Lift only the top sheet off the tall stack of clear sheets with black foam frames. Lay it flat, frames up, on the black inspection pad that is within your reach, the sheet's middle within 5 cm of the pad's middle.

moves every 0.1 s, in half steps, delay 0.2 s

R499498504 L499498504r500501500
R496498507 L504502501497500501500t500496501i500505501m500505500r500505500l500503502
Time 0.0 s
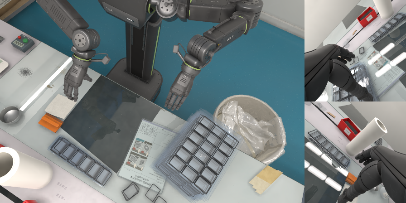C564 R451674344500600500450500413081t513490603i518589604m503590605r489590602l476588586e413611420 L537664335500600500550500587081t513510603i518411604m503411605r489410602l476412586e604625406

R490498511 L510506495r500505500
R479496525 L525516487492500506500t500496501i500506501m500505500r500505500l500503502
R466496539 L542528476489500509500t500495500i500504500m500505500r500505500l500504502
R449494559 L563542464480500514500t500486502i500506501m500503500
R433494574 L581556453475498517500t500498500i500501500m500502500r500502500l500501501
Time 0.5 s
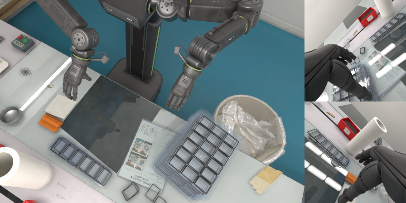C564 R449674346500600500450500413081t513490603i518589604m503590605r489590602l476588586e410610422 L540665333498600498550503586077t513506604i518417606m503416605r490416602l476416588e605624409

R420492587 L596566446472498520500t500489501i500506501m500504500l500501500
R413492595 L605572440470498521500t501477499i500512500m500508500
R408492598 L610574438469498523500t500504499i500498499m500499500
R407492600e419490602 L612576436467496523500m500497500l500498499
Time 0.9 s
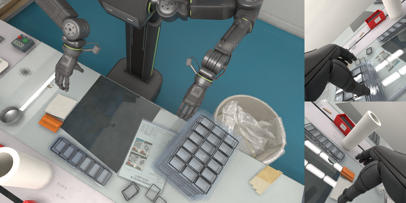C564 R438673357500600499450500413081t513490603i518589604m503590605r489590602l476588586e397607433 L552675325488598485549519585061t513495606i518423606m504421605r490419602l477420590e607627415

R408490598e426494608 L610576436467496523500
R411492597 L608576437468496521500
R419492591 L598572440470498520500i500499500
R426494581 L586564445473500518500e482630473
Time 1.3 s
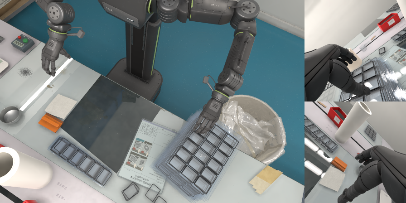C564 R423672373500600499451499413081t513490603i518589604m503590605r489590602l476588586e384606451 L570687314475591468543540581069t513501605i518420605m503419605r490419602l477421590e610645416

R437494567 L570554454476500515500e475614473
R448496554 L555544462481500513500e470598469
R463496542 L541532472486500510500e474572472
R473498529 L527520482491500508500e478550478
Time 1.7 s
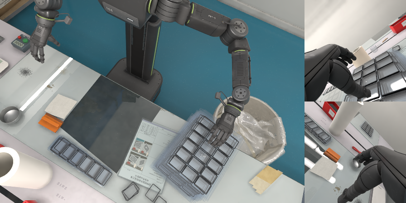C564 R412671386500600499450500413081t513490603i518589604m503590605r489590602l476588586e377609466 L584698304466583455538556574070t513502604i518419605m503419605r490419602l477421590e606664412

R483498520 L514510490
hold
L502500501498500499500
hold
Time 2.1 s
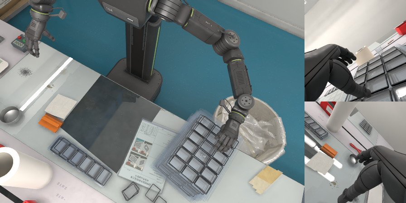C564 R408671390500600500450500413081t513490603i518589604m503590605r489590602l476588586e375611471 L589701300462579451536561571070t513502604i518419605m503419605r490419602l477421590e604671409

hold
hold
hold
hold
L499496504
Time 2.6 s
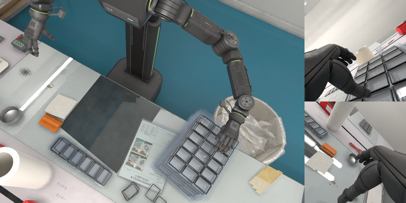C564 R407671390500600500450500413081t513490603i518589604m503590605r489590602l476588586e375611471 L589701300463579451536561570070t513502604i518419605m503419605r490419602l477421590e603671409

R499498504 L500494506
hold
L499496504
hold
R499500504
hold
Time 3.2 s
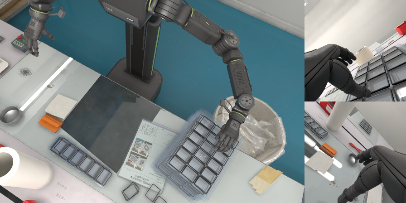C564 R407671390500600500450500413081t513490603i518589604m503590605r489590602l476588586e375611472 L589701301463579451536561570070t513502604i518419605m503419605r490419602l477421590e604671409

hold
L501502504
L501506504e496514501
L501510504e494518500
L499510502e492520499
L499510502500498500500e492518499
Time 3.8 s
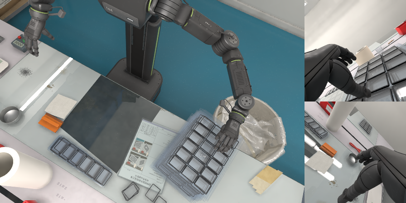C564 R407671391500600500450500413081t513490603i518589604m503590605r489590602l476588586e375611472 L589702301463579451536561570070t513502604i518419605m503419605r490419602l477421590e603672410

L499510504e492520499
L501510504e492518499
L499510504e492518499
L499510502
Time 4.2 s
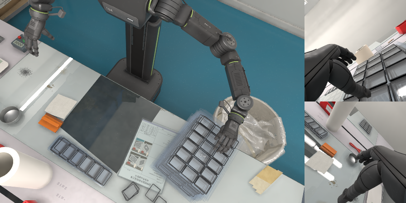C564 R407671391500600500450500413081t513490603i518589604m503590605r489590602l476588586e375611472 L589704301463579450535561571070t513502604i518419605m503419605r490419602l477421590e602676410

L499510502
L499508502
L499498502
L499496502
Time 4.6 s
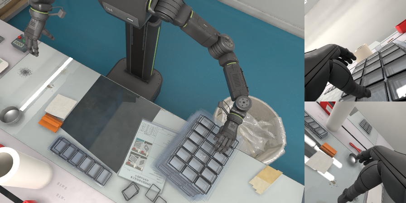C564 R407671391500600500450500413081t513490603i518589604m503590605r489590602l476588586e375611472 L589706301463579451535561571070t513502604i518419605m503419605r490419602l477421590e601677409

hold
hold
Lt499501500
hold
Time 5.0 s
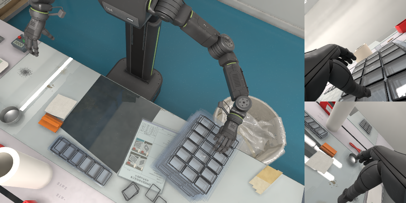C564 R407671391500600500450500413081t513490603i518589604m503590605r489590602l476588586e375611472 L589706301463579451535561571070t513502605i518419605m503419605r490419602l477420590e601677409

Lt499502500
L503500505
L507502511
L513504519
L518504527
L523502531t499503499
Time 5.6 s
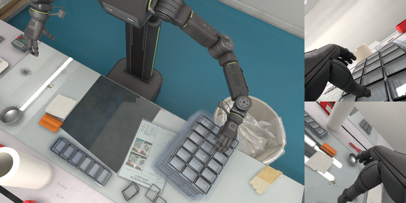C564 R407671391500600500450500413081t513490603i518589604m503590605r489590602l476588586e375611472 L590706302463579450535561571069t513501605i518419605m503419605r490419602l477420590e601678410

L526502534t499504499
L525500532
L520500528
L513498519t499504499
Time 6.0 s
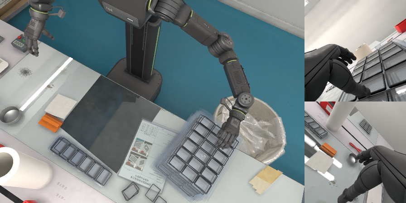C564 R407671391500600500450500413081t513490603i518589604m503590605r489590602l476588586e375611472 L594706307463579450535561571069t512501605i518419605m503419605r490419602l477420590e602678414

hold
hold
Lt500503499
hold
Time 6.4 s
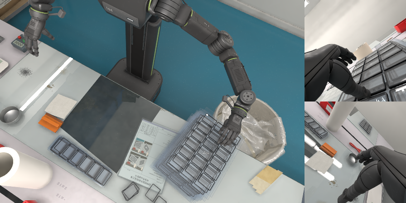C564 R407671391500600500450500413081t513490603i518589604m503590605r489590602l476588586e375611472 L596706309463579451535561571071t512503604i518419605m503419605r490419602l477420590e602678416

hold
L499494502
L499488502t501502500
L493484496
L487486487t501500501
L481492481t500498501
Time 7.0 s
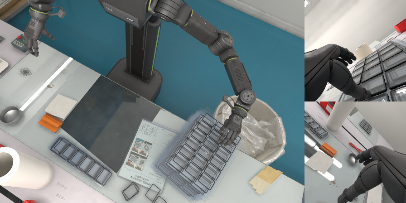C564 R407671391500600500450500413081t513490603i518589604m503590605r489590602l476588586e375611472 L596705308463579451535561571073t513505604i518419605m503419605r490419602l477420590e602678416

L478498478
L481506481
L485512487t500499500
L493512496
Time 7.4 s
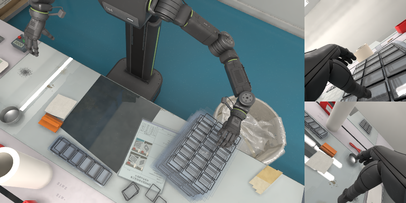C564 R407671391500600500450500413081t513490603i518589604m503590605r489590602l476588586e375611472 L593705305463579451535561571071t513503605i518419605m503419605r490419602l477420590e602678413

L497510501
L504508508
L509506511
L515506518
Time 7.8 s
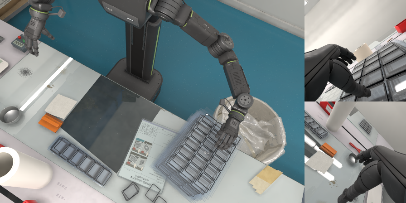C564 R407671391500600500450500413081t513490603i518589604m503590605r489590602l476588586e375611472 L592706304463579451535561571068t513500605i518419605m503419605r490419602l477420590e601678412

L518504521t499504499
L518502523t498507498
L514502520
L510500514t498509498
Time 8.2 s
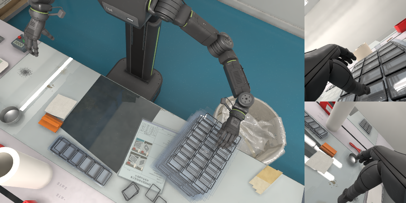C564 R407671391500600500450500413081t513490603i518589604m503590605r489590602l476588586e375611472 L594707307463579451535561571066t513497605i518419605m503419605r490419602l477420590e602679414

hold
L503502505t499508499
L501502504t499508499
Lt499508499
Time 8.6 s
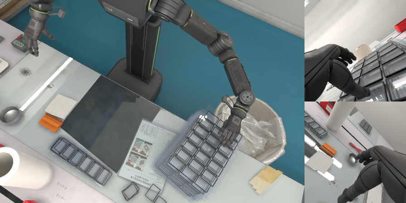C564 R407671391500600500450500413081t513490603i518589604m503590605r489590602l476588586e375611472 L595707308463579451535561571069t513500604i518419605m503419605r490419602l477420590e602679415

hold
hold
Lt499507499
Lt500505499i500501500m500501500l500501500
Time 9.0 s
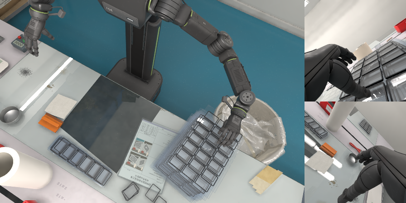C564 R407671391500600500450500413081t513490603i518589604m503590605r489590602l476588586e375611472 L595707308463579451535561571070t512502604i518419605m503419605r490419602l477420590e602679415

L502496507t500497500i500506500m500505500r500505500l500505502
L506484513496500499500l500505502
L514476526491502497500t500496500i500506500m500505500r500505500l500505501
L524472542483502494500t500496500i500506500m500505500r500505500l500505500
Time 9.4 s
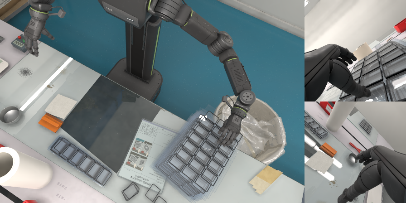C564 R407671391500600500450500413081t513490603i518589604m503590605r489590602l476588586e375611472 L596706309463579450535561571063t513499605i518424605m504423605r490423602l477424591e602679416

L539476566475502492500t500496500i500506500m500505500r500505500
L554484586470502490500t500496500i500505500m500505500r500505500l499504500e490534568
L567496601468504489500t500496500i500505500m500505500r500505500l500505500
L572508606466504489500t500496500i500505500m500505500r500505500l500505500
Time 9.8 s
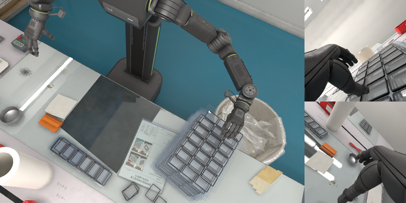C564 R407671391500600500450500413081t513490603i518589604m503590605r489590602l476588586e375611472 L601702317466574442539567563052t513495605i518431605m504429605r490428602l477430592e601682425

L567522601466504489500t500496500i500505500m500505500r500505500l500505500
L557534589464504488500t500496500i500505500m500505500r500505500l500505500
L543548567467504487500t500496500i500505500m500505500r500505500l500505500
L525560546467504487500t500495500i500505500m500505500r500505500l500505500
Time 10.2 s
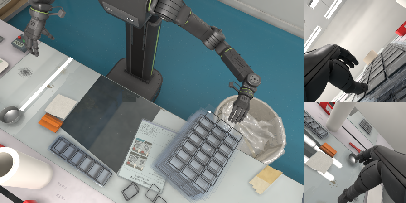C564 R407671391500600500450500413081t513490603i518589604m503590605r489590602l476588586e375611472 L613704333469564429545575548042t513490605i518437605m504435605r490435602l477437592e597690434

L504558518470504488500t500495500i500505500m500505500r500505500l500505500
L487550496477502492500t500495500i500505500m500505500r500505500l500505500e479526474
L473530474485502495500t500495500i500505500m500505500r500505500l500505500e491510478
L466512463t500494500i500505500m500505500r500505500l500505500e497502484
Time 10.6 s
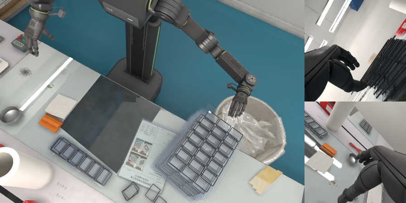C564 R407671391500600500450500413081t513490603i518589604m503590605r489590602l476588586e375611472 L615713337471552420551579534030t513485605i518443605m504441605r490441602l477443592e592696431

L472494465t500494500i500505500m500505500r500505500l500505500e502496488
L487484475t500494500i500505500m500505500r500505500l500505500
L498476487t500494500i500505500m500505500r500505500l500505500
L504470495t500494500i500505500m500505500r500505500l500505500
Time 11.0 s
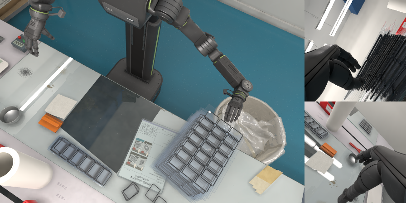C564 R407671391500600500450500413081t513490603i518589604m503590605r489590602l476588586e375611472 L611714331472550418552580531017t513478605i518449605m504448605r490447602l477449592e592696428

L503462499t500494500i500505500m500505500r500505500l500505500
L498458499t500494500i500506500m500505500r500505500
L494456498t500494500m500505500r500505500
L493458496t500494500m500505500r500505500
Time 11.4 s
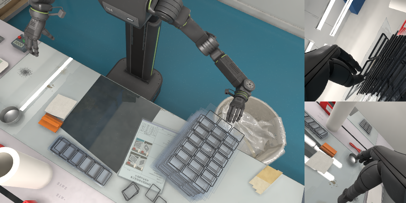C564 R407671391500600500450500413081t513490603i518589604m503590605r489590602l476588586e375611472 L611709330472550418552580531004t513471605i518455606m504454606r490453602l476455592e593694429

L491464495t500495498i500504498m500501499r500507500l501504500
L492468493t501490496i499507497m500501498
L491464490t501485493i499510496m500502498
L489456488t501485494i499511496
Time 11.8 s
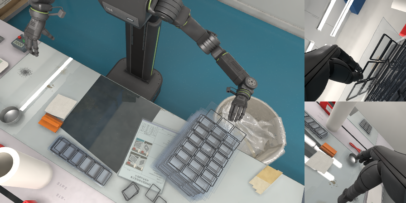C564 R407671391500600500450500413081t513490603i518589604m503590605r489590602l476588586e375611472 L610703329472550418552580531000t513468605i518456606m504457604r490460603l477459592e594693430

L484438484497500501500i499512495
L480420478m500503499r501504498
L475400473
L470386469495500503500i499510496
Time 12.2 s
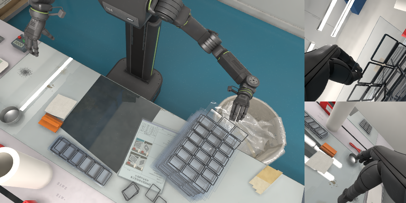C564 R407671391500600500450500413081t513490603i518589604m503590605r489590602l476588586e375611472 L608694326472550418551580531000t513466604i517457606m503458604r489460603l477460592e596691430

L468378464
L463376460494500504500
L455382451494500504500
L448390440494500504500
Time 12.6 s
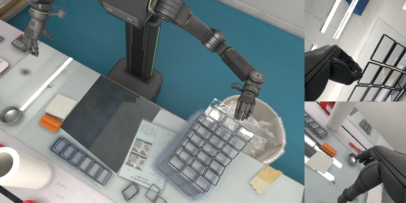C564 R407671391500600500450500413081t513490603i518589604m503590605r489590602l476588586e375611472 L603675320471548417551581529000t513466604i517457606m503459604r490462602l477460592e600685427

L439404431494500504500
L434420425494500504500
L434438425
L438454428
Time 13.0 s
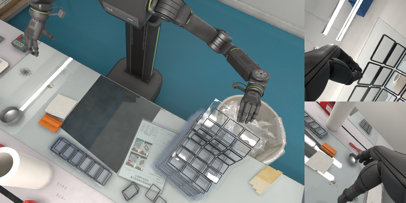C564 R407671391500600500450500413081t513490603i518589604m503590605r489590602l476588586e375611472 L594659309470545416549583527000t513466604i517457606m503459604r490462602l477460592e602679419

L445468437496498501500
L456480449
L466488463497498501500
L477490475
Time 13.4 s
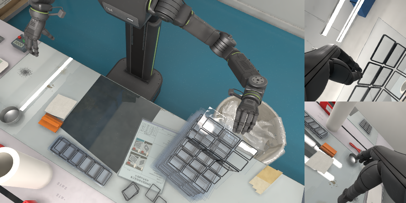C564 R407671391500600500450500413081t513490603i518589604m503590605r489590602l476588586e375611472 L584653297470543415548584526000t513466604i517457606m503459604r490462602l477460592e602674409

L485494487
hold
hold
hold
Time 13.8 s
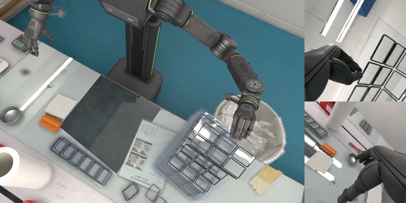C564 R407671391500600500450500413081t513490603i518589604m503590605r489590602l476588586e375611472 L581652294470543415547584526000t513466604i517457606m503459604r490462602l477460592e602673406

hold
hold
hold
Lt500487495i500511495m500503498r500502499
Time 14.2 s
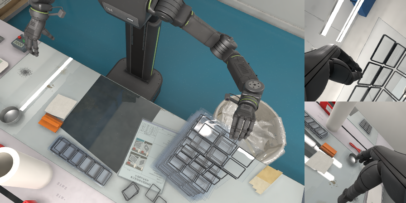C564 R407671391500600500450500413081t513490603i518589604m503590605r489590602l476588586e375611472 L581652293470543415547584526000t513466604i517457606m503459604r490462602l477460592e602673406

L497492501498502499500
L496484501497504501500
L489470496493508502500
L481452494491510503500i498509496r501503498
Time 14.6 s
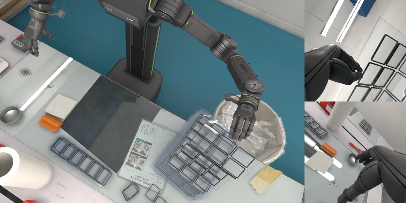C564 R407671391500600500450500413081t513490603i518589604m503590605r489590602l476588586e375611472 L581651293469542415548584525000t513467604i519458605m503459604r489461603l477460592e602673406

L469442498489510502500
L456442511491508503500
L439452532
L417464552495502503500e515498537
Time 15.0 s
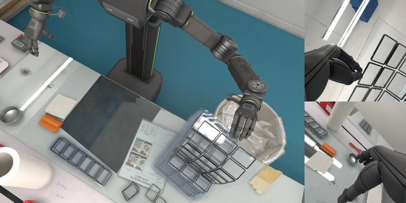C564 R407671390500600500450500413081t513490603i518589604m503590605r489590602l476588586e375611472 L577643292464538415547586518000t513467604i518457605m503459604r489462602l477460592e601671402

L398476565497500503500
L381484565497500503500
L370490555497500503500
L360494539
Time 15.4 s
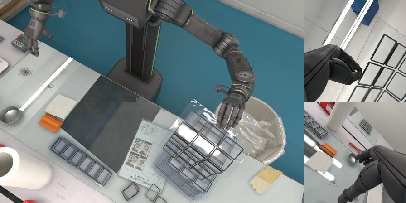C564 R407671391500600500450500413081t513490603i518589604m503590605r489590602l476588586e375611472 L562639301463536414546587516000t513467604i518457605m503459604r489462602l477460592e604670409

L357500524497500501500
L355506510497500501500
L355514504497500503500e491424434
L356522502e474438415
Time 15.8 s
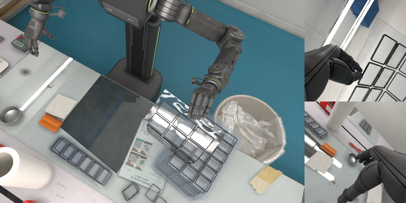C564 R407671391500600500450500413081t513490603i518589604m503590605r489590602l476588586e375611472 L539638306464534413545588515000t513467604i518457605m503459604r489462602l477460592e606659407

L359532505497498501500
L363544513
L369554526
L374562536499498502500
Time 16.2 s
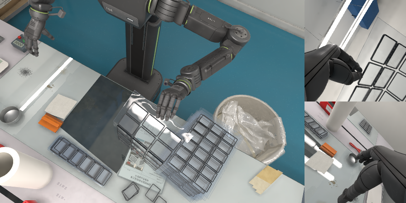C564 R407671391500600500450500413081t513490603i518589604m503590605r489590602l476588586e375611472 L515643306464532413544588515000t513467604i518457605m503459604r489462602l477460592e601650393

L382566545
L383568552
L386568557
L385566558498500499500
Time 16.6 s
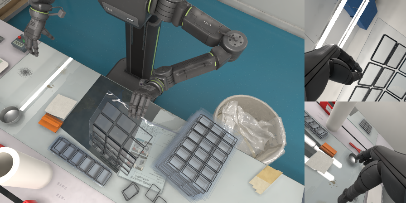C564 R407671391500600500450500413081t513490603i518589604m503590605r489590602l476588586e375611472 L495654312464532412543589515000t513467604i518457605m503459604r489462602l477460592e591644378

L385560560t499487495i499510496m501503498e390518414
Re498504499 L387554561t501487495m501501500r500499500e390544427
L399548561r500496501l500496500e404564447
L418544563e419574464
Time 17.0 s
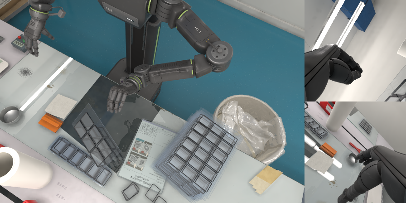C564 R407671391500600500450500413081t513490603i518589604m503590605r489590602l476588586e375611472 L476665321464531412544589514000t512463603i518459605m504459603r490464601l477460592e574646364

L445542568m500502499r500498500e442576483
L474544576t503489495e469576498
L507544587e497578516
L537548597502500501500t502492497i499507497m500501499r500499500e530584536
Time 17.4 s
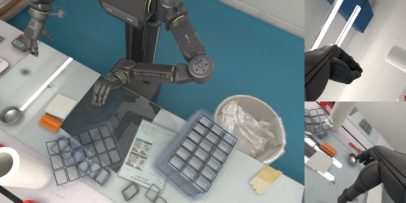C564 R407671391500600500450500413081t513490603i518589604m503590605r489590602l476588586e375611472 L465672332464531412544589514000t512462603i518458605m504459604r490460601l477456592e563658360

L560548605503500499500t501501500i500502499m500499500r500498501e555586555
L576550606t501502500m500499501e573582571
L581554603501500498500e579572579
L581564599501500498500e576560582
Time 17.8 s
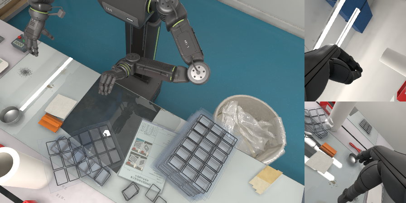C564 R407671391500600500450500413081t513490603i518589604m503590605r489590602l476588586e374611472 L472680349465533413544588516000t512465603i518458605m504458604r490459602l477456592e570672367

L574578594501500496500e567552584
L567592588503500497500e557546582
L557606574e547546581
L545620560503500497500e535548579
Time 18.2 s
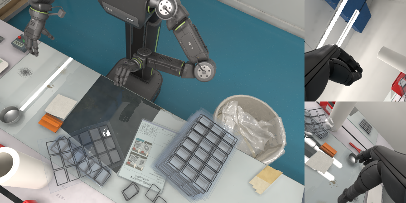C564 R407671391500600500450500413081t513490603i518589604m503590605r489590602l476588586e374611472 L485692364465534413545588517000t512466603i518458605m504457605r490458602l477456592e581681381

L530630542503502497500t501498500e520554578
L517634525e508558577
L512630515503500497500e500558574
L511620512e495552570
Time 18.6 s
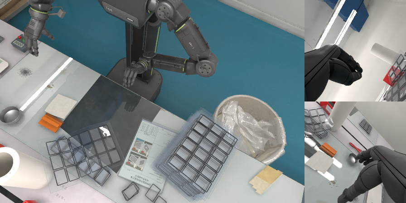C564 R407671391500600500450500413081t513490603i518589604m503590605r489590602l476588586e375611472 L491713372465536413546587518000t512465603i518458605m504457605r490458602l477456592e585690394

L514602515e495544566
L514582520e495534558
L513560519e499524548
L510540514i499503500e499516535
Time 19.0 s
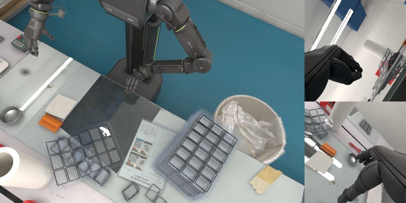C564 R407671391500600500450500413081t513490603i518589604m503590605r489590602l476588586e375611472 L493731374466537414547587518000t512465603i518458605m504457605r490458602l477456592e584698405

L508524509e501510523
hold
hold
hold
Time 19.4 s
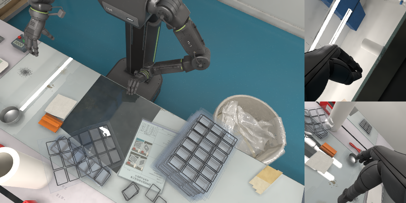C564 R407671391500600500450500413081t513490603i518589604m503590605r489590602l476588586e375611472 L494736376466537414547586519000t512465604i518458605m504457605r490458602l477456592e584700410

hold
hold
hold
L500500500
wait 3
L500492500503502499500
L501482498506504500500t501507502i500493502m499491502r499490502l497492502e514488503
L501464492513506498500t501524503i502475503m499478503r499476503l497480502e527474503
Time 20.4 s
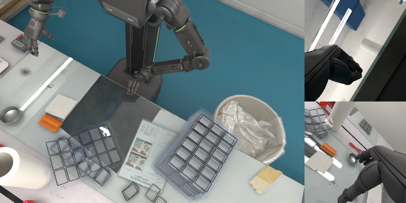C564 R407671391500600500450500413081t513490603i518589604m503590605r489590602l476588586e375611472 L494737375466537414547586519000t512465604i518458605m504457605r490458602l477456592e584700410

L501446484520508498500t501534501i501468501m500469501r499467501l499468498
L499424470526510498500t500529499i499470498m500472498r501471498l502474496
L498412457530514498500i499481497l503486497
L492412436534514499500i499488497m500492499l502494498
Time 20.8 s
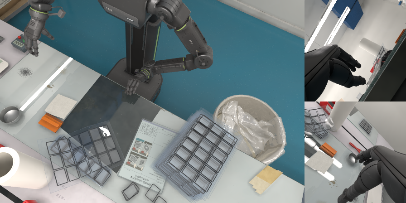C564 R407671391500600500450500413081t513490603i518589604m503590605r489590602l476588586e375611472 L494731374464545418549584524045t513491606i519434609m503432608r489431605l474430593e589694408

L488420416534514499500i500493497m500497499l501496499
L484438396532514498500
L482454378530514498500i500498498l500498499
L481472367526512498500
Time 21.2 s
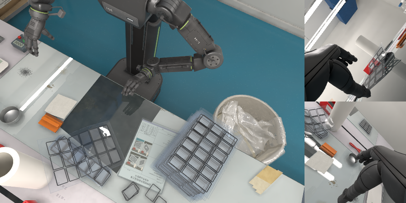C564 R407671391500600500450500413081t513490603i518589604m503590605r489590602l476588586e375611472 L492718362459560432552577536069t512502605i518421607m503420605r490419602l477420590e594681397

L481484363523510499500
L480498360522508499500
L478506360519506500500
L477516361517506499500
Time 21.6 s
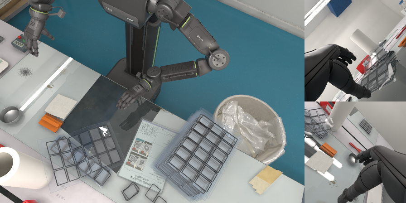C564 R407671391500600500450500413081t513490603i518589604m503590605r489590602l476588586e375611472 L489714341455570445556570543070t512502605i518419605m503419605r490419602l477418589e591675388

L477524361515504499500
L475530367513504500500
L476534372511504499500e423514440
L477536387509504499500e422512444
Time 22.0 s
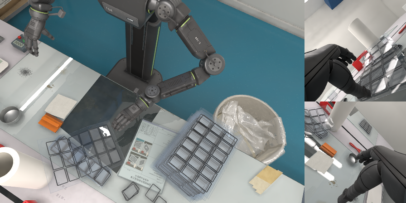C564 R407671391500600500450500413081t513490603i518589604m503590605r489590602l476588586e375611472 L485717319454576454559565548070t512502605i518419605m503419605r490419602l477418589e582679380

L479536400507502498500e423514453
L483532418505500497500
L486528434503500497500
L490522454503500499500
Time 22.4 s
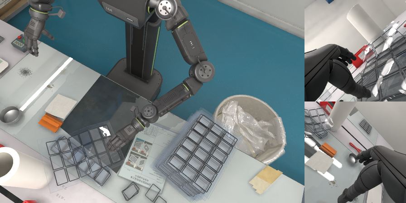C564 R407671391500600500450500413081t513490603i518589604m503590605r489590602l476588586e374611472 L481723300452578459560563550070t512502605i518419605m503419605r490419602l477418589e570681373

L492514472
L496508486
hold
hold
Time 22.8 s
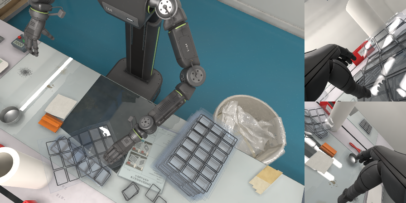C564 R407671391500600500450500413081t513490603i518589604m503590605r489590602l476588586e375611472 L479726292452579461560562551070t512502605i518419605m503419605r490419602l477418589e564685371

hold
hold
L499502502
L498504499
L496508499
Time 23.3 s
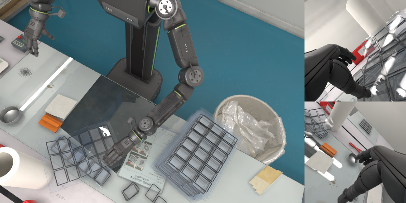C564 R407671391500600500450500413081t513490603i518589604m503590605r489590602l476588586e375611472 L479727292453579461560562551070t512502605i518419605m503419605r490419602l477418589e563685371

L496510499
L494512498
L497512497499498497500
L496512499
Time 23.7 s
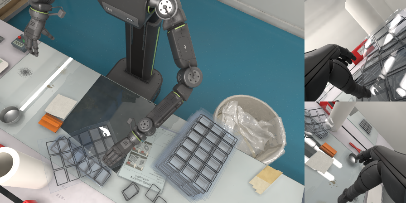C564 R407671391500600500450500413081t513490603i518589604m503590605r489590602l476588586e374611472 L478728291453579461560562551070t512502605i518419605m503419605r490419602l477418589e562687372

L498510499
L499510502500500500500
L499508502
L499508502
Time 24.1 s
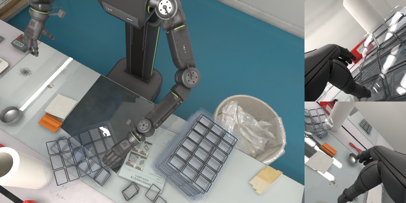C564 R407671391500600500450500413081t513490603i518589604m503590605r489590602l476588586e374611472 L478730291454579460560561551070t512502605i518419605m503419605r490419602l477418589e560689372

L499508502
L499498502
hold
L498496499
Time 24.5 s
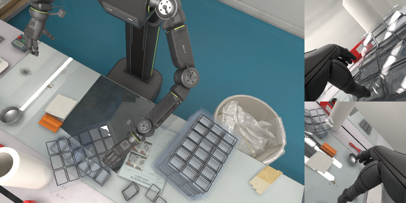C564 R407671391500600500450500413081t513490603i518589604m503590605r489590602l476588586e374611472 L478731291454579460561561551069t512501605i518419605m503419605r490419602l477418589e559689373

Lt501502499
hold
Lt501501500
hold
L499500502
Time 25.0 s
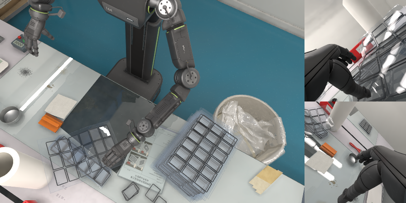C564 R407671391500600500450500413081t513490603i518589604m503590605r489590602l476588586e374611472 L477731291454579460560561551071t513502604i518419605m503419605r490419602l477418589e560689372

Lt500501500
L501500503
L503500505t500501500
L504500508
L505500510
L506500515
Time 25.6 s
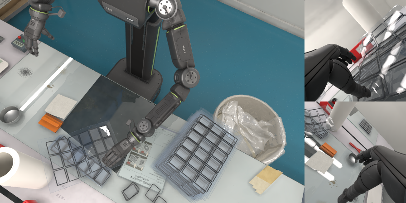C564 R407671391500600500450500413081t513490603i518589604m503590605r489590602l476588586e374611472 L478731291454579460560561551069t513501605i518419605m503419605r490419602l477418589e560689373

L509498518
L510498520
L511498525
L514500528
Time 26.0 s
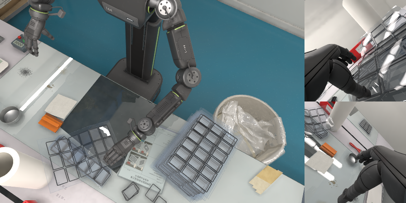C564 R407671391500600500450500413081t513490603i518589604m503590605r489590602l476588586e374611472 L479731293454579460560561551071t513503605i518419605m503419605r490419602l477418589e563689374

L514502532t500499500
L516500533
L516502535
L518502535
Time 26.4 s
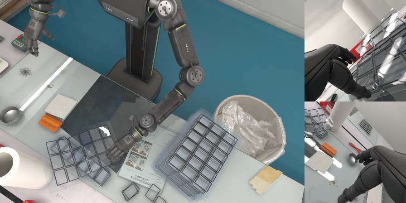C564 R407671391500600500450500413081t513490603i518589604m503590605r489590602l476588586e374611472 L481732298454579460560561551070t513502605i518419605m503419605r490419602l477418589e567689376

L517502537
L518502535
L516500535
L515502530
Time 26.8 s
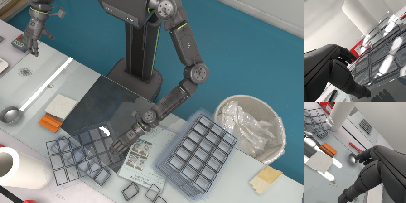C564 R407671391500600500450500413081t513490603i518589604m503590605r489590602l476588586e374611472 L484732304454579460560561551070t513502605i518419605m503419605r490419602l477418589e572688379

L511502525
L509502518
L504500512
hold
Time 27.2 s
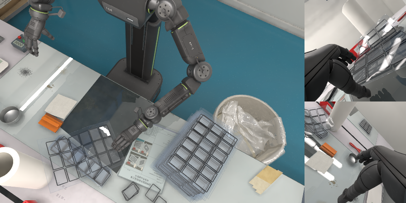C564 R407671391500600500450500413081t513490603i518589604m503590605r489590602l476588586e374611472 L486733308453579460560561551070t513502605i518419605m503419605r490419602l477418589e575688381

L501500504
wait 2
R502500501498498499500t500504501i500496501m500496500r500496500l500497502 L503494505t500497500i500504500m500505500r500503500
R503504499497494501500t500509501i500491501m500491500r500491500l500493504 L506486508t500491500i500510500m500510500r500509500l500505502
R504508495495486503500t500511501i500488501m500488500r500488500l500491504 L512470515t500489500i500512500m500513500r500511500l500507503
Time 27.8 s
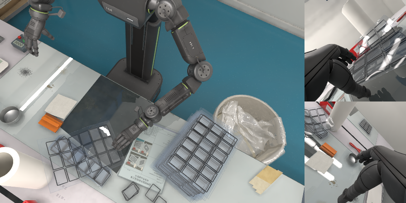C564 R407671391500600500450500413081t513490603i518589604m503589605r489590602l476588586e374611472 L486733308453579460560561551070t513502605i518419605m503420605r490419602l477418589e576688382

R504514493493478502500t500513500i500488500m500488500r500488500l501490504 L520456522t500489500i500511500m500510500r500511500l500508502
R508520488489470502500t500511500i500489500m500488500r500488500l501491502 L535444535t500496500i500505500m500505500r500505500l500508501
R510526484484462503500t500511500i500489500m500488500r500488500l500490501 L547438549t500497500i500503500m500503500r500504500
R512528483482458502500t500513500i500489500m500488500r500488500l500487500 L560442567499498502500t500499500m501500500l500504500
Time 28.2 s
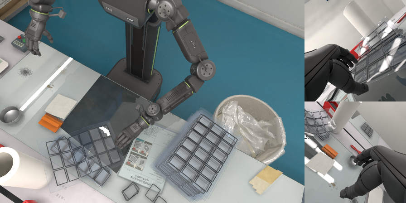C564 R408672389499600497458497409059t513504605i518574606m503576605r490576602l477577591e373614472 L489728311453579460560561551044t513490605i517433605m503433605r490432602l477427592e581681381

R511530480482456502500t500504500i500499500m500499500r500495500l500495500 L571450577499496502500t500494499i500504500m500502500
R511532479482454502500t501518497i500492499m500496499r500495500l500496500 L576462587497494501500t500501500i500501500m500500501
R512534477482454504500t500501500i500495500m500495500r500496500l500497500 L579472592497494501500t500494499i500503500m500502500l500501500
R512534477482454504500t500502500m500495500e489532501 L575482597497494501500t500501500i500499500m500499500
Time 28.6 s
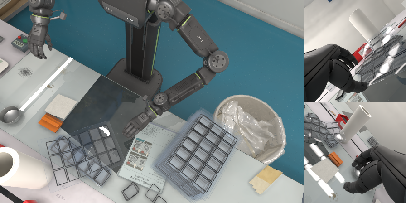C564 R410677385499599488480488403038t513515605i518565606m503566605r490564602l477565591e371620474 L499719321454579459559562552039t513486604i517436605m503435605r490434602l477432592e594667387

R512536477482456504500t500501500i500498500m500499500e494526494 L572488598499496504500m500499500
R511536474480456502500t501519495i500490498m500496499e492532493 L569494597i500498500m500499500
R513538473480454502500t500499500i500501500m500499500e491544490 L564496591499498504500t500501500
R514538471478454501500i500503500 L557498582499498502500
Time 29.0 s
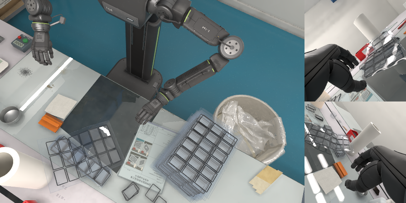C564 R412683381501598478507478403026t513521604i518559605m503561605r490560602l477562591e369625473 L512716336455578456556563554039t513486604i517435605m503434605r490434602l477432592e598646387

R515540467478456501500 L550500572
R517544461477456501500 L541502560500498500500
R521550456477458501500 L534502549
R525560445473462499500 L524502535500498500500
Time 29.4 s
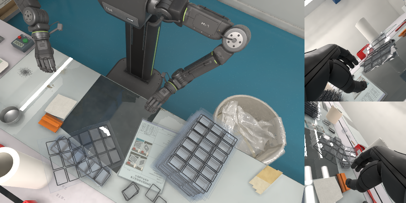C564 R414689375507595468531468411027t513520604i518559605m503560605r490560602l477562591e368631470 L521716349455577455555564554040t513487604i517435605m503434605r490434602l477432592e596635385

R531568432470468496500 L515502524
R538574418466476489500 L508500513
R544578407465484484500
R546580400466492482500
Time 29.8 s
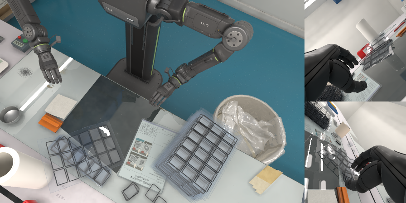C564 R419699365516589457549455425028t513519604i518560605m503560605r490560602l477562591e369645460 L525716355455577454554564554040t513487604i517435605m503434605r490434602l477432592e595633385

R547582398468496481500
R545582399470498482500
R545582403474498483500
R541578415477498486500e595584418
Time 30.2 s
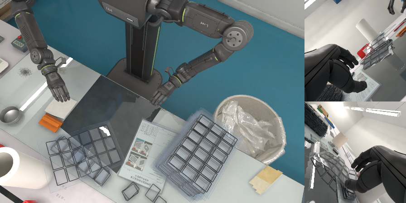C564 R427712348527578443549438439028t513519604i518560605m503560605r490560602l477562591e378669449 L526716355455577455554564555040t513487604i517435605m503434605r490434602l477432592e595633385

R536574425481498487500
R527562439484500490500
R520550454489500494500
R515534469
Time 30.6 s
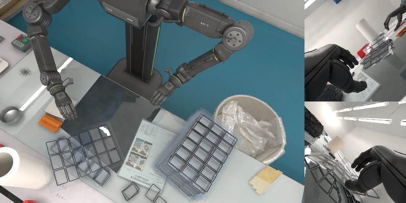C564 R434725333535568435545427448028t513519604i518560605m503560605r490560602l477562591e393681436 L526716355455577455554564555040t513487604i517435605m503434605r490434602l477432592e595633385

R509522480496500499500
hold
R503504497
hold
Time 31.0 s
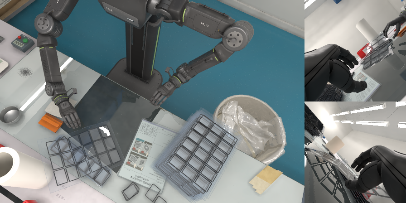C564 R436731327536564433543424451028t513519604i518560605m503560605r490560602l477562591e401684431 L526716355455577455554564554040t513487604i517435605m503434605r490434602l477432592e595633385

hold
hold
R507510485498502499500t500504500i500496500m500495500r500495500l500495500
R514518471
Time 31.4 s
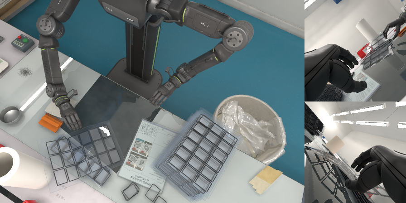C564 R436731327536564432543424451028t513519604i518560605m503560605r490560602l477562591e402685431 L526716355455577455554564554040t513487604i517435605m503434605r490434602l477432592e595633385

R516516465t500504500i500496500m500495500r500495500l500495500
R514506471t500504500i500496500m500495500r500494500l500495500
R508498484i500496500m500495500r500495500l500495500
Rt500503500i500496500m500495500r500494500l500495500
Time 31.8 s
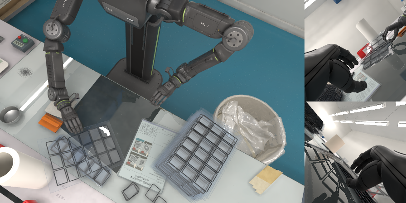C564 R439734322536563432543424452018t513524604i518555605m503554605r490553602l477556591e411686425 L526716355455577455554564555040t513487604i517435605m503434605r490434602l477432592e595633385

Rt500503500i500496500m500495500r500494500l500495500
Rt500504500i500496500m500495500r500494500l500495500
Rt500504500i500495500m500495500r500494500l500495500
Rt500504500i500495500m500495500l500495500
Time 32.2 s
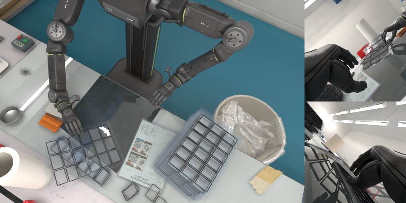C564 R439734321536563432543424452009t513527604i518550605m503547605r490546603l476549592e413685424 L526716355455577455554564554040t513487604i517435605m503434605r490434602l477432592e595633385

Rt500499500i500495500m500499500
R499496504i500495500m500500499
Rt500507498i500498499m500497498r500497500l501496500
R499494504498500499500t501514496i500496498m500496499
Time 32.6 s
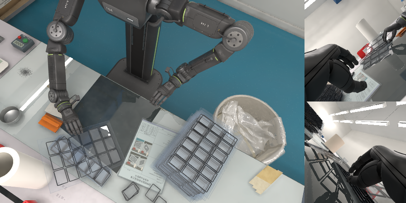C564 R439734321536563432543424452006t513527605i518545606m503545605r490542603l476544592e413685424 L526716355455577455554564554040t513487604i517435605m503434605r490434602l477432592e595633385

R499490504497500497500t501518494i499494497m500495499
R501488504493500496500i499493497m500495498
R501484504491500495500t501514495
R501482504489500494500m501494497
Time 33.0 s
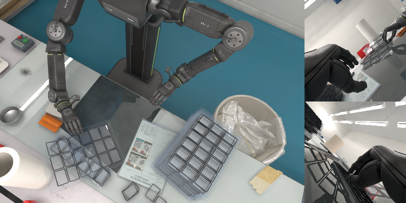C564 R439732321537562430542422453002t513531604i517545605m503544606r489540603l477541592e413686424 L526716355455577455554564554040t513487604i517435605m503434605r490434602l477432592e595633385

R502476511489498494500r500499499
R506474519489494494500e475494511
R511476531489492494500
R514480539491490497500i500493497r501498499
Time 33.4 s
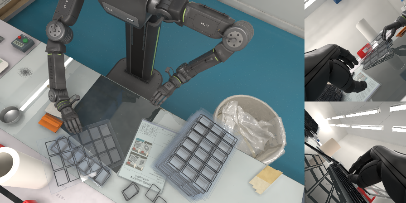C564 R440729322539556427540418458000t513532603i517545605m503544605r489539602l477541592e411686426 L526716355455577455554564554040t513487604i517435605m503434605r490434602l477432592e595633385

R517486544494490498500
R519490544496488499500
R518494546498488499500
R516496546498488499500
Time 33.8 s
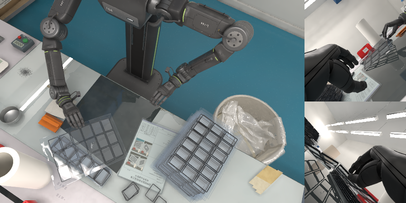C564 R442727328544553427541416464000t513533603i518544605m504542605r490539602l477541592e404686430 L526716355455577455554564554040t513487604i517435605m503434605r490434602l477432592e595633385

R514496545500488500500
R512498540500488500500
R510498533501488498500
R508500528
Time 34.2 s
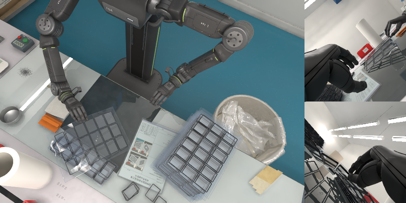C564 R445726335549552430543416467000t513533603i518544605m504542605r490539602l477541592e399686434 L526716355455577455554564554040t513487604i517435605m503434605r490434602l477432592e595633385

R506500521500494500500
R504500514500496500500
hold
R501498504
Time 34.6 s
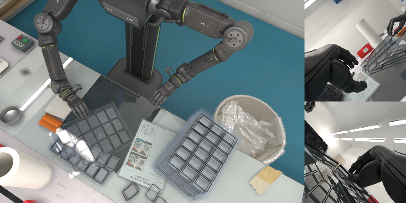C564 R446726338551552432544416469000t513533603i518544605m504542605r490539602l477541592e397685435 L526716355455577455554564554040t513487604i517435605m503434605r490434602l477432592e595633385

hold
hold
R499496502t500512496i499492497m500495497
R499492502t500513496m500494497
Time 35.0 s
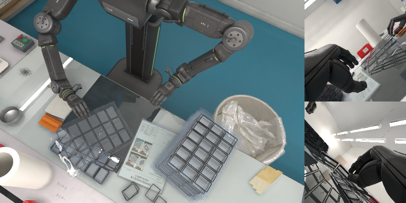C564 R447726339552552432544416469000t513533603i518544605m504542605r490539602l477541592e397685435 L526716355455577455554564554040t513487604i517435605m503434605r490434602l477432592e595633385

R498488499497498497500t501513495i499491496
R497482497495498496500t501514495m501494497r500499500l500499500
R498474493493498496500
R497468491491500495500
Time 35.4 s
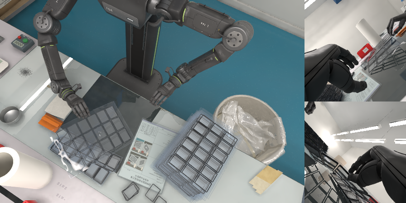C564 R446725338553551432543415470000t513533604i518544605m503541604r490539602l477541592e397685435 L526716355455577455554564554040t513487604i517435605m503434605r490434602l477432592e595633385

R498460489490500492500
R498456487490500492500
R499448483490500492500
R503446480492500493500
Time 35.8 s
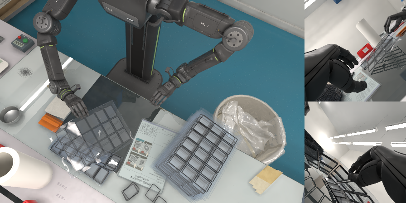C564 R446719336555545430540412475000t513534604i518544605m503541604r490539602l477540592e397684434 L526716355455577455554564554040t513487604i517435605m503434605r490434602l477432592e595633385

R504444476494500494500
R506446475493500496500
R508446471
R510448472
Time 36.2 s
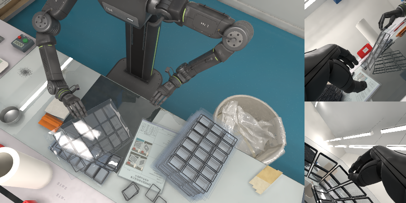C564 R447710332556540428537410478000t514534604i518544605m503541604r490539602l477540592e398682432 L526716355455577455554564554040t513487604i517435605m503434605r490434602l477432592e595633385

R508452471t500512495i499490496m500494497r500498499
R506458475
R505464479500500500500
R504472482502500501500
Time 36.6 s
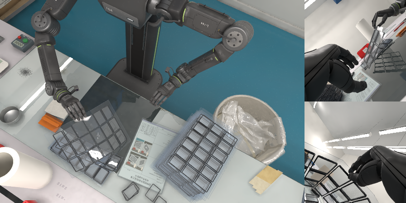C564 R448702327557539427537409480000t513534603i518544605m502541604r490538602l477540592e399678428 L526716355455577455554564554040t513487604i517435605m503434605r490434602l477432592e595633385

R504480489
R502486494
R501492498
hold
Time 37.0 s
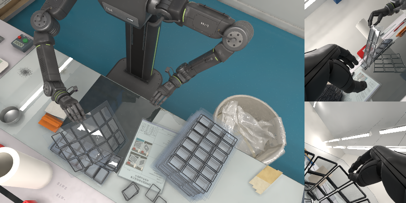C564 R449699324556540428537410479000t513534603i518544605m502541604r489538602l477540592e400676426 L526716355455577455554564554040t513487604i517435605m503434605r490434602l477432592e595633385

R499496502
Ri498489495m502494496
hold
hold
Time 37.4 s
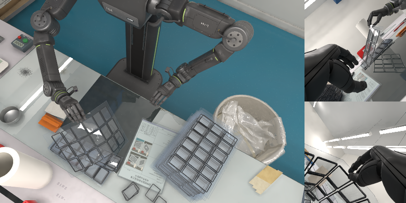C564 R449698324556540428537410479000t513535603i518544605m503541604r489538602l477540592e400675426 L526716355455577455554564554040t513487604i517435605m503434605r490434602l477432592e595633385

hold
hold
Rt499511496
hold
Le510510514
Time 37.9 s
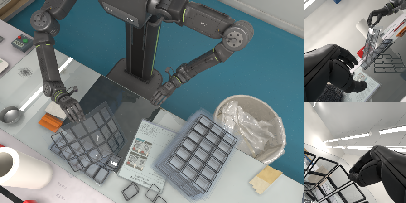C564 R449698324556540428537410479000t513535603i516544605m504541604r490537602l477540592e400675426 L526716355455577455554564554040t513487604i517435605m503434605r490434602l477432592e595633385

Le518512523
hold
Le517516525
hold
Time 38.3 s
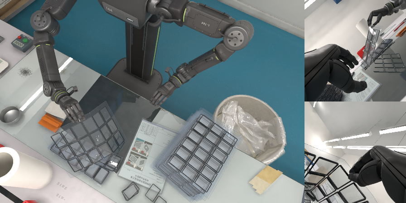C564 R449698324556540428537410479000t513534603i516544605m504541604r490537602l477540592e400675426 L526716355455577455554564554040t513487604i517435605m503434605r490434602l477432592e597634388

R499496502 L500500506498500499500e513516519
R501494498 L502500511496500499500
R500486494 L504502520492500497500
R500480487 L504504531489500496500
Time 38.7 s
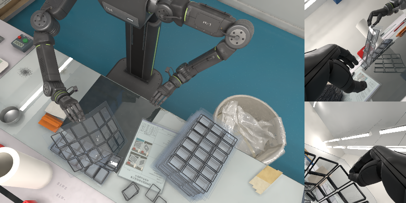C564 R449698323556540428537410479000t513534603i516544605m504541604r490537602l477540592e400675426 L526717355455577454554564554040t513487604i517435605m503434605r490434602l477432592e599636390

R499472478 L508506545483500494500
R499466472 L511510556480502491500
R499458464499502502500 L514512566476502490500
R499452458501502503500 L514514572474502489500
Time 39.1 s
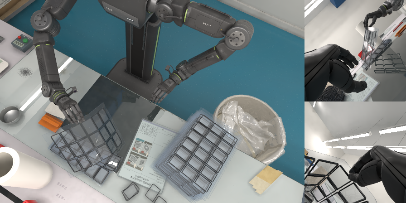C564 R449695320557540428537410479000t513534603i516544605m504541604r490537602l477540592e402673423 L527718361457574448556567548040t513487604i517435605m503434605r490434602l477432592e600638391

R500444451 L514514572473502491500
R498436449504500501500 L512514570473502491500
R496432456502500501500 L511512561476502490500
R496430469 L509510554480500491500
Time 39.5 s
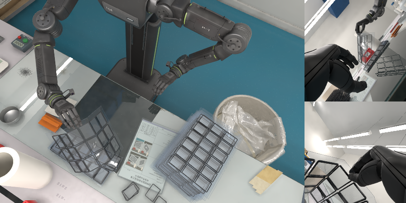C564 R449686312556542428538410478000t513534604i516544605m504541604r490537602l477540592e409667417 L530720372461567437561570538040t513487604i517435605m503434605r490434602l477432592e600645391

R496434486e504456489 L509506543484500492500
R499440504 L507504536487500496500
R504450520 L504504525491502497500
R506458532t498510496i501488495m500495497 L502502518e501510503
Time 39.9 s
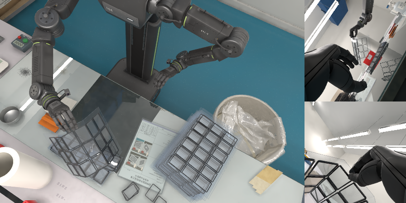C564 R448676308556542429538410477000t513534603i516544605m504541604r490537602l477540592e410660414 L532721379464562431564571530040t513487604i517435605m503434605r490434602l477432592e601650392

R509462541 Le500502500
R514464558 L500498506e502500501
R519468574 Le499502502
R524480591500498500500 Le499502502
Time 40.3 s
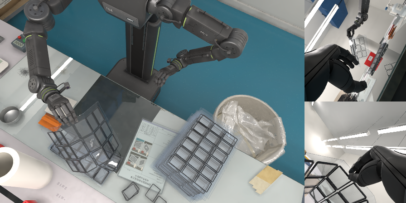C564 R450669313555542428538411477000t513534604i517544605m503541604r490538602l477540592e400656419 L532721381463561430564571528040t513487604i517435605m503434605r490434602l477432592e601651392

R529492601500496500500t499511496i500490495r501498499 Le499502502
R531506603498494499500 Le499502502
R533518604498492499500 L499500502e499502502
R533528602 Le499502502
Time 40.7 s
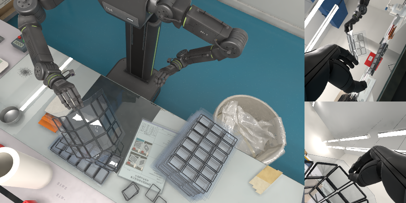C564 R454667328556542429539411477000t513534604i518544605m503541604r490538602l477540592e389659430 L532721382463561430564571528040t513487604i517435605m503434605r490434602l477432592e601651393

R532534599500494500500 Le500500500
R533538597500494500500i499491496 Le500500500
R531540595498494499500 Le499498502
R529540588 Le499500502
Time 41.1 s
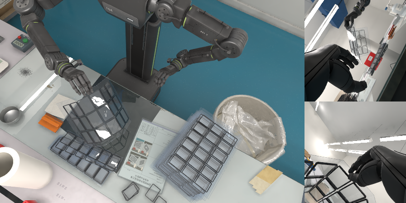C564 R460672344558542430540411479000t513534604i518544605m503541604r490538602l477540592e383669440 L532721381463561430564571528040t513487604i517435605m503434605r490434602l477432592e601651393

R526538579499496497500 Le500502500
R523534569499496497500e505556548 Le503500505
R519528557
R516522547
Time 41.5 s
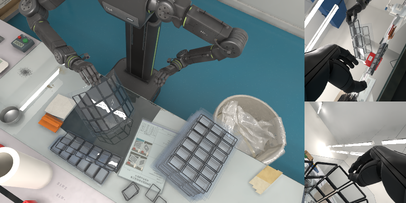C564 R465679357560541431539410480000t513534604i518544605m503541604r490538602l477540592e382679449 L532722382463561430564571528040t513487604i517435605m503434605r490434602l477432592e601651393

R511518537498498499500
R508512528
R504508518
hold
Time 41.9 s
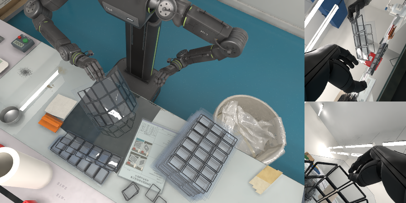C564 R467682364560541431539410481000t513534604i518544605m503541604r490538602l477540592e383684454 L532721381463561430564571528040t513487604i517435605m503434605r490434602l477432592e601651393

hold
R501500504
hold
hold
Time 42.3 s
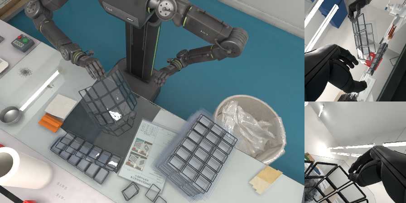C564 R467683365561541432539410481000t513534604i518544605m503541604r490538602l477540592e383685455 L532721381463561430564571528040t513487604i517435605m503434605r490434602l477432592e601651393

hold
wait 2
Rt499511496r500497498 L499498504
hold
hold
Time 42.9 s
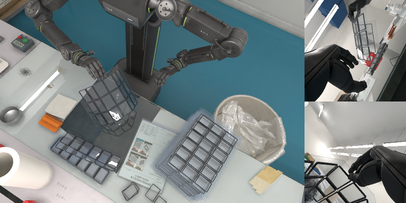C564 R467683365561541432539410481000t513534604i518544605m503541604r490538602l477540592e383685455 L532721381463561430564571528040t513487604i517435605m503434605r490434602l477432592e601651393

hold
R497500501
R496500499
R494504494
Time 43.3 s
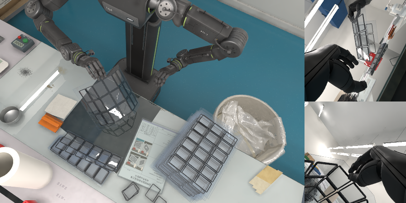C564 R467683365561541432539410481000t513534604i518544605m503540604r489537601l477540592e383685455 L532721382463561430564571528040t513487604i517435605m503434605r490434602l477432592e601651393

R492506491
R491510489501498498500
R492512491
R497516497
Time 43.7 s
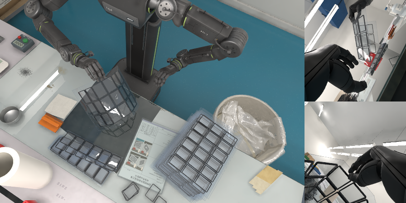C564 R466684363561541432539410481000t513534604i518544605m503540604r489537601l477540592e383684454 L532721382463561430564571528040t513487604i517435605m503434605r490434602l477432592e601651393

R503520505
R511520512
R516522520
R523522527
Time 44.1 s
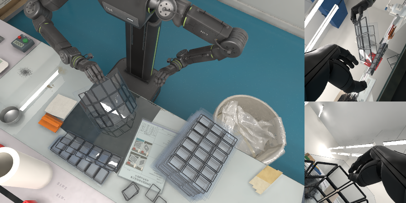C564 R466687363562540432539410481000t513534604i518544605m503540604r489537601l477540592e383684453 L532721382463561430564571528040t513487604i517435605m503434605r490434602l477432592e601651393

R525522532
R525522534
R522522535r501497498
R515526530
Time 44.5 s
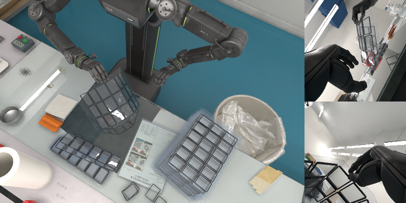C564 R470691367561540432539410481000t513534604i518544605m503540604r489537601l477540592e385689456 L532721382463561430564571528040t513487604i517435605m503434605r490434602l477432592e601651393

R508530528
R498540525
R492546523
R487552521
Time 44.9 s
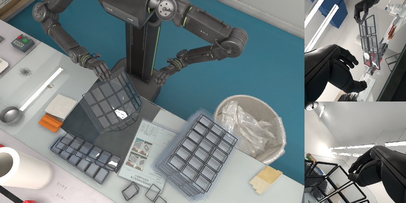C564 R472696372561540432539410481000t513534604i518544605m503540604r490537601l477540592e387693460 L532721382463561430564571528040t513487604i517435605m503434605r490434602l477432592e601651393

R483554520
R482558521
R482558521501500503500
R485558520503500503500
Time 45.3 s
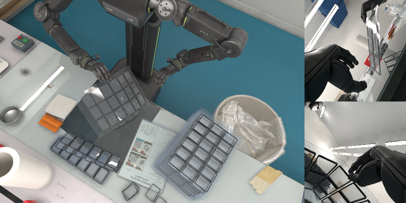C564 R470705375562540432538410481000t513534604i518544605m503540604r490537601l477540592e387695464 L532721382463561430564571528040t513487604i517435605m503434605r490434602l477432592e601651393

R485558520505500504500
R485558520507500504500
R487560521508500507500
R488558517509500510500
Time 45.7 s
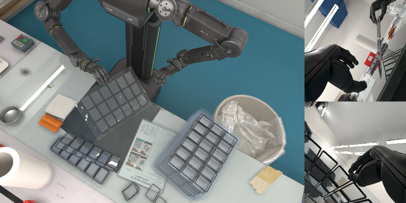C564 R467715378561543433540411479000t513534604i518544605m503540604r490537601l477540592e387695466 L532721382463561430564571528040t513487604i517435605m503434605r490434602l477432592e601651393

R489558515513500511500
R490556511516500514500
R492552510518500515500
R496544507518500516500
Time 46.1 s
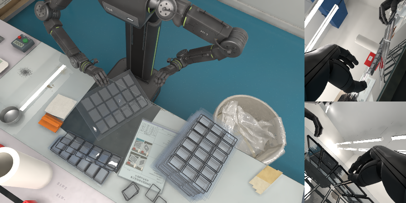C564 R465725380558551436545415473000t513533604i518543605m503540604r490536601l477540592e386695467 L532721382463561430564571528040t513487604i517435605m503434605r490434602l477432592e601651393

R498536506516500514500t500513495r501498499
R499526504515500511500
R499518502511500510500
R499512502508500507500i499493497m501495498r500499500
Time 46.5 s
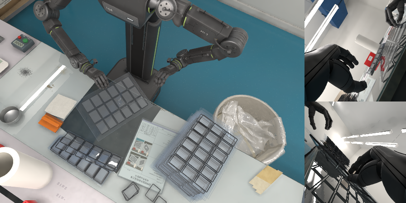C564 R465732381554561442551421466000t513531605i518542604m503541604r490536600l477540592e386694466 L532721382463561430564571528040t513487604i517435605m503434605r490434602l477432592e601651393

R501508503506500506500
hold
hold
Rt498517494i499494498
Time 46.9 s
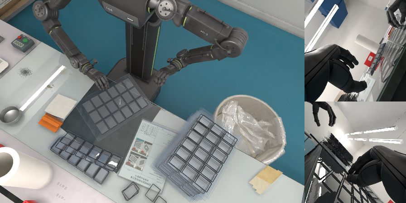C564 R465734381552565444554425463000t514530605i518542604m504542604r490536601l477540592e385694466 L532721382463561430564571528040t513487604i517435605m503434605r490434602l477432592e601651393

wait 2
R500500500
L496496499502500501500t500506500i500494500m500495500r500494500l500494500
R501500503 L491494490504498501500t500511500i500488500m500489500r500489500l500490499
R503500505 L480486477509496505500t500514500i500486500m500486500r500486500l500488498
R504500508 L467480459516494508500
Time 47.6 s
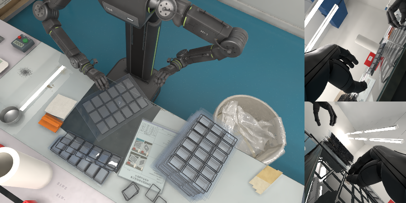C564 R465734381551565444554425462000t514529605i518542605m504542604r490536601l477540592e385694466 L531721381463561430564571529050t513492604i517429605m503429605r490429603l477426592e601651393

R504500508 L450472437522492510500l500496498
R505500510 L433466418527490509500
R505500510 L421464404527490509500
R505500510 L410466398524490510500
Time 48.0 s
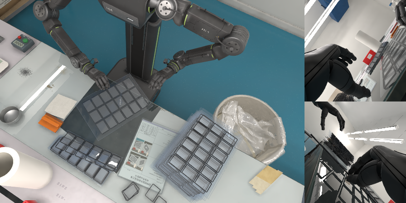C564 R466734382551565444554425462000t514529605i518542605m504542605r490536601l477540592e386694466 L524718372464567436560570539070t513502604i517420605m503419605r490419602l477421590e602648393

R506500508 L405472394522492510500
L401478393518494508500
L398486394516494508500
L397494393513494506500
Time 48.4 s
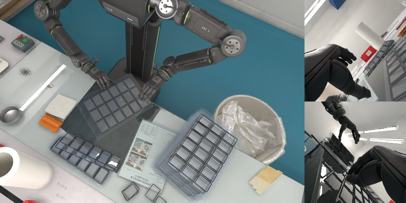C564 R466734383551565444554425462000t514529605i518542605m504542605r490536601l477540592e386695467 L509714354463574443554567551070t513502604i517420605m503419605r490419602l477421590e599652389

L396504395511494506500e427558427
L396512395509496503500e417552426
L398520396508496503500e409548427
Rt498518493i499495498 L398526396508498503500
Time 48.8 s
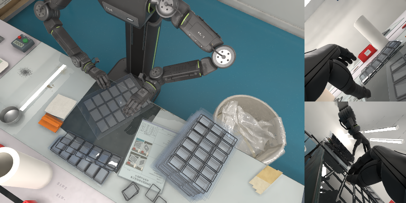C564 R466734383551565444554425462000t514529605i518542605m504542605r490536601l477540592e386695467 L492715337462577448551564558070t513502604i517420605m503419605r490419602l477421590e588661378

L399532399506498502500
L403536400506498502500
L409538408
L417536415501498503500
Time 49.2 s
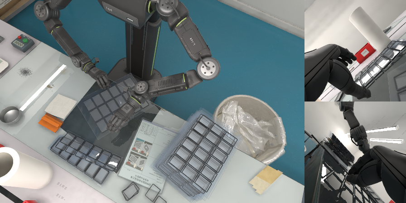C564 R466734383551565444554425462000t514530605i517542605m504542605r490536601l477540592e386695468 L476720320462578451549562561070t513502604i517420605m503419605r490419602l477421590e572668367

L429534430
L443530443500498500500
L458522456
L472514471500498500500
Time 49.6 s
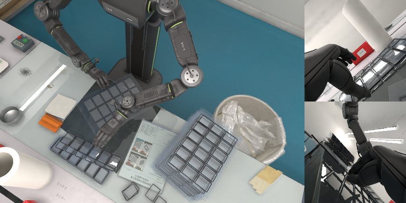C564 R466734383551565444554425462000t514530605i517542605m504542605r490536601l477540592e386695468 L463726307461579452548562562070t513502604i517420605m503419605r490419602l477421590e557674363

L482508484
L492504493
hold
hold
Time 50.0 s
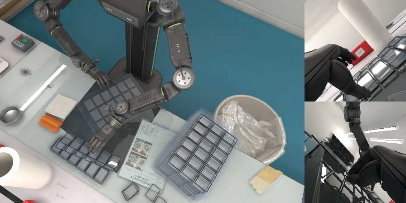C564 R466734383551565444554425463000t514530605i517542605m504542605r490536601l477540592e386695468 L459728303462579452548562562070t513502604i517420605m503419605r490419602l477421590e552676362

hold
Rt497514495i500496498m500495497 L501504498
Rt499505498i500499499m500498499 L502510494
Rt500499500i500501500m500501500r500501500 L502516494
Rt500499500i500501500m500502500r500502500l500502500 L500518494
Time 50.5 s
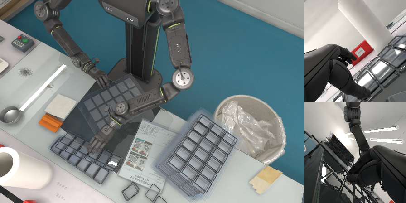C564 R466734383551565444554425462001t513529605i517543605m504542604r490536601l477540592e386695468 L459729302462579451548562562070t513502604i517420605m503419605r490419602l477421590e552676362

R499498502500500500500t500499500i500502500m500503500r500503500l500503500 L498516493
R499498504t500498499i500503500m500503500r500503500l500503500 L495510490
R498498506t500495499i500508500m500507500r499507500l499507500 L493504489
R497500509t500493500i500511501m500511501r500513501l499515500 L491500489
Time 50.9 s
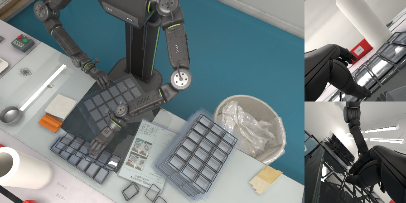C564 R466734383551565444554425462005t514527605i517545605m504545604r490539601l477542592e386695468 L459732301462579452548562562070t513502604i517420605m503419605r490419602l477421590e550678363

R494500511t499495500l500513500 L492498487
R491498514m499506501r500510501l500509500 L492498487
R488498517r500507501l501504500 L492498487
R487496521 L492498487
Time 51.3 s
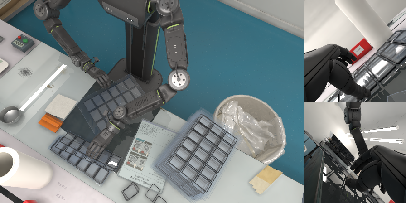C564 R465734385551565444554425462022t513521605i517555605m504555605r490552602l477556592e385695469 L458732298462579451548562562070t513502604i517420605m503419605r490419602l477421590e548679362

R482496528t500501500 L492496487
R478494533t500502500r500501500 L492496485
R475490538 L492496487
R471486541 L492496487
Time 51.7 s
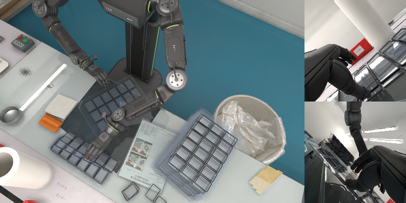C564 R463734389551565444554425462022t513521604i517556605m503556605r490556602l477558592e383693473 L456732296462579451548562562070t513502604i517420605m503419605r490419602l477421590e545679362

R466480544 L492494487
R463474547 L492490487
R460466550 L492488487
R455460552 L490488486
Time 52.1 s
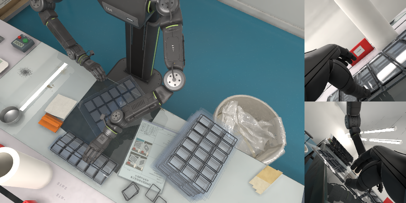C564 R457731395551565444554425462021t513522604i517556605m503556605r490556602l477558592e379688479 L455731293462579451548562562070t513502604i517420605m503419605r490419602l477421590e543679361

R449456552 L490486486
R440454552 L492486487
R430454550500502500500 L494488487
R422454550500506500500 L494490487
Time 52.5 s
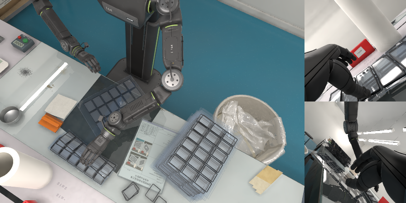C564 R449724404551565444554425462021t513522604i517556605m503556605r490556602l477558592e374679488 L453729291462579451548562562070t513502604i517420605m503419605r490419602l477421590e540678361

R417458546500508500500 L493492489
R414462543501510498500 L495492490
R418468536500510500500
R422472531500510500500 L501492498
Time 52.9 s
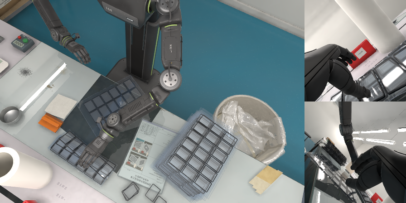C564 R435717412549565442553425460021t513522604i517556605m503556605r490556602l477558592e371666500 L452728289462579451548562562070t513502604i517420605m503419605r490419602l477421590e538677360

R432478526500510500500 L504486506
R442480523500510500500 L507478511
R452484518500508500500 L512470521
R462486513498506499500 L516464527
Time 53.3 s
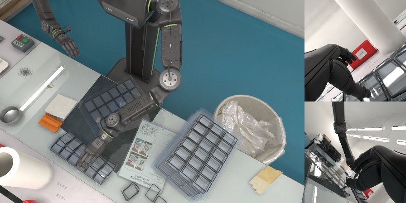C564 R423713416545565439550425457021t513522604i517556605m503556605r490556602l477558592e371658508 L452726289462579451548562562070t513502604i517420605m503419605r490419602l477421590e539676360

R473492510498506499500 L520464530
R485494508 L518470529
R492498504 L512480521
R497498501
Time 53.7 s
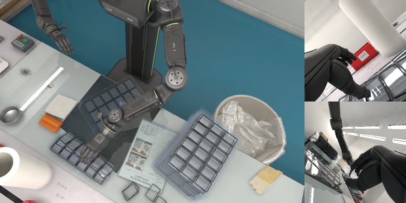C564 R417711418543565437548425456021t513522604i517556605m503556605r490556602l477558592e372655511 L455721293462579451548562562070t513502604i517420605m503419605r490419602l477421590e545672359

hold
hold
hold
hold
hold
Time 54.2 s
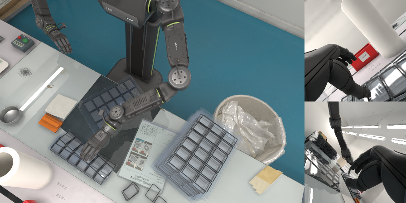C564 R417711418543565437548425455021t513522604i517556605m503556605r490556602l477558592e372655511 L455720294462579451548562562070t513502604i517420605m503419605r490419602l477421590e547671359

hold
R504500501 L504498501
L504496499
hold
hold
R502498501
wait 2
L496504511
L492512525
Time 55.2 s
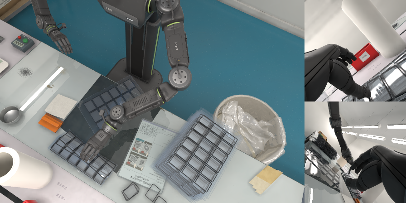C564 R417711418543565437548425455021t513522604i517556605m503556605r490556602l477558592e372655511 L456720294462579451548562562070t513502604i517420605m503419605r490419602l477421590e547671359

L482524540501500498500
L475534549
L469542549
L469546542
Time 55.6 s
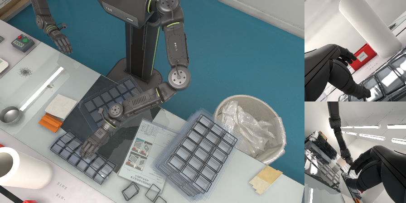C564 R417711418543565437548425455021t513522604i517556605m503556605r490556602l477558592e372655511 L453723299462579451548561562070t513502604i517420605m503419605r490419602l477421590e546673359

L473542529
L478536516
L484524499
L487516487
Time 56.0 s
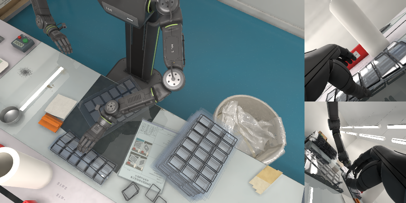C564 R417711418543565437548425455021t513522604i517556605m503556605r490556602l477558592e372655511 L448730305463579451548561563070t513502604i517420605m503419605r490419602l477421590e542678361

L488506479
L485502476
L484498473
L483496475
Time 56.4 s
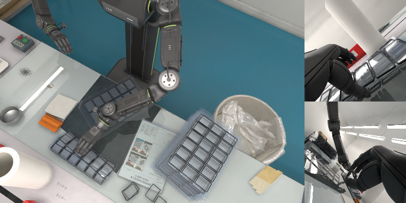C564 R417711418543565437548425455021t513522604i517556605m503556605r490556602l477558592e372655511 L446732302463579452548561563070t513502604i517420605m503419605r490419602l477421590e538679361

L485496476
L484496478
L489494482
L492494487
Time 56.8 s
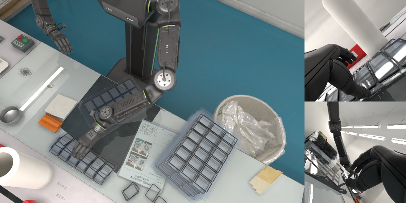C564 R417711418543565437548425455021t513522604i517556605m503556605r490556602l477558592e372655511 L443732298463579452548561563070t513502604i517420605m503419605r490419602l477421590e533680361

L497494495
L503494503e499494497
L512494515e514492496
L520490523e527490494
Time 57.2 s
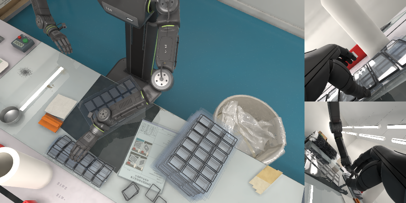C564 R417711418543565437548425455021t513522604i517556605m503556605r490556602l477558592e372655511 L441731296463579452549561563070t513502604i517420605m503419605r490419602l477421590e531679361

L530480531e544484494
L534466537e554478491
L537456536e558472492
L534454530e551470492
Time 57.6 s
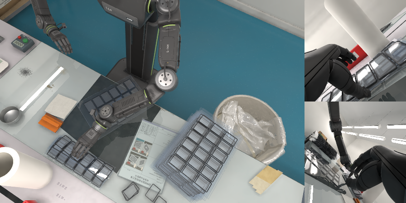C564 R417711418543565437548425455021t513522604i517556605m503556605r490556602l477558592e372655511 L445729300463579451548561563070t513502604i517420605m503419605r490419602l477421590e537677360

L525464521
hold
hold
hold
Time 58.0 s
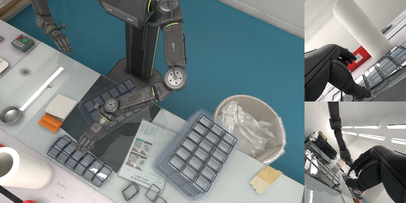C564 R417711418543565437548425455021t513522604i517556605m503556605r490556602l477558592e372655511 L450723304463579451548561563070t513502604i517420605m503419605r490419602l477421590e544673359

hold
L508496507t500493500i500505500m500506500r500505500l500507502
L516494516497502501500t500488500i500511500m500511500r500510500l500511502
L529488533496504501500t500487500i500512500m500512500r500511500l500506501
L543484553494506500500t500497500i500502500m500504500r500506500l499499499
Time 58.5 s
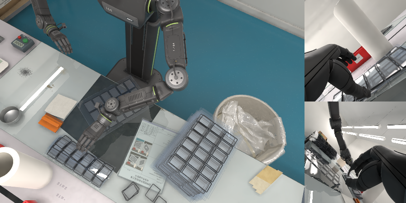C564 R417711418543565437548425455021t513522604i517556605m503556605r490556602l477558592e372655511 L450722305463579452548561563064t513499604i517423605m503423605r490422602l477426592e546672359

L562476574492508499500t500494500i500502500m500501500r500506500l499500498
L575474591490510499500t500499500i500502500m500502500r500502500l499494498
L586472603490512499500t500496500i500505500m500505500r500503500l500498498
L589474610490512499500i500501500m500501500l500501499
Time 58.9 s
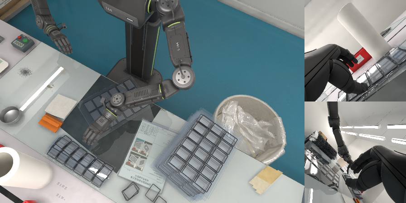C564 R417711418543565437548425455021t513522604i517556605m503556605r490556602l477558592e372655511 L457719313461577450550563558047t513489604i517430605m503430605r490432602l477432593e557671361

L591476613490512499500t500491499i500504499m500502499
L592480615488512498500t500498500i500502500m500501500
L592488615488514498500t500493500i500505500m500504500
L592494615487514500500t500504500i500500501m500501500
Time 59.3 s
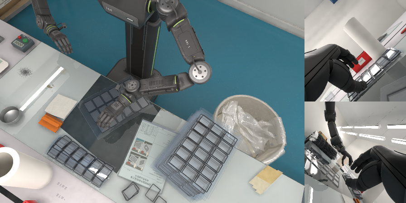C564 R417711418543565437548425455021t513522604i517556605m503556605r490556602l477558592e372655511 L472715331459575448555566551037t513484604i517434605m503433605r490433602l477432592e574667368

L589502617489514501500t500504500i500499500
L589508617489514501500m500499500
L589514619488514498500
L589520617488514498500
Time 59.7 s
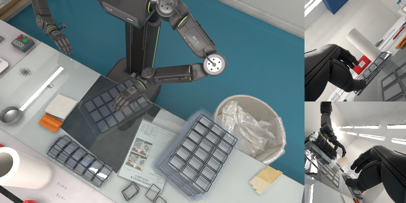C564 R417711418543565437548425455021t513522604i517556605m503556605r490556602l477558592e372656511 L487714350455571446558569542038t513486604i517435606m503435605r490434602l477432592e588663378

L586524615488514498500
L583528612488514498500
L577528604490512499500
L568526593492512499500
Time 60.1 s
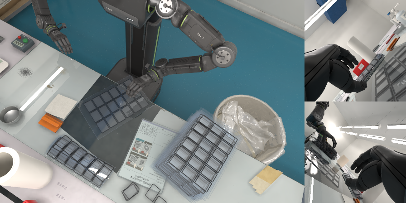C564 R417711418543565437548425455021t513522604i517556605m503556605r490556602l477558592e372656511 L501717368452567444562571533040t513487604i517435605m503435605r490434602l477432592e596658386

L556522578494510500500
L545518561494508500500
L533514545496506499500
L521510530496504499500
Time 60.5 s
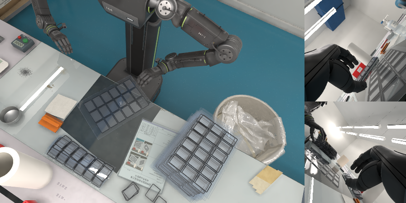C564 R417711418543565437548425455021t513522604i517556605m503556605r490556602l477558592e372656511 L512721383448565444564573525040t513487604i517435605m503435605r490434602l477432592e598657390

L513506517
hold
hold
hold
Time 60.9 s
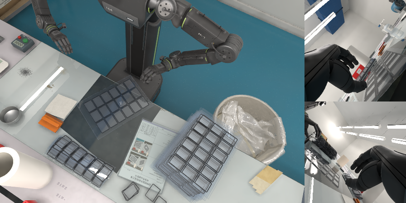C564 R417711418543565437548425455021t513522604i517556605m503556605r490556602l477558592e372656511 L515723387448564444564573523040t513487604i517435605m503435605r490434602l477432592e599658390

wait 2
L497514501499502502500
L493530502499502504500
L490548499497504508500
L489560496497504508500
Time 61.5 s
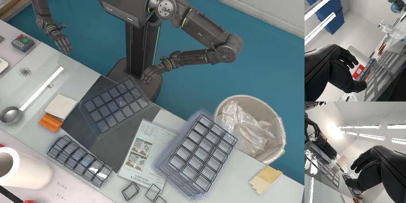C564 R417711418543565437548425455021t513522604i517556605m503556605r490556602l477558592e372656511 L515724388447564444564573522040t513487604i517435605m503435605r490434602l477432592e598660390

L486564491499506510500
L483562488499504508500
L478550484497504508500e476550496
L474536483e484538503
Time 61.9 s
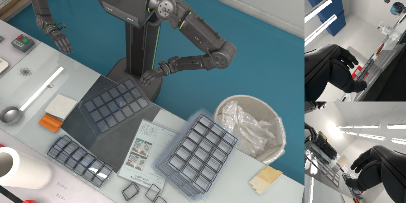C564 R417711418543565437548425455021t513522604i517556605m503556605r490556602l477558592e372656511 L513733387442560445561577520040t513487604i517435605m503435605r490434602l477432592e593670387

L474518483
L476506483
L479498487500500500500
L486496491
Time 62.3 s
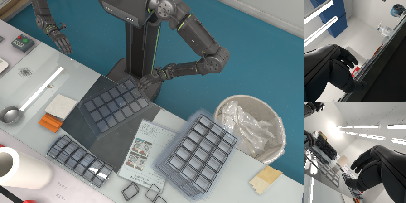C564 R417711418543565437548425455021t513522604i517556605m503556605r490556602l477558592e372655511 L508739384440558445559579518040t513487604i517435605m503435605r490434602l477432592e591675387

L491496495
hold
hold
L502498501
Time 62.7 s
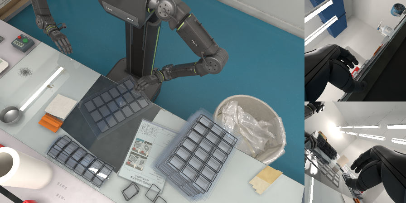C564 R417711418543565437548425455021t513522604i517556605m503556605r490556602l477558592e372655511 L506739382440558445559579518040t513487604i517435605m503435605r490434602l477432592e590675387

L502498501
hold
L504496501t500495500i500505500m500505500r500505500l500505500
L508492503
L509486503i500505500m500505500r500505500l500505500
L508480503t500496500i500505500m500505500r500506500l500505500
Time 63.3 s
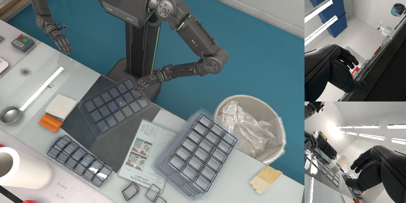C564 R417711418543565437548425455021t513522604i517556605m503556605r490556602l477558592e372655511 L506738382440558445559579518033t513484604i517438605m503438605r490437603l477436592e591674387

L504474501i500505500m500504500r500506500l500505500
L502470501t500496500i500505500m500505500r500506500l500505500
L500468500t500496500i500505500m500505500r500506500l500505500
L498468499t500496500i500505500m500505500r500506500l500505500
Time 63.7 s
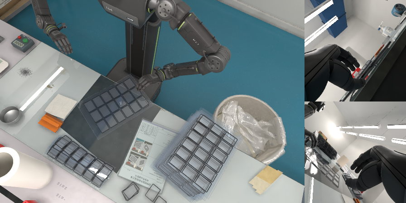C564 R417711418543565437548425455021t513522604i517556605m503556605r490556602l477558592e372655511 L507734382440558445559578518023t513480604i517444605m503444605r490444603l477442592e592671387

L497470497t500496500i500505500m500505500r500506500l500505500
L495470496499502502500t500496500i500505500m500505500r500506499l500505500
L496474494t500496500i500505500m500505500r500506499l500505500
L496476494t500496500i500506500m500505500r500506500l500505500
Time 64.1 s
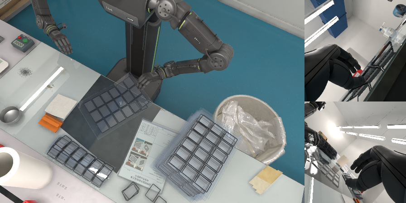C564 R417711418543565437548425455021t513522604i517556605m503556605r490556602l477558592e372655511 L507729381440558445559579518013t513475604i517450606m503450605r490451602l477448592e594668388

L495478496t500495500i500506500m500505500l500505500
L495480496t500495500i500505500m500505500l500505500
L495484496t500495500
L493486496t500495500
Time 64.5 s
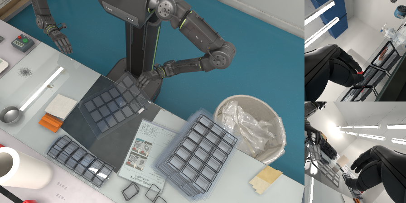C564 R417711418543565437548425455021t513522604i517556605m503556605r490556602l477558592e372655511 L506726380439558445559579518001t513470605i517456606m503456605r490457602l476455592e595665388

L493484496t500496499i500504499r500504500l500504500
L495482496t501490496i500508497m500502499
L495480496t501484493i499511496m500504498
L496478494t501483493i498512495
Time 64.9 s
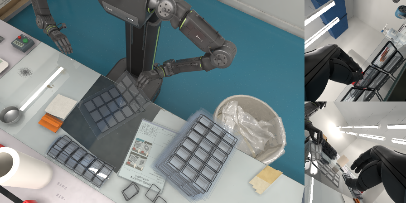C564 R417711418543565437548425455021t513522604i517556605m503556605r490556602l477558592e372655511 L504723379439558445559579518000t513468605i518458606m503458605r490460603l476459592e595664388

L496480494t501483493i498513495m501504498r500501499
Lr500503498
hold
hold
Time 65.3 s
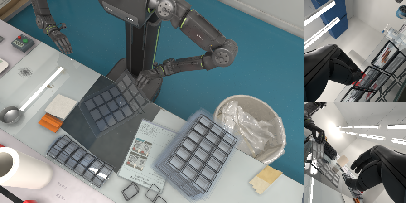C564 R417711418543565437548425455021t513522604i517556605m503556605r490556602l477558592e372655511 L504720378439558445559579518000t512467604i514459605m504459605r490461602l476460592e596662388

hold
L502498501
R502492501 L501492503
R502480501e500480500 L501478503e501480498
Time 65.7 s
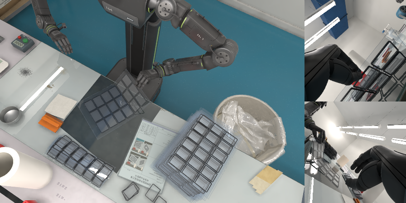C564 R417711418543565437548425455021t513522604i517556605m503556605r490556602l477558592e372655511 L504720378439558445559579517000t512467604i514459605m504459605r489461602l476460592e596662388

R501464503e500464500 L501462503e499464497
R501448503e499448502 L502448501e500448500
R501434503e501440504 L502436501e502438501
R502434501e501440504 L502436501e502440501
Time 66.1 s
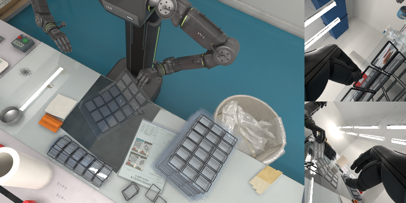C564 R417706418543565437548425455021t513522604i517556605m503556605r490556602l477558592e372651511 L504715378439557445559579518000t512467604i514459605m504459605r489461602l476460592e596657388

R502442501e501446503 L501442503e502446501
R501448503e500450500 L499448502e502450501
R499452502e500452500 L499452502e500454500
R499452502e500452500 L499452502e500454500
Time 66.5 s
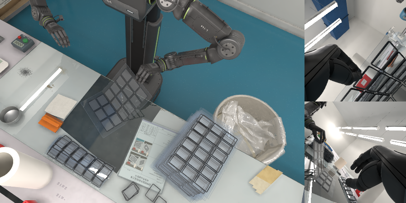C564 R417696418543565437548425455021t513522604i517556605m503556605r490556602l477558592e372642511 L504705378439558445559579518000t512467604i514459605m504459605r489462602l476460592e597647388

R500454500e500454500 L501454503e498454499
R501450503e500450500 L501450503e500450500
R501448503e500448500 L502448501e500448500
R501446503e500448500 L502446501e500448500
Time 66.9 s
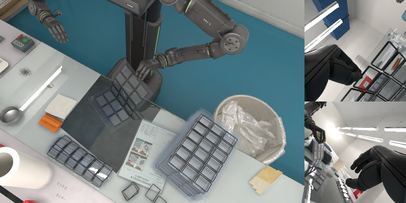C564 R417689418543565437548425455021t513522604i517556605m503556605r490556602l477558592e372634511 L504697378439558445559579518000t512467604i514459605m504459605r489462602l476460592e596640388

R502450501e500450500 L501450503e500450500
R502452501e501450498 L501450503e498452499
R501458503e499452496 L501456503e496456499
R501468503e499462496 L499468502e496466499
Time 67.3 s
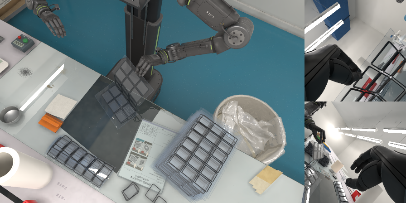C564 R417680418543565437548425455021t513522604i517556605m503556605r490556602l477558592e372625511 L504689378439558445559579518000t512467604i514459605m504459605r489462602l476460592e596631388

Li502513495m500504498r501501500e496484499
hold
L502498501
Lt501482493i501511496
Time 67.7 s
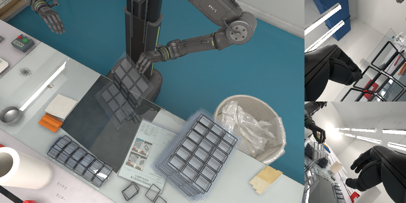C564 R417677418543565437548425455021t513522604i517556605m503556605r490556602l477558592e372621511 L503685378439557445559579517000t513468604i516459605m504460605r490461602l476460592e596627388

hold
hold
Li500510496
hold
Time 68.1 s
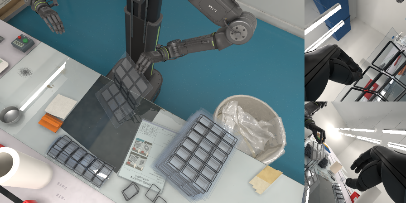C564 R417676418543565437548425455021t513522604i517556605m503556605r490556602l477558592e372621511 L503685378439557445559579518000t513467604i517459605m504460605r490461603l476460592e596627388

Li498508497
Li497505498r500503498
hold
Li498509496
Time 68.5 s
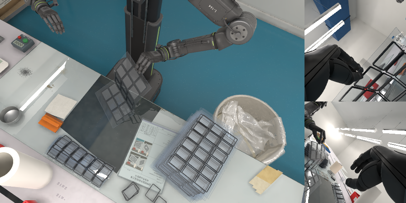C564 R417676418543565437548425455021t513522604i517556605m503556605r490556602l477558592e372621511 L503685378439558445559579518000t513467604i519458605m504459605r490461603l476460592e596627388

hold
hold
hold
Li499511495
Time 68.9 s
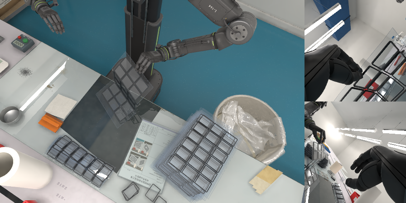C564 R417676418543565437548425455021t513522604i517556605m503556605r490556602l477558592e372621511 L504685378439558445559579518000t513467604i517458606m504459605r489461602l476460592e596627388

hold
hold
hold
hold
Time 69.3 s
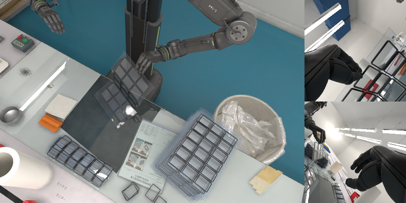C564 R417676418543565437548425455021t513522604i517556605m503556605r490556602l477558592e372621511 L504685378439558445559579518000t513467604i517457605m504459605r489462602l476460592e596627388

L498496499
L495494496
L488488492
L482484485501498498500
L472478478
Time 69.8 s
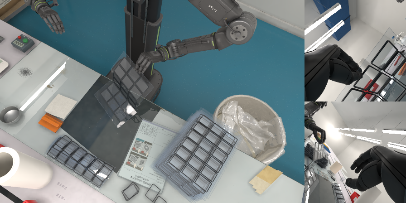C564 R417676418543565437548425455021t513522604i517556605m503556605r490556602l477558592e372621511 L503684377439558445559579518000t513467604i517457605m504459605r489462602l476460592e596627387

L463472471503498497500
L452466467
L443458462503500497500
L434448463501500496500
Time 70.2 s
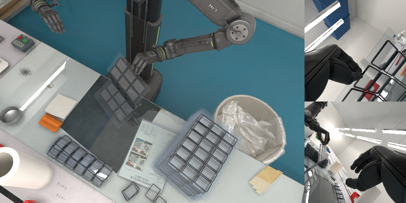C564 R417676418543565437548425455021t513522604i517556605m503556605r490556602l477558592e372621511 L497681373441559445560578519000t513467604i517457605m504459605r489462602l476460592e595627386

L426442462501500496500
L424436468501502496500
L425436471503504497500
L434440469503506497500
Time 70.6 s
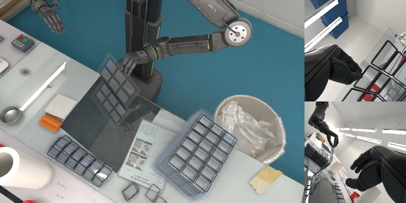C564 R417676418543565437548425455021t513522604i517556605m503556605r490556602l477558592e372621511 L485672366442561446562576520000t513467604i517457605m504459605r489462602l476460592e591629382

L444446466503506497500
L458454456504510495500
L469460449504516493500
L481466445505522491500
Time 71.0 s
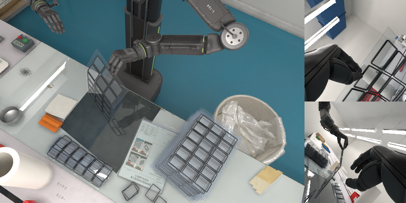C564 R417676418543565437548425455021t513522604i517556605m503556605r490556602l477558592e372621511 L475664360442564450565574519000t513466604i517457605m504459605r489462602l476460592e587629378

L489470444506528489500t501483493i500513495m500505497r501501500
L496474442507534485500
L500476439508536484500
L502478437506538481500
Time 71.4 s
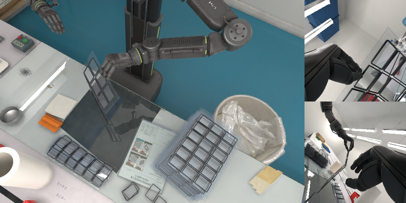C564 R417676418543565437548425455021t513522604i517556605m503556605r490556602l477558592e372621511 L472659351440570461572569512000t513467604i516458605m504459605r490461602l476460592e587624376

L503476440506538481500
L505476442505536479500e472450470
L507476448506534477500
L510482453503532472500
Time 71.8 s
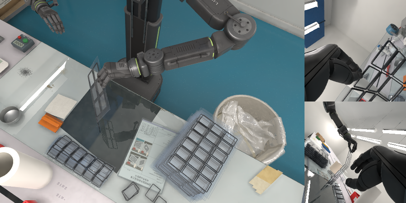C564 R417676418543565437548425455021t513522604i517556605m503556605r490556602l477558592e372621511 L472656341441577476580560498000t513467604i516458605m504460605r490461602l476460592e584616372

L513484456504532470500
L516486459502532469500
L519486462500532468500
L522488467498532468500
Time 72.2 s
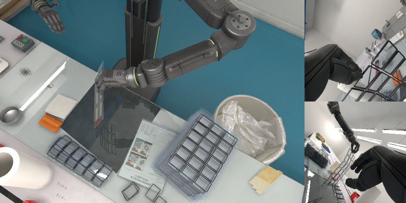C564 R417676418543565437548425455021t513522604i517556605m503556605r490556602l477558592e372621511 L474654334451586488587547483000t513467604i516458605m504460605r490461602l476460592e579611368

L524490472498530470500
L525492477496530469500
L528494480494530468500
L529494482494530468500
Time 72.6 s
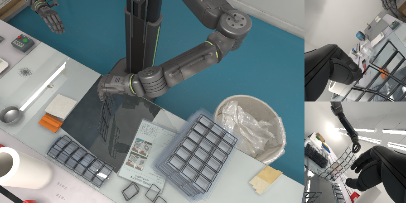C564 R417676418543565437548425455021t513522604i517556605m503556605r490556602l477558592e372621511 L478652329466594495589531467000t513467604i516458605m504460605r490461602l476460592e572608363

L533496484492530468500
L536498487491530470500
L539502490489528469500
L542502493487528470500e477472492
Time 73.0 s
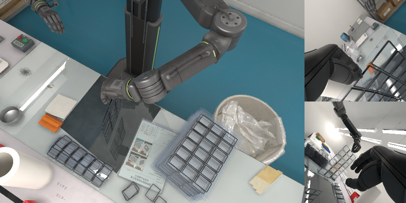C564 R417676418543565437548425455021t513522604i517556605m503556605r490556602l477558592e372621511 L483652326482598495586513451000t513467604i516458605m504460605r490461602l476460592e567605361

L543504498487528470500
L544504502488526473500
L541506503489524475500
L538506506488520479500
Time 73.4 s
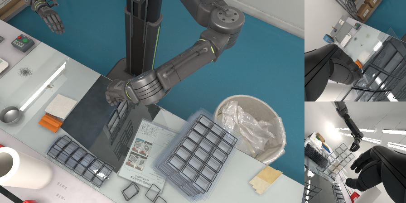C564 R417676418543565437548425455021t513522604i517556605m503556605r490556602l477558592e372621511 L491653324497599490578496437000t513467604i516458605m504460605r490462602l476460592e564601360

L536506506489518482500e501486503
L533506507489514484500e501480503
L529504508490512486500e504478506
L525504508491510489500
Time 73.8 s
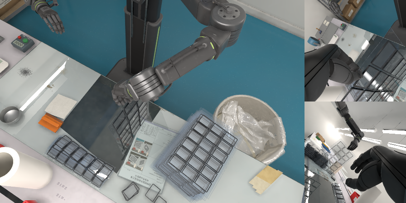C564 R417676418543565437548425455021t513522604i517556605m503556605r490556602l477558592e372620511 L497654325507598483569483430000t513467604i516458605m504460605r490462602l476460592e565599360

L521502507494508492500
L515502505496506494500
L511502504
L506500502499502497500
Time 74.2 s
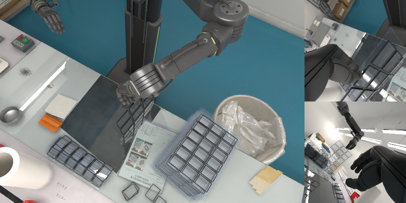C564 R417676418543565437548425455021t513522604i517556605m503556605r490556602l477558592e372621511 L501655325511597479565476427000t513467604i516458605m504460605r490462602l476460592e566597361

hold
L501498503
hold
hold
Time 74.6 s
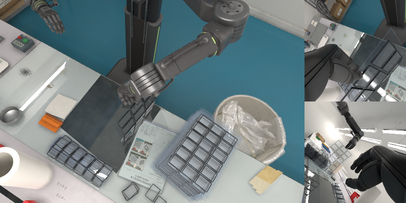C564 R417676418543565437548425455021t513522604i517556605m503556605r490556602l477558592e372621511 L501655325512597478564475427000t513467604i516458605m504460605r490462602l476460592e566597361

hold
hold
hold
hold
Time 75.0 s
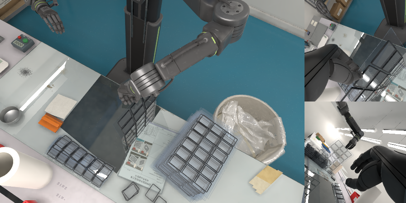C564 R417676418543565437548425455021t513522604i517556605m503556605r490556602l477558592e372621511 L501655325512597478564475427000t513467604i516458605m504460605r490462602l476460592e566597361

hold
hold
hold
hold
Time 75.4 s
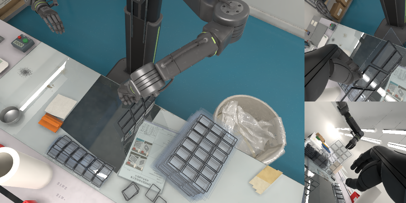C564 R417676418543565437548425455021t513522604i517556605m503556605r490556602l477558592e372621511 L501655325512597478564475427000t513467604i516458605m504460605r490462602l476460592e566597361

hold
hold
hold
hold
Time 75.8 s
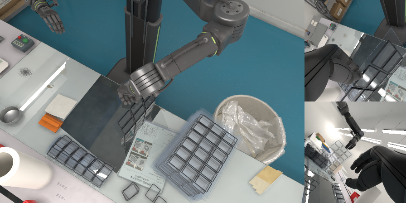C564 R417676418543565437548425455021t513522604i517556605m503556605r490556602l477558592e372621511 L501655325512597478564475427000t513467604i516458605m504460605r490462602l476460592e566597361

hold
hold
L496504507498500499500
L489512513
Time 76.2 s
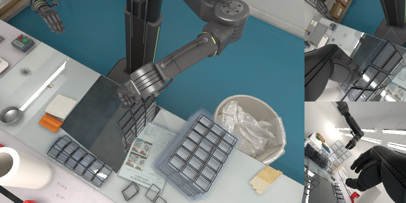C564 R417676418543565437548425455021t513522604i517556605m503556605r490556602l477558592e372621511 L501655325512597478564475427000t513467604i516458605m504460605r490462602l476460592e566597361

L477524524495500496500
L463534536494500494500
L441542550493502489500
L425546561490502486500e438494477
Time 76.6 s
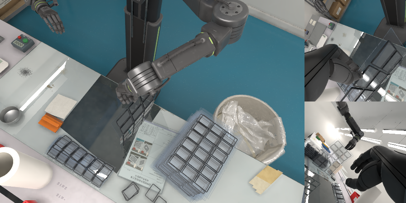C564 R417676418543565437548425455021t513522604i517556605m503556605r490556602l477558592e372621511 L498659328514596476563473428000t513467604i516458605m504460605r490462602l476460592e565598361

L411546569489500484500e422486476
L406544574489500484500e411486476
L405546576489500484500e398490478
L407548574487500483500e386492483
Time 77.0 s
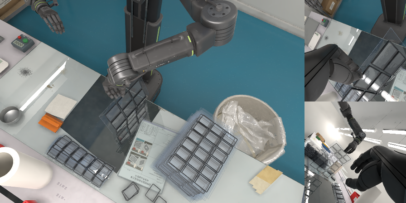C564 R417676418543565437548425455021t513522604i517556605m503556605r490556602l477558592e372621511 L485666338523593470560463429000t513467604i516458605m504460605r490462602l476460592e553596357

L410554573487500483500e377496488
L413562570486500485500e371506495
L416570567486500485500e367518502
L421578564486500485500e366528510
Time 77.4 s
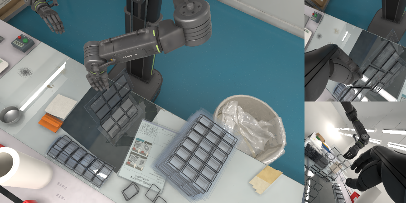C564 R417676418543565437548425455021t513522604i517556605m503556605r490556602l477558592e372621511 L470675350532587464555452432000t513467604i516458605m504460604r490462602l476460592e534595355

R502498501 L426584562487500483500
L430590557485502482500
L439596551485502482500e389582528
L444600547486502485500t502482492m499504498r499500500e409610531
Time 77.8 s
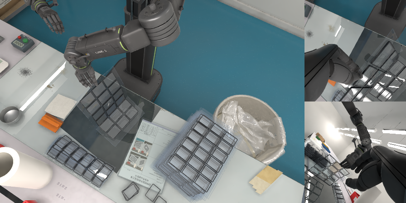C564 R417676418543565437548425455021t513522604i517556605m503556605r490556602l477558592e372621511 L457689360541581457550441437000t513467604i516458605m504460604r490462602l476460592e512601357

L453602539487500487500e430622533
L462602532489500488500e442614540
L473596525491500490500m500502499r500501500e445594543
L480588521492500491500m501501500r501502499
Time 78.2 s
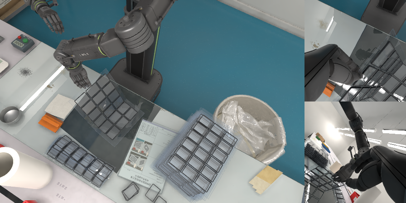C564 R417676418543565437548425455021t513522604i517556605m503556605r490556602l477558592e372620511 L448705366548573451544432441000t513467604i516458605m503460604r489462602l476460592e498619363

L487576515494500494500
L490564509496500494500
L494552506495502496500t501482492m500503498e483554532
L496542505e491548527
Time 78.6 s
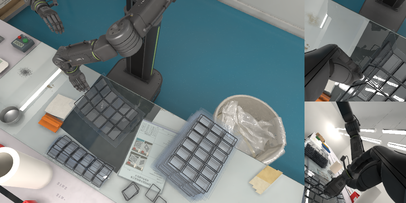C564 R417676418543565437548425455021t513522604i517556605m503556605r490556602l477558592e372621511 L444718369551569449541428444000t513467604i516458605m504459605r490463602l476460592e491630370

L501532503e498540518
L504522499498500499500t501481492m500501500e500530513
L508514496
hold
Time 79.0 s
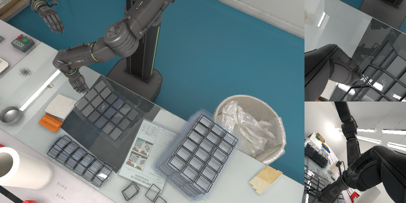C564 R417676418543565437548425455021t513522604i517556605m503556605r490556602l477558592e372621511 L443724370552567447539427445000t513467604i516459605m503460604r490463602l476460592e489637373

hold
hold
L501502496t501486494i500509496
L497504497t500495499i500503499m500501500r500501500e496516511
L492512499t500501500i500499500m500499500r500499500e494524519
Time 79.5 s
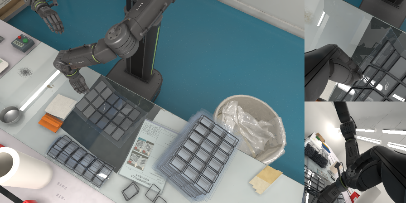C564 R417676418543565437548425455021t513522604i517556605m503556605r490556602l477558592e372621511 L443725370552567447539426445000t513467604i516459605m503460605r490463602l476460592e489638374

L491520503t500502500m500499500r500499500l500498500e492532525
L490528505t500502500i500499501m500498500r500497500l500497500e490536530
L492532506t500502500i500498500m500497500r500497500l500497500e491540533
L494532504t500506500i500494500m500492500r500493500l500494500e491538533
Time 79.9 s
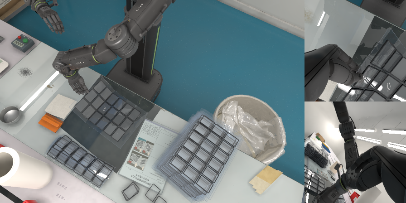C564 R417676418543565437548425455021t513522604i517556605m503556605r490556602l477558592e372621511 L441727370552567447539426445000t513469604i516457605m503459605r490461602l476459592e488642377

L499530504t500513500i500490499m500487500r500485500l500484500e492534531
L501526503t500513499i501483499m500488500r500486501l500486500e493528527
L499522502t500508500i502487498r500489500e494524525
L493514508t500499500i502494499l501496500e489520526
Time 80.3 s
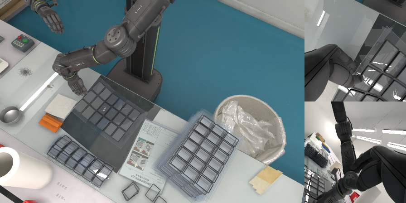C564 R417676418543565437548425455021t513522604i517556605m503556605r490556602l477558592e372620511 L440732371552567447539426445016t513478604i516451606m503448605r490450602l476448592e487648382

L487508513t500496500i501501500e484516528
L481502519t500496500
L478498520500500500500
L478496520
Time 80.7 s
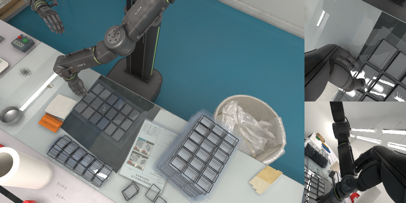C564 R417676418543565437548425455021t513522604i517556605m503556605r490556602l477558592e372620511 L438735372552567447539426445024t512480604i517442605m503443605r490443602l477441592e485651386

L479490518
L484478516
L490462509
L496444505503500505500
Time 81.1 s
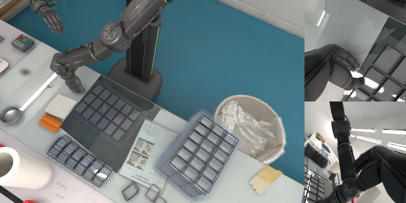C564 R417676418543565437548425455021t513522604i517556605m503556605r490556602l477558592e372621511 L434734375552567448539426445022t512478604i517443605m503443605r490443602l477441592e482650390

L503428503508500509500
L508410501510500514500
L515394499513500517500e555438411
L522384497514500520500e557414407
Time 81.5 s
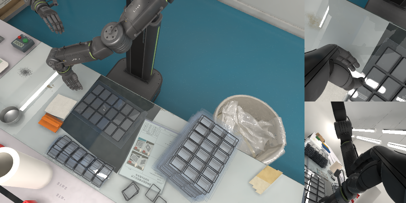C564 R417676418543565437548425455021t513522604i517556605m503556605r490556602l477558592e372621511 L433725376550570449541429443022t512478604i517443605m503443605r490443602l477441592e487646381

L530384498514500520500e559394412
L539390498515498518500e559396425
L543400498515498518500e563414439
L540416499514498515500
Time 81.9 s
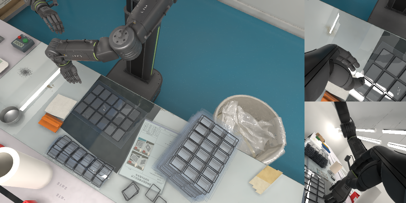C564 R417676418543565437548425455021t513522604i517556605m503556605r490556602l477558592e372621511 L435708376541579454548438438022t512478604i517443605m503443605r490443602l477441592e496631366

L537432498513498513500
L526452498509500510500
L518468498
L511482499503500503500
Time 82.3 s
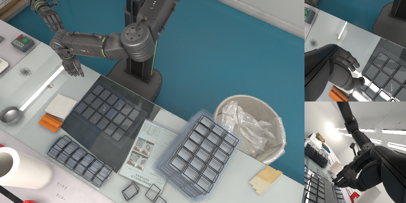C564 R417676418543565437548425455021t513522604i517556605m503556605r490556602l477558592e372621511 L441694376534585460554448434022t512478604i517443605m503443605r490443602l477441592e507622359

hold
hold
hold
hold
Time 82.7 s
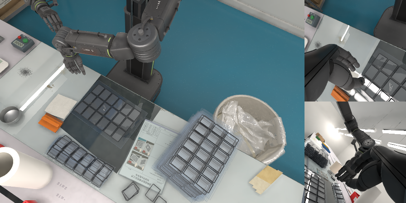C564 R417676418543565437548425455021t513522604i517556605m503556605r490556602l477558592e372621511 L443692376532587462555450433022t512478604i517443605m503443605r490443602l477441592e509621358

hold
hold
L504500499
hold
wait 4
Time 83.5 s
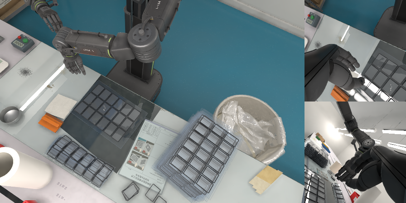C564 R417676418543565437548425455021t513522604i517556605m503556605r490556602l477558592e372621511 L443692376532587462555450433022t512478604i517443605m503443605r490443602l477441592e509621358

hold
hold
hold
hold
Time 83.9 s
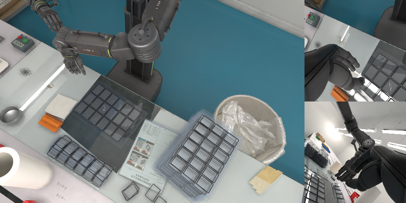C564 R417676418543565437548425455021t513522604i517556605m503556605r490556602l477558592e372621511 L443692376532587462555450433022t512478604i517443605m503443605r490443602l477441592e509621358

hold
hold
hold
hold
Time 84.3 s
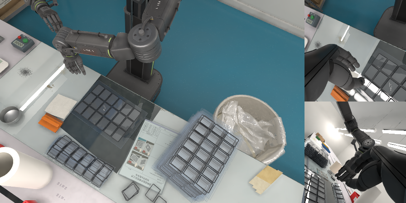C564 R417676418543565437548425455021t513522604i517556605m503556605r490556602l477558592e372621511 L443692376532587462555450433022t512478604i517443605m503443605r490443602l477441592e509621358

done
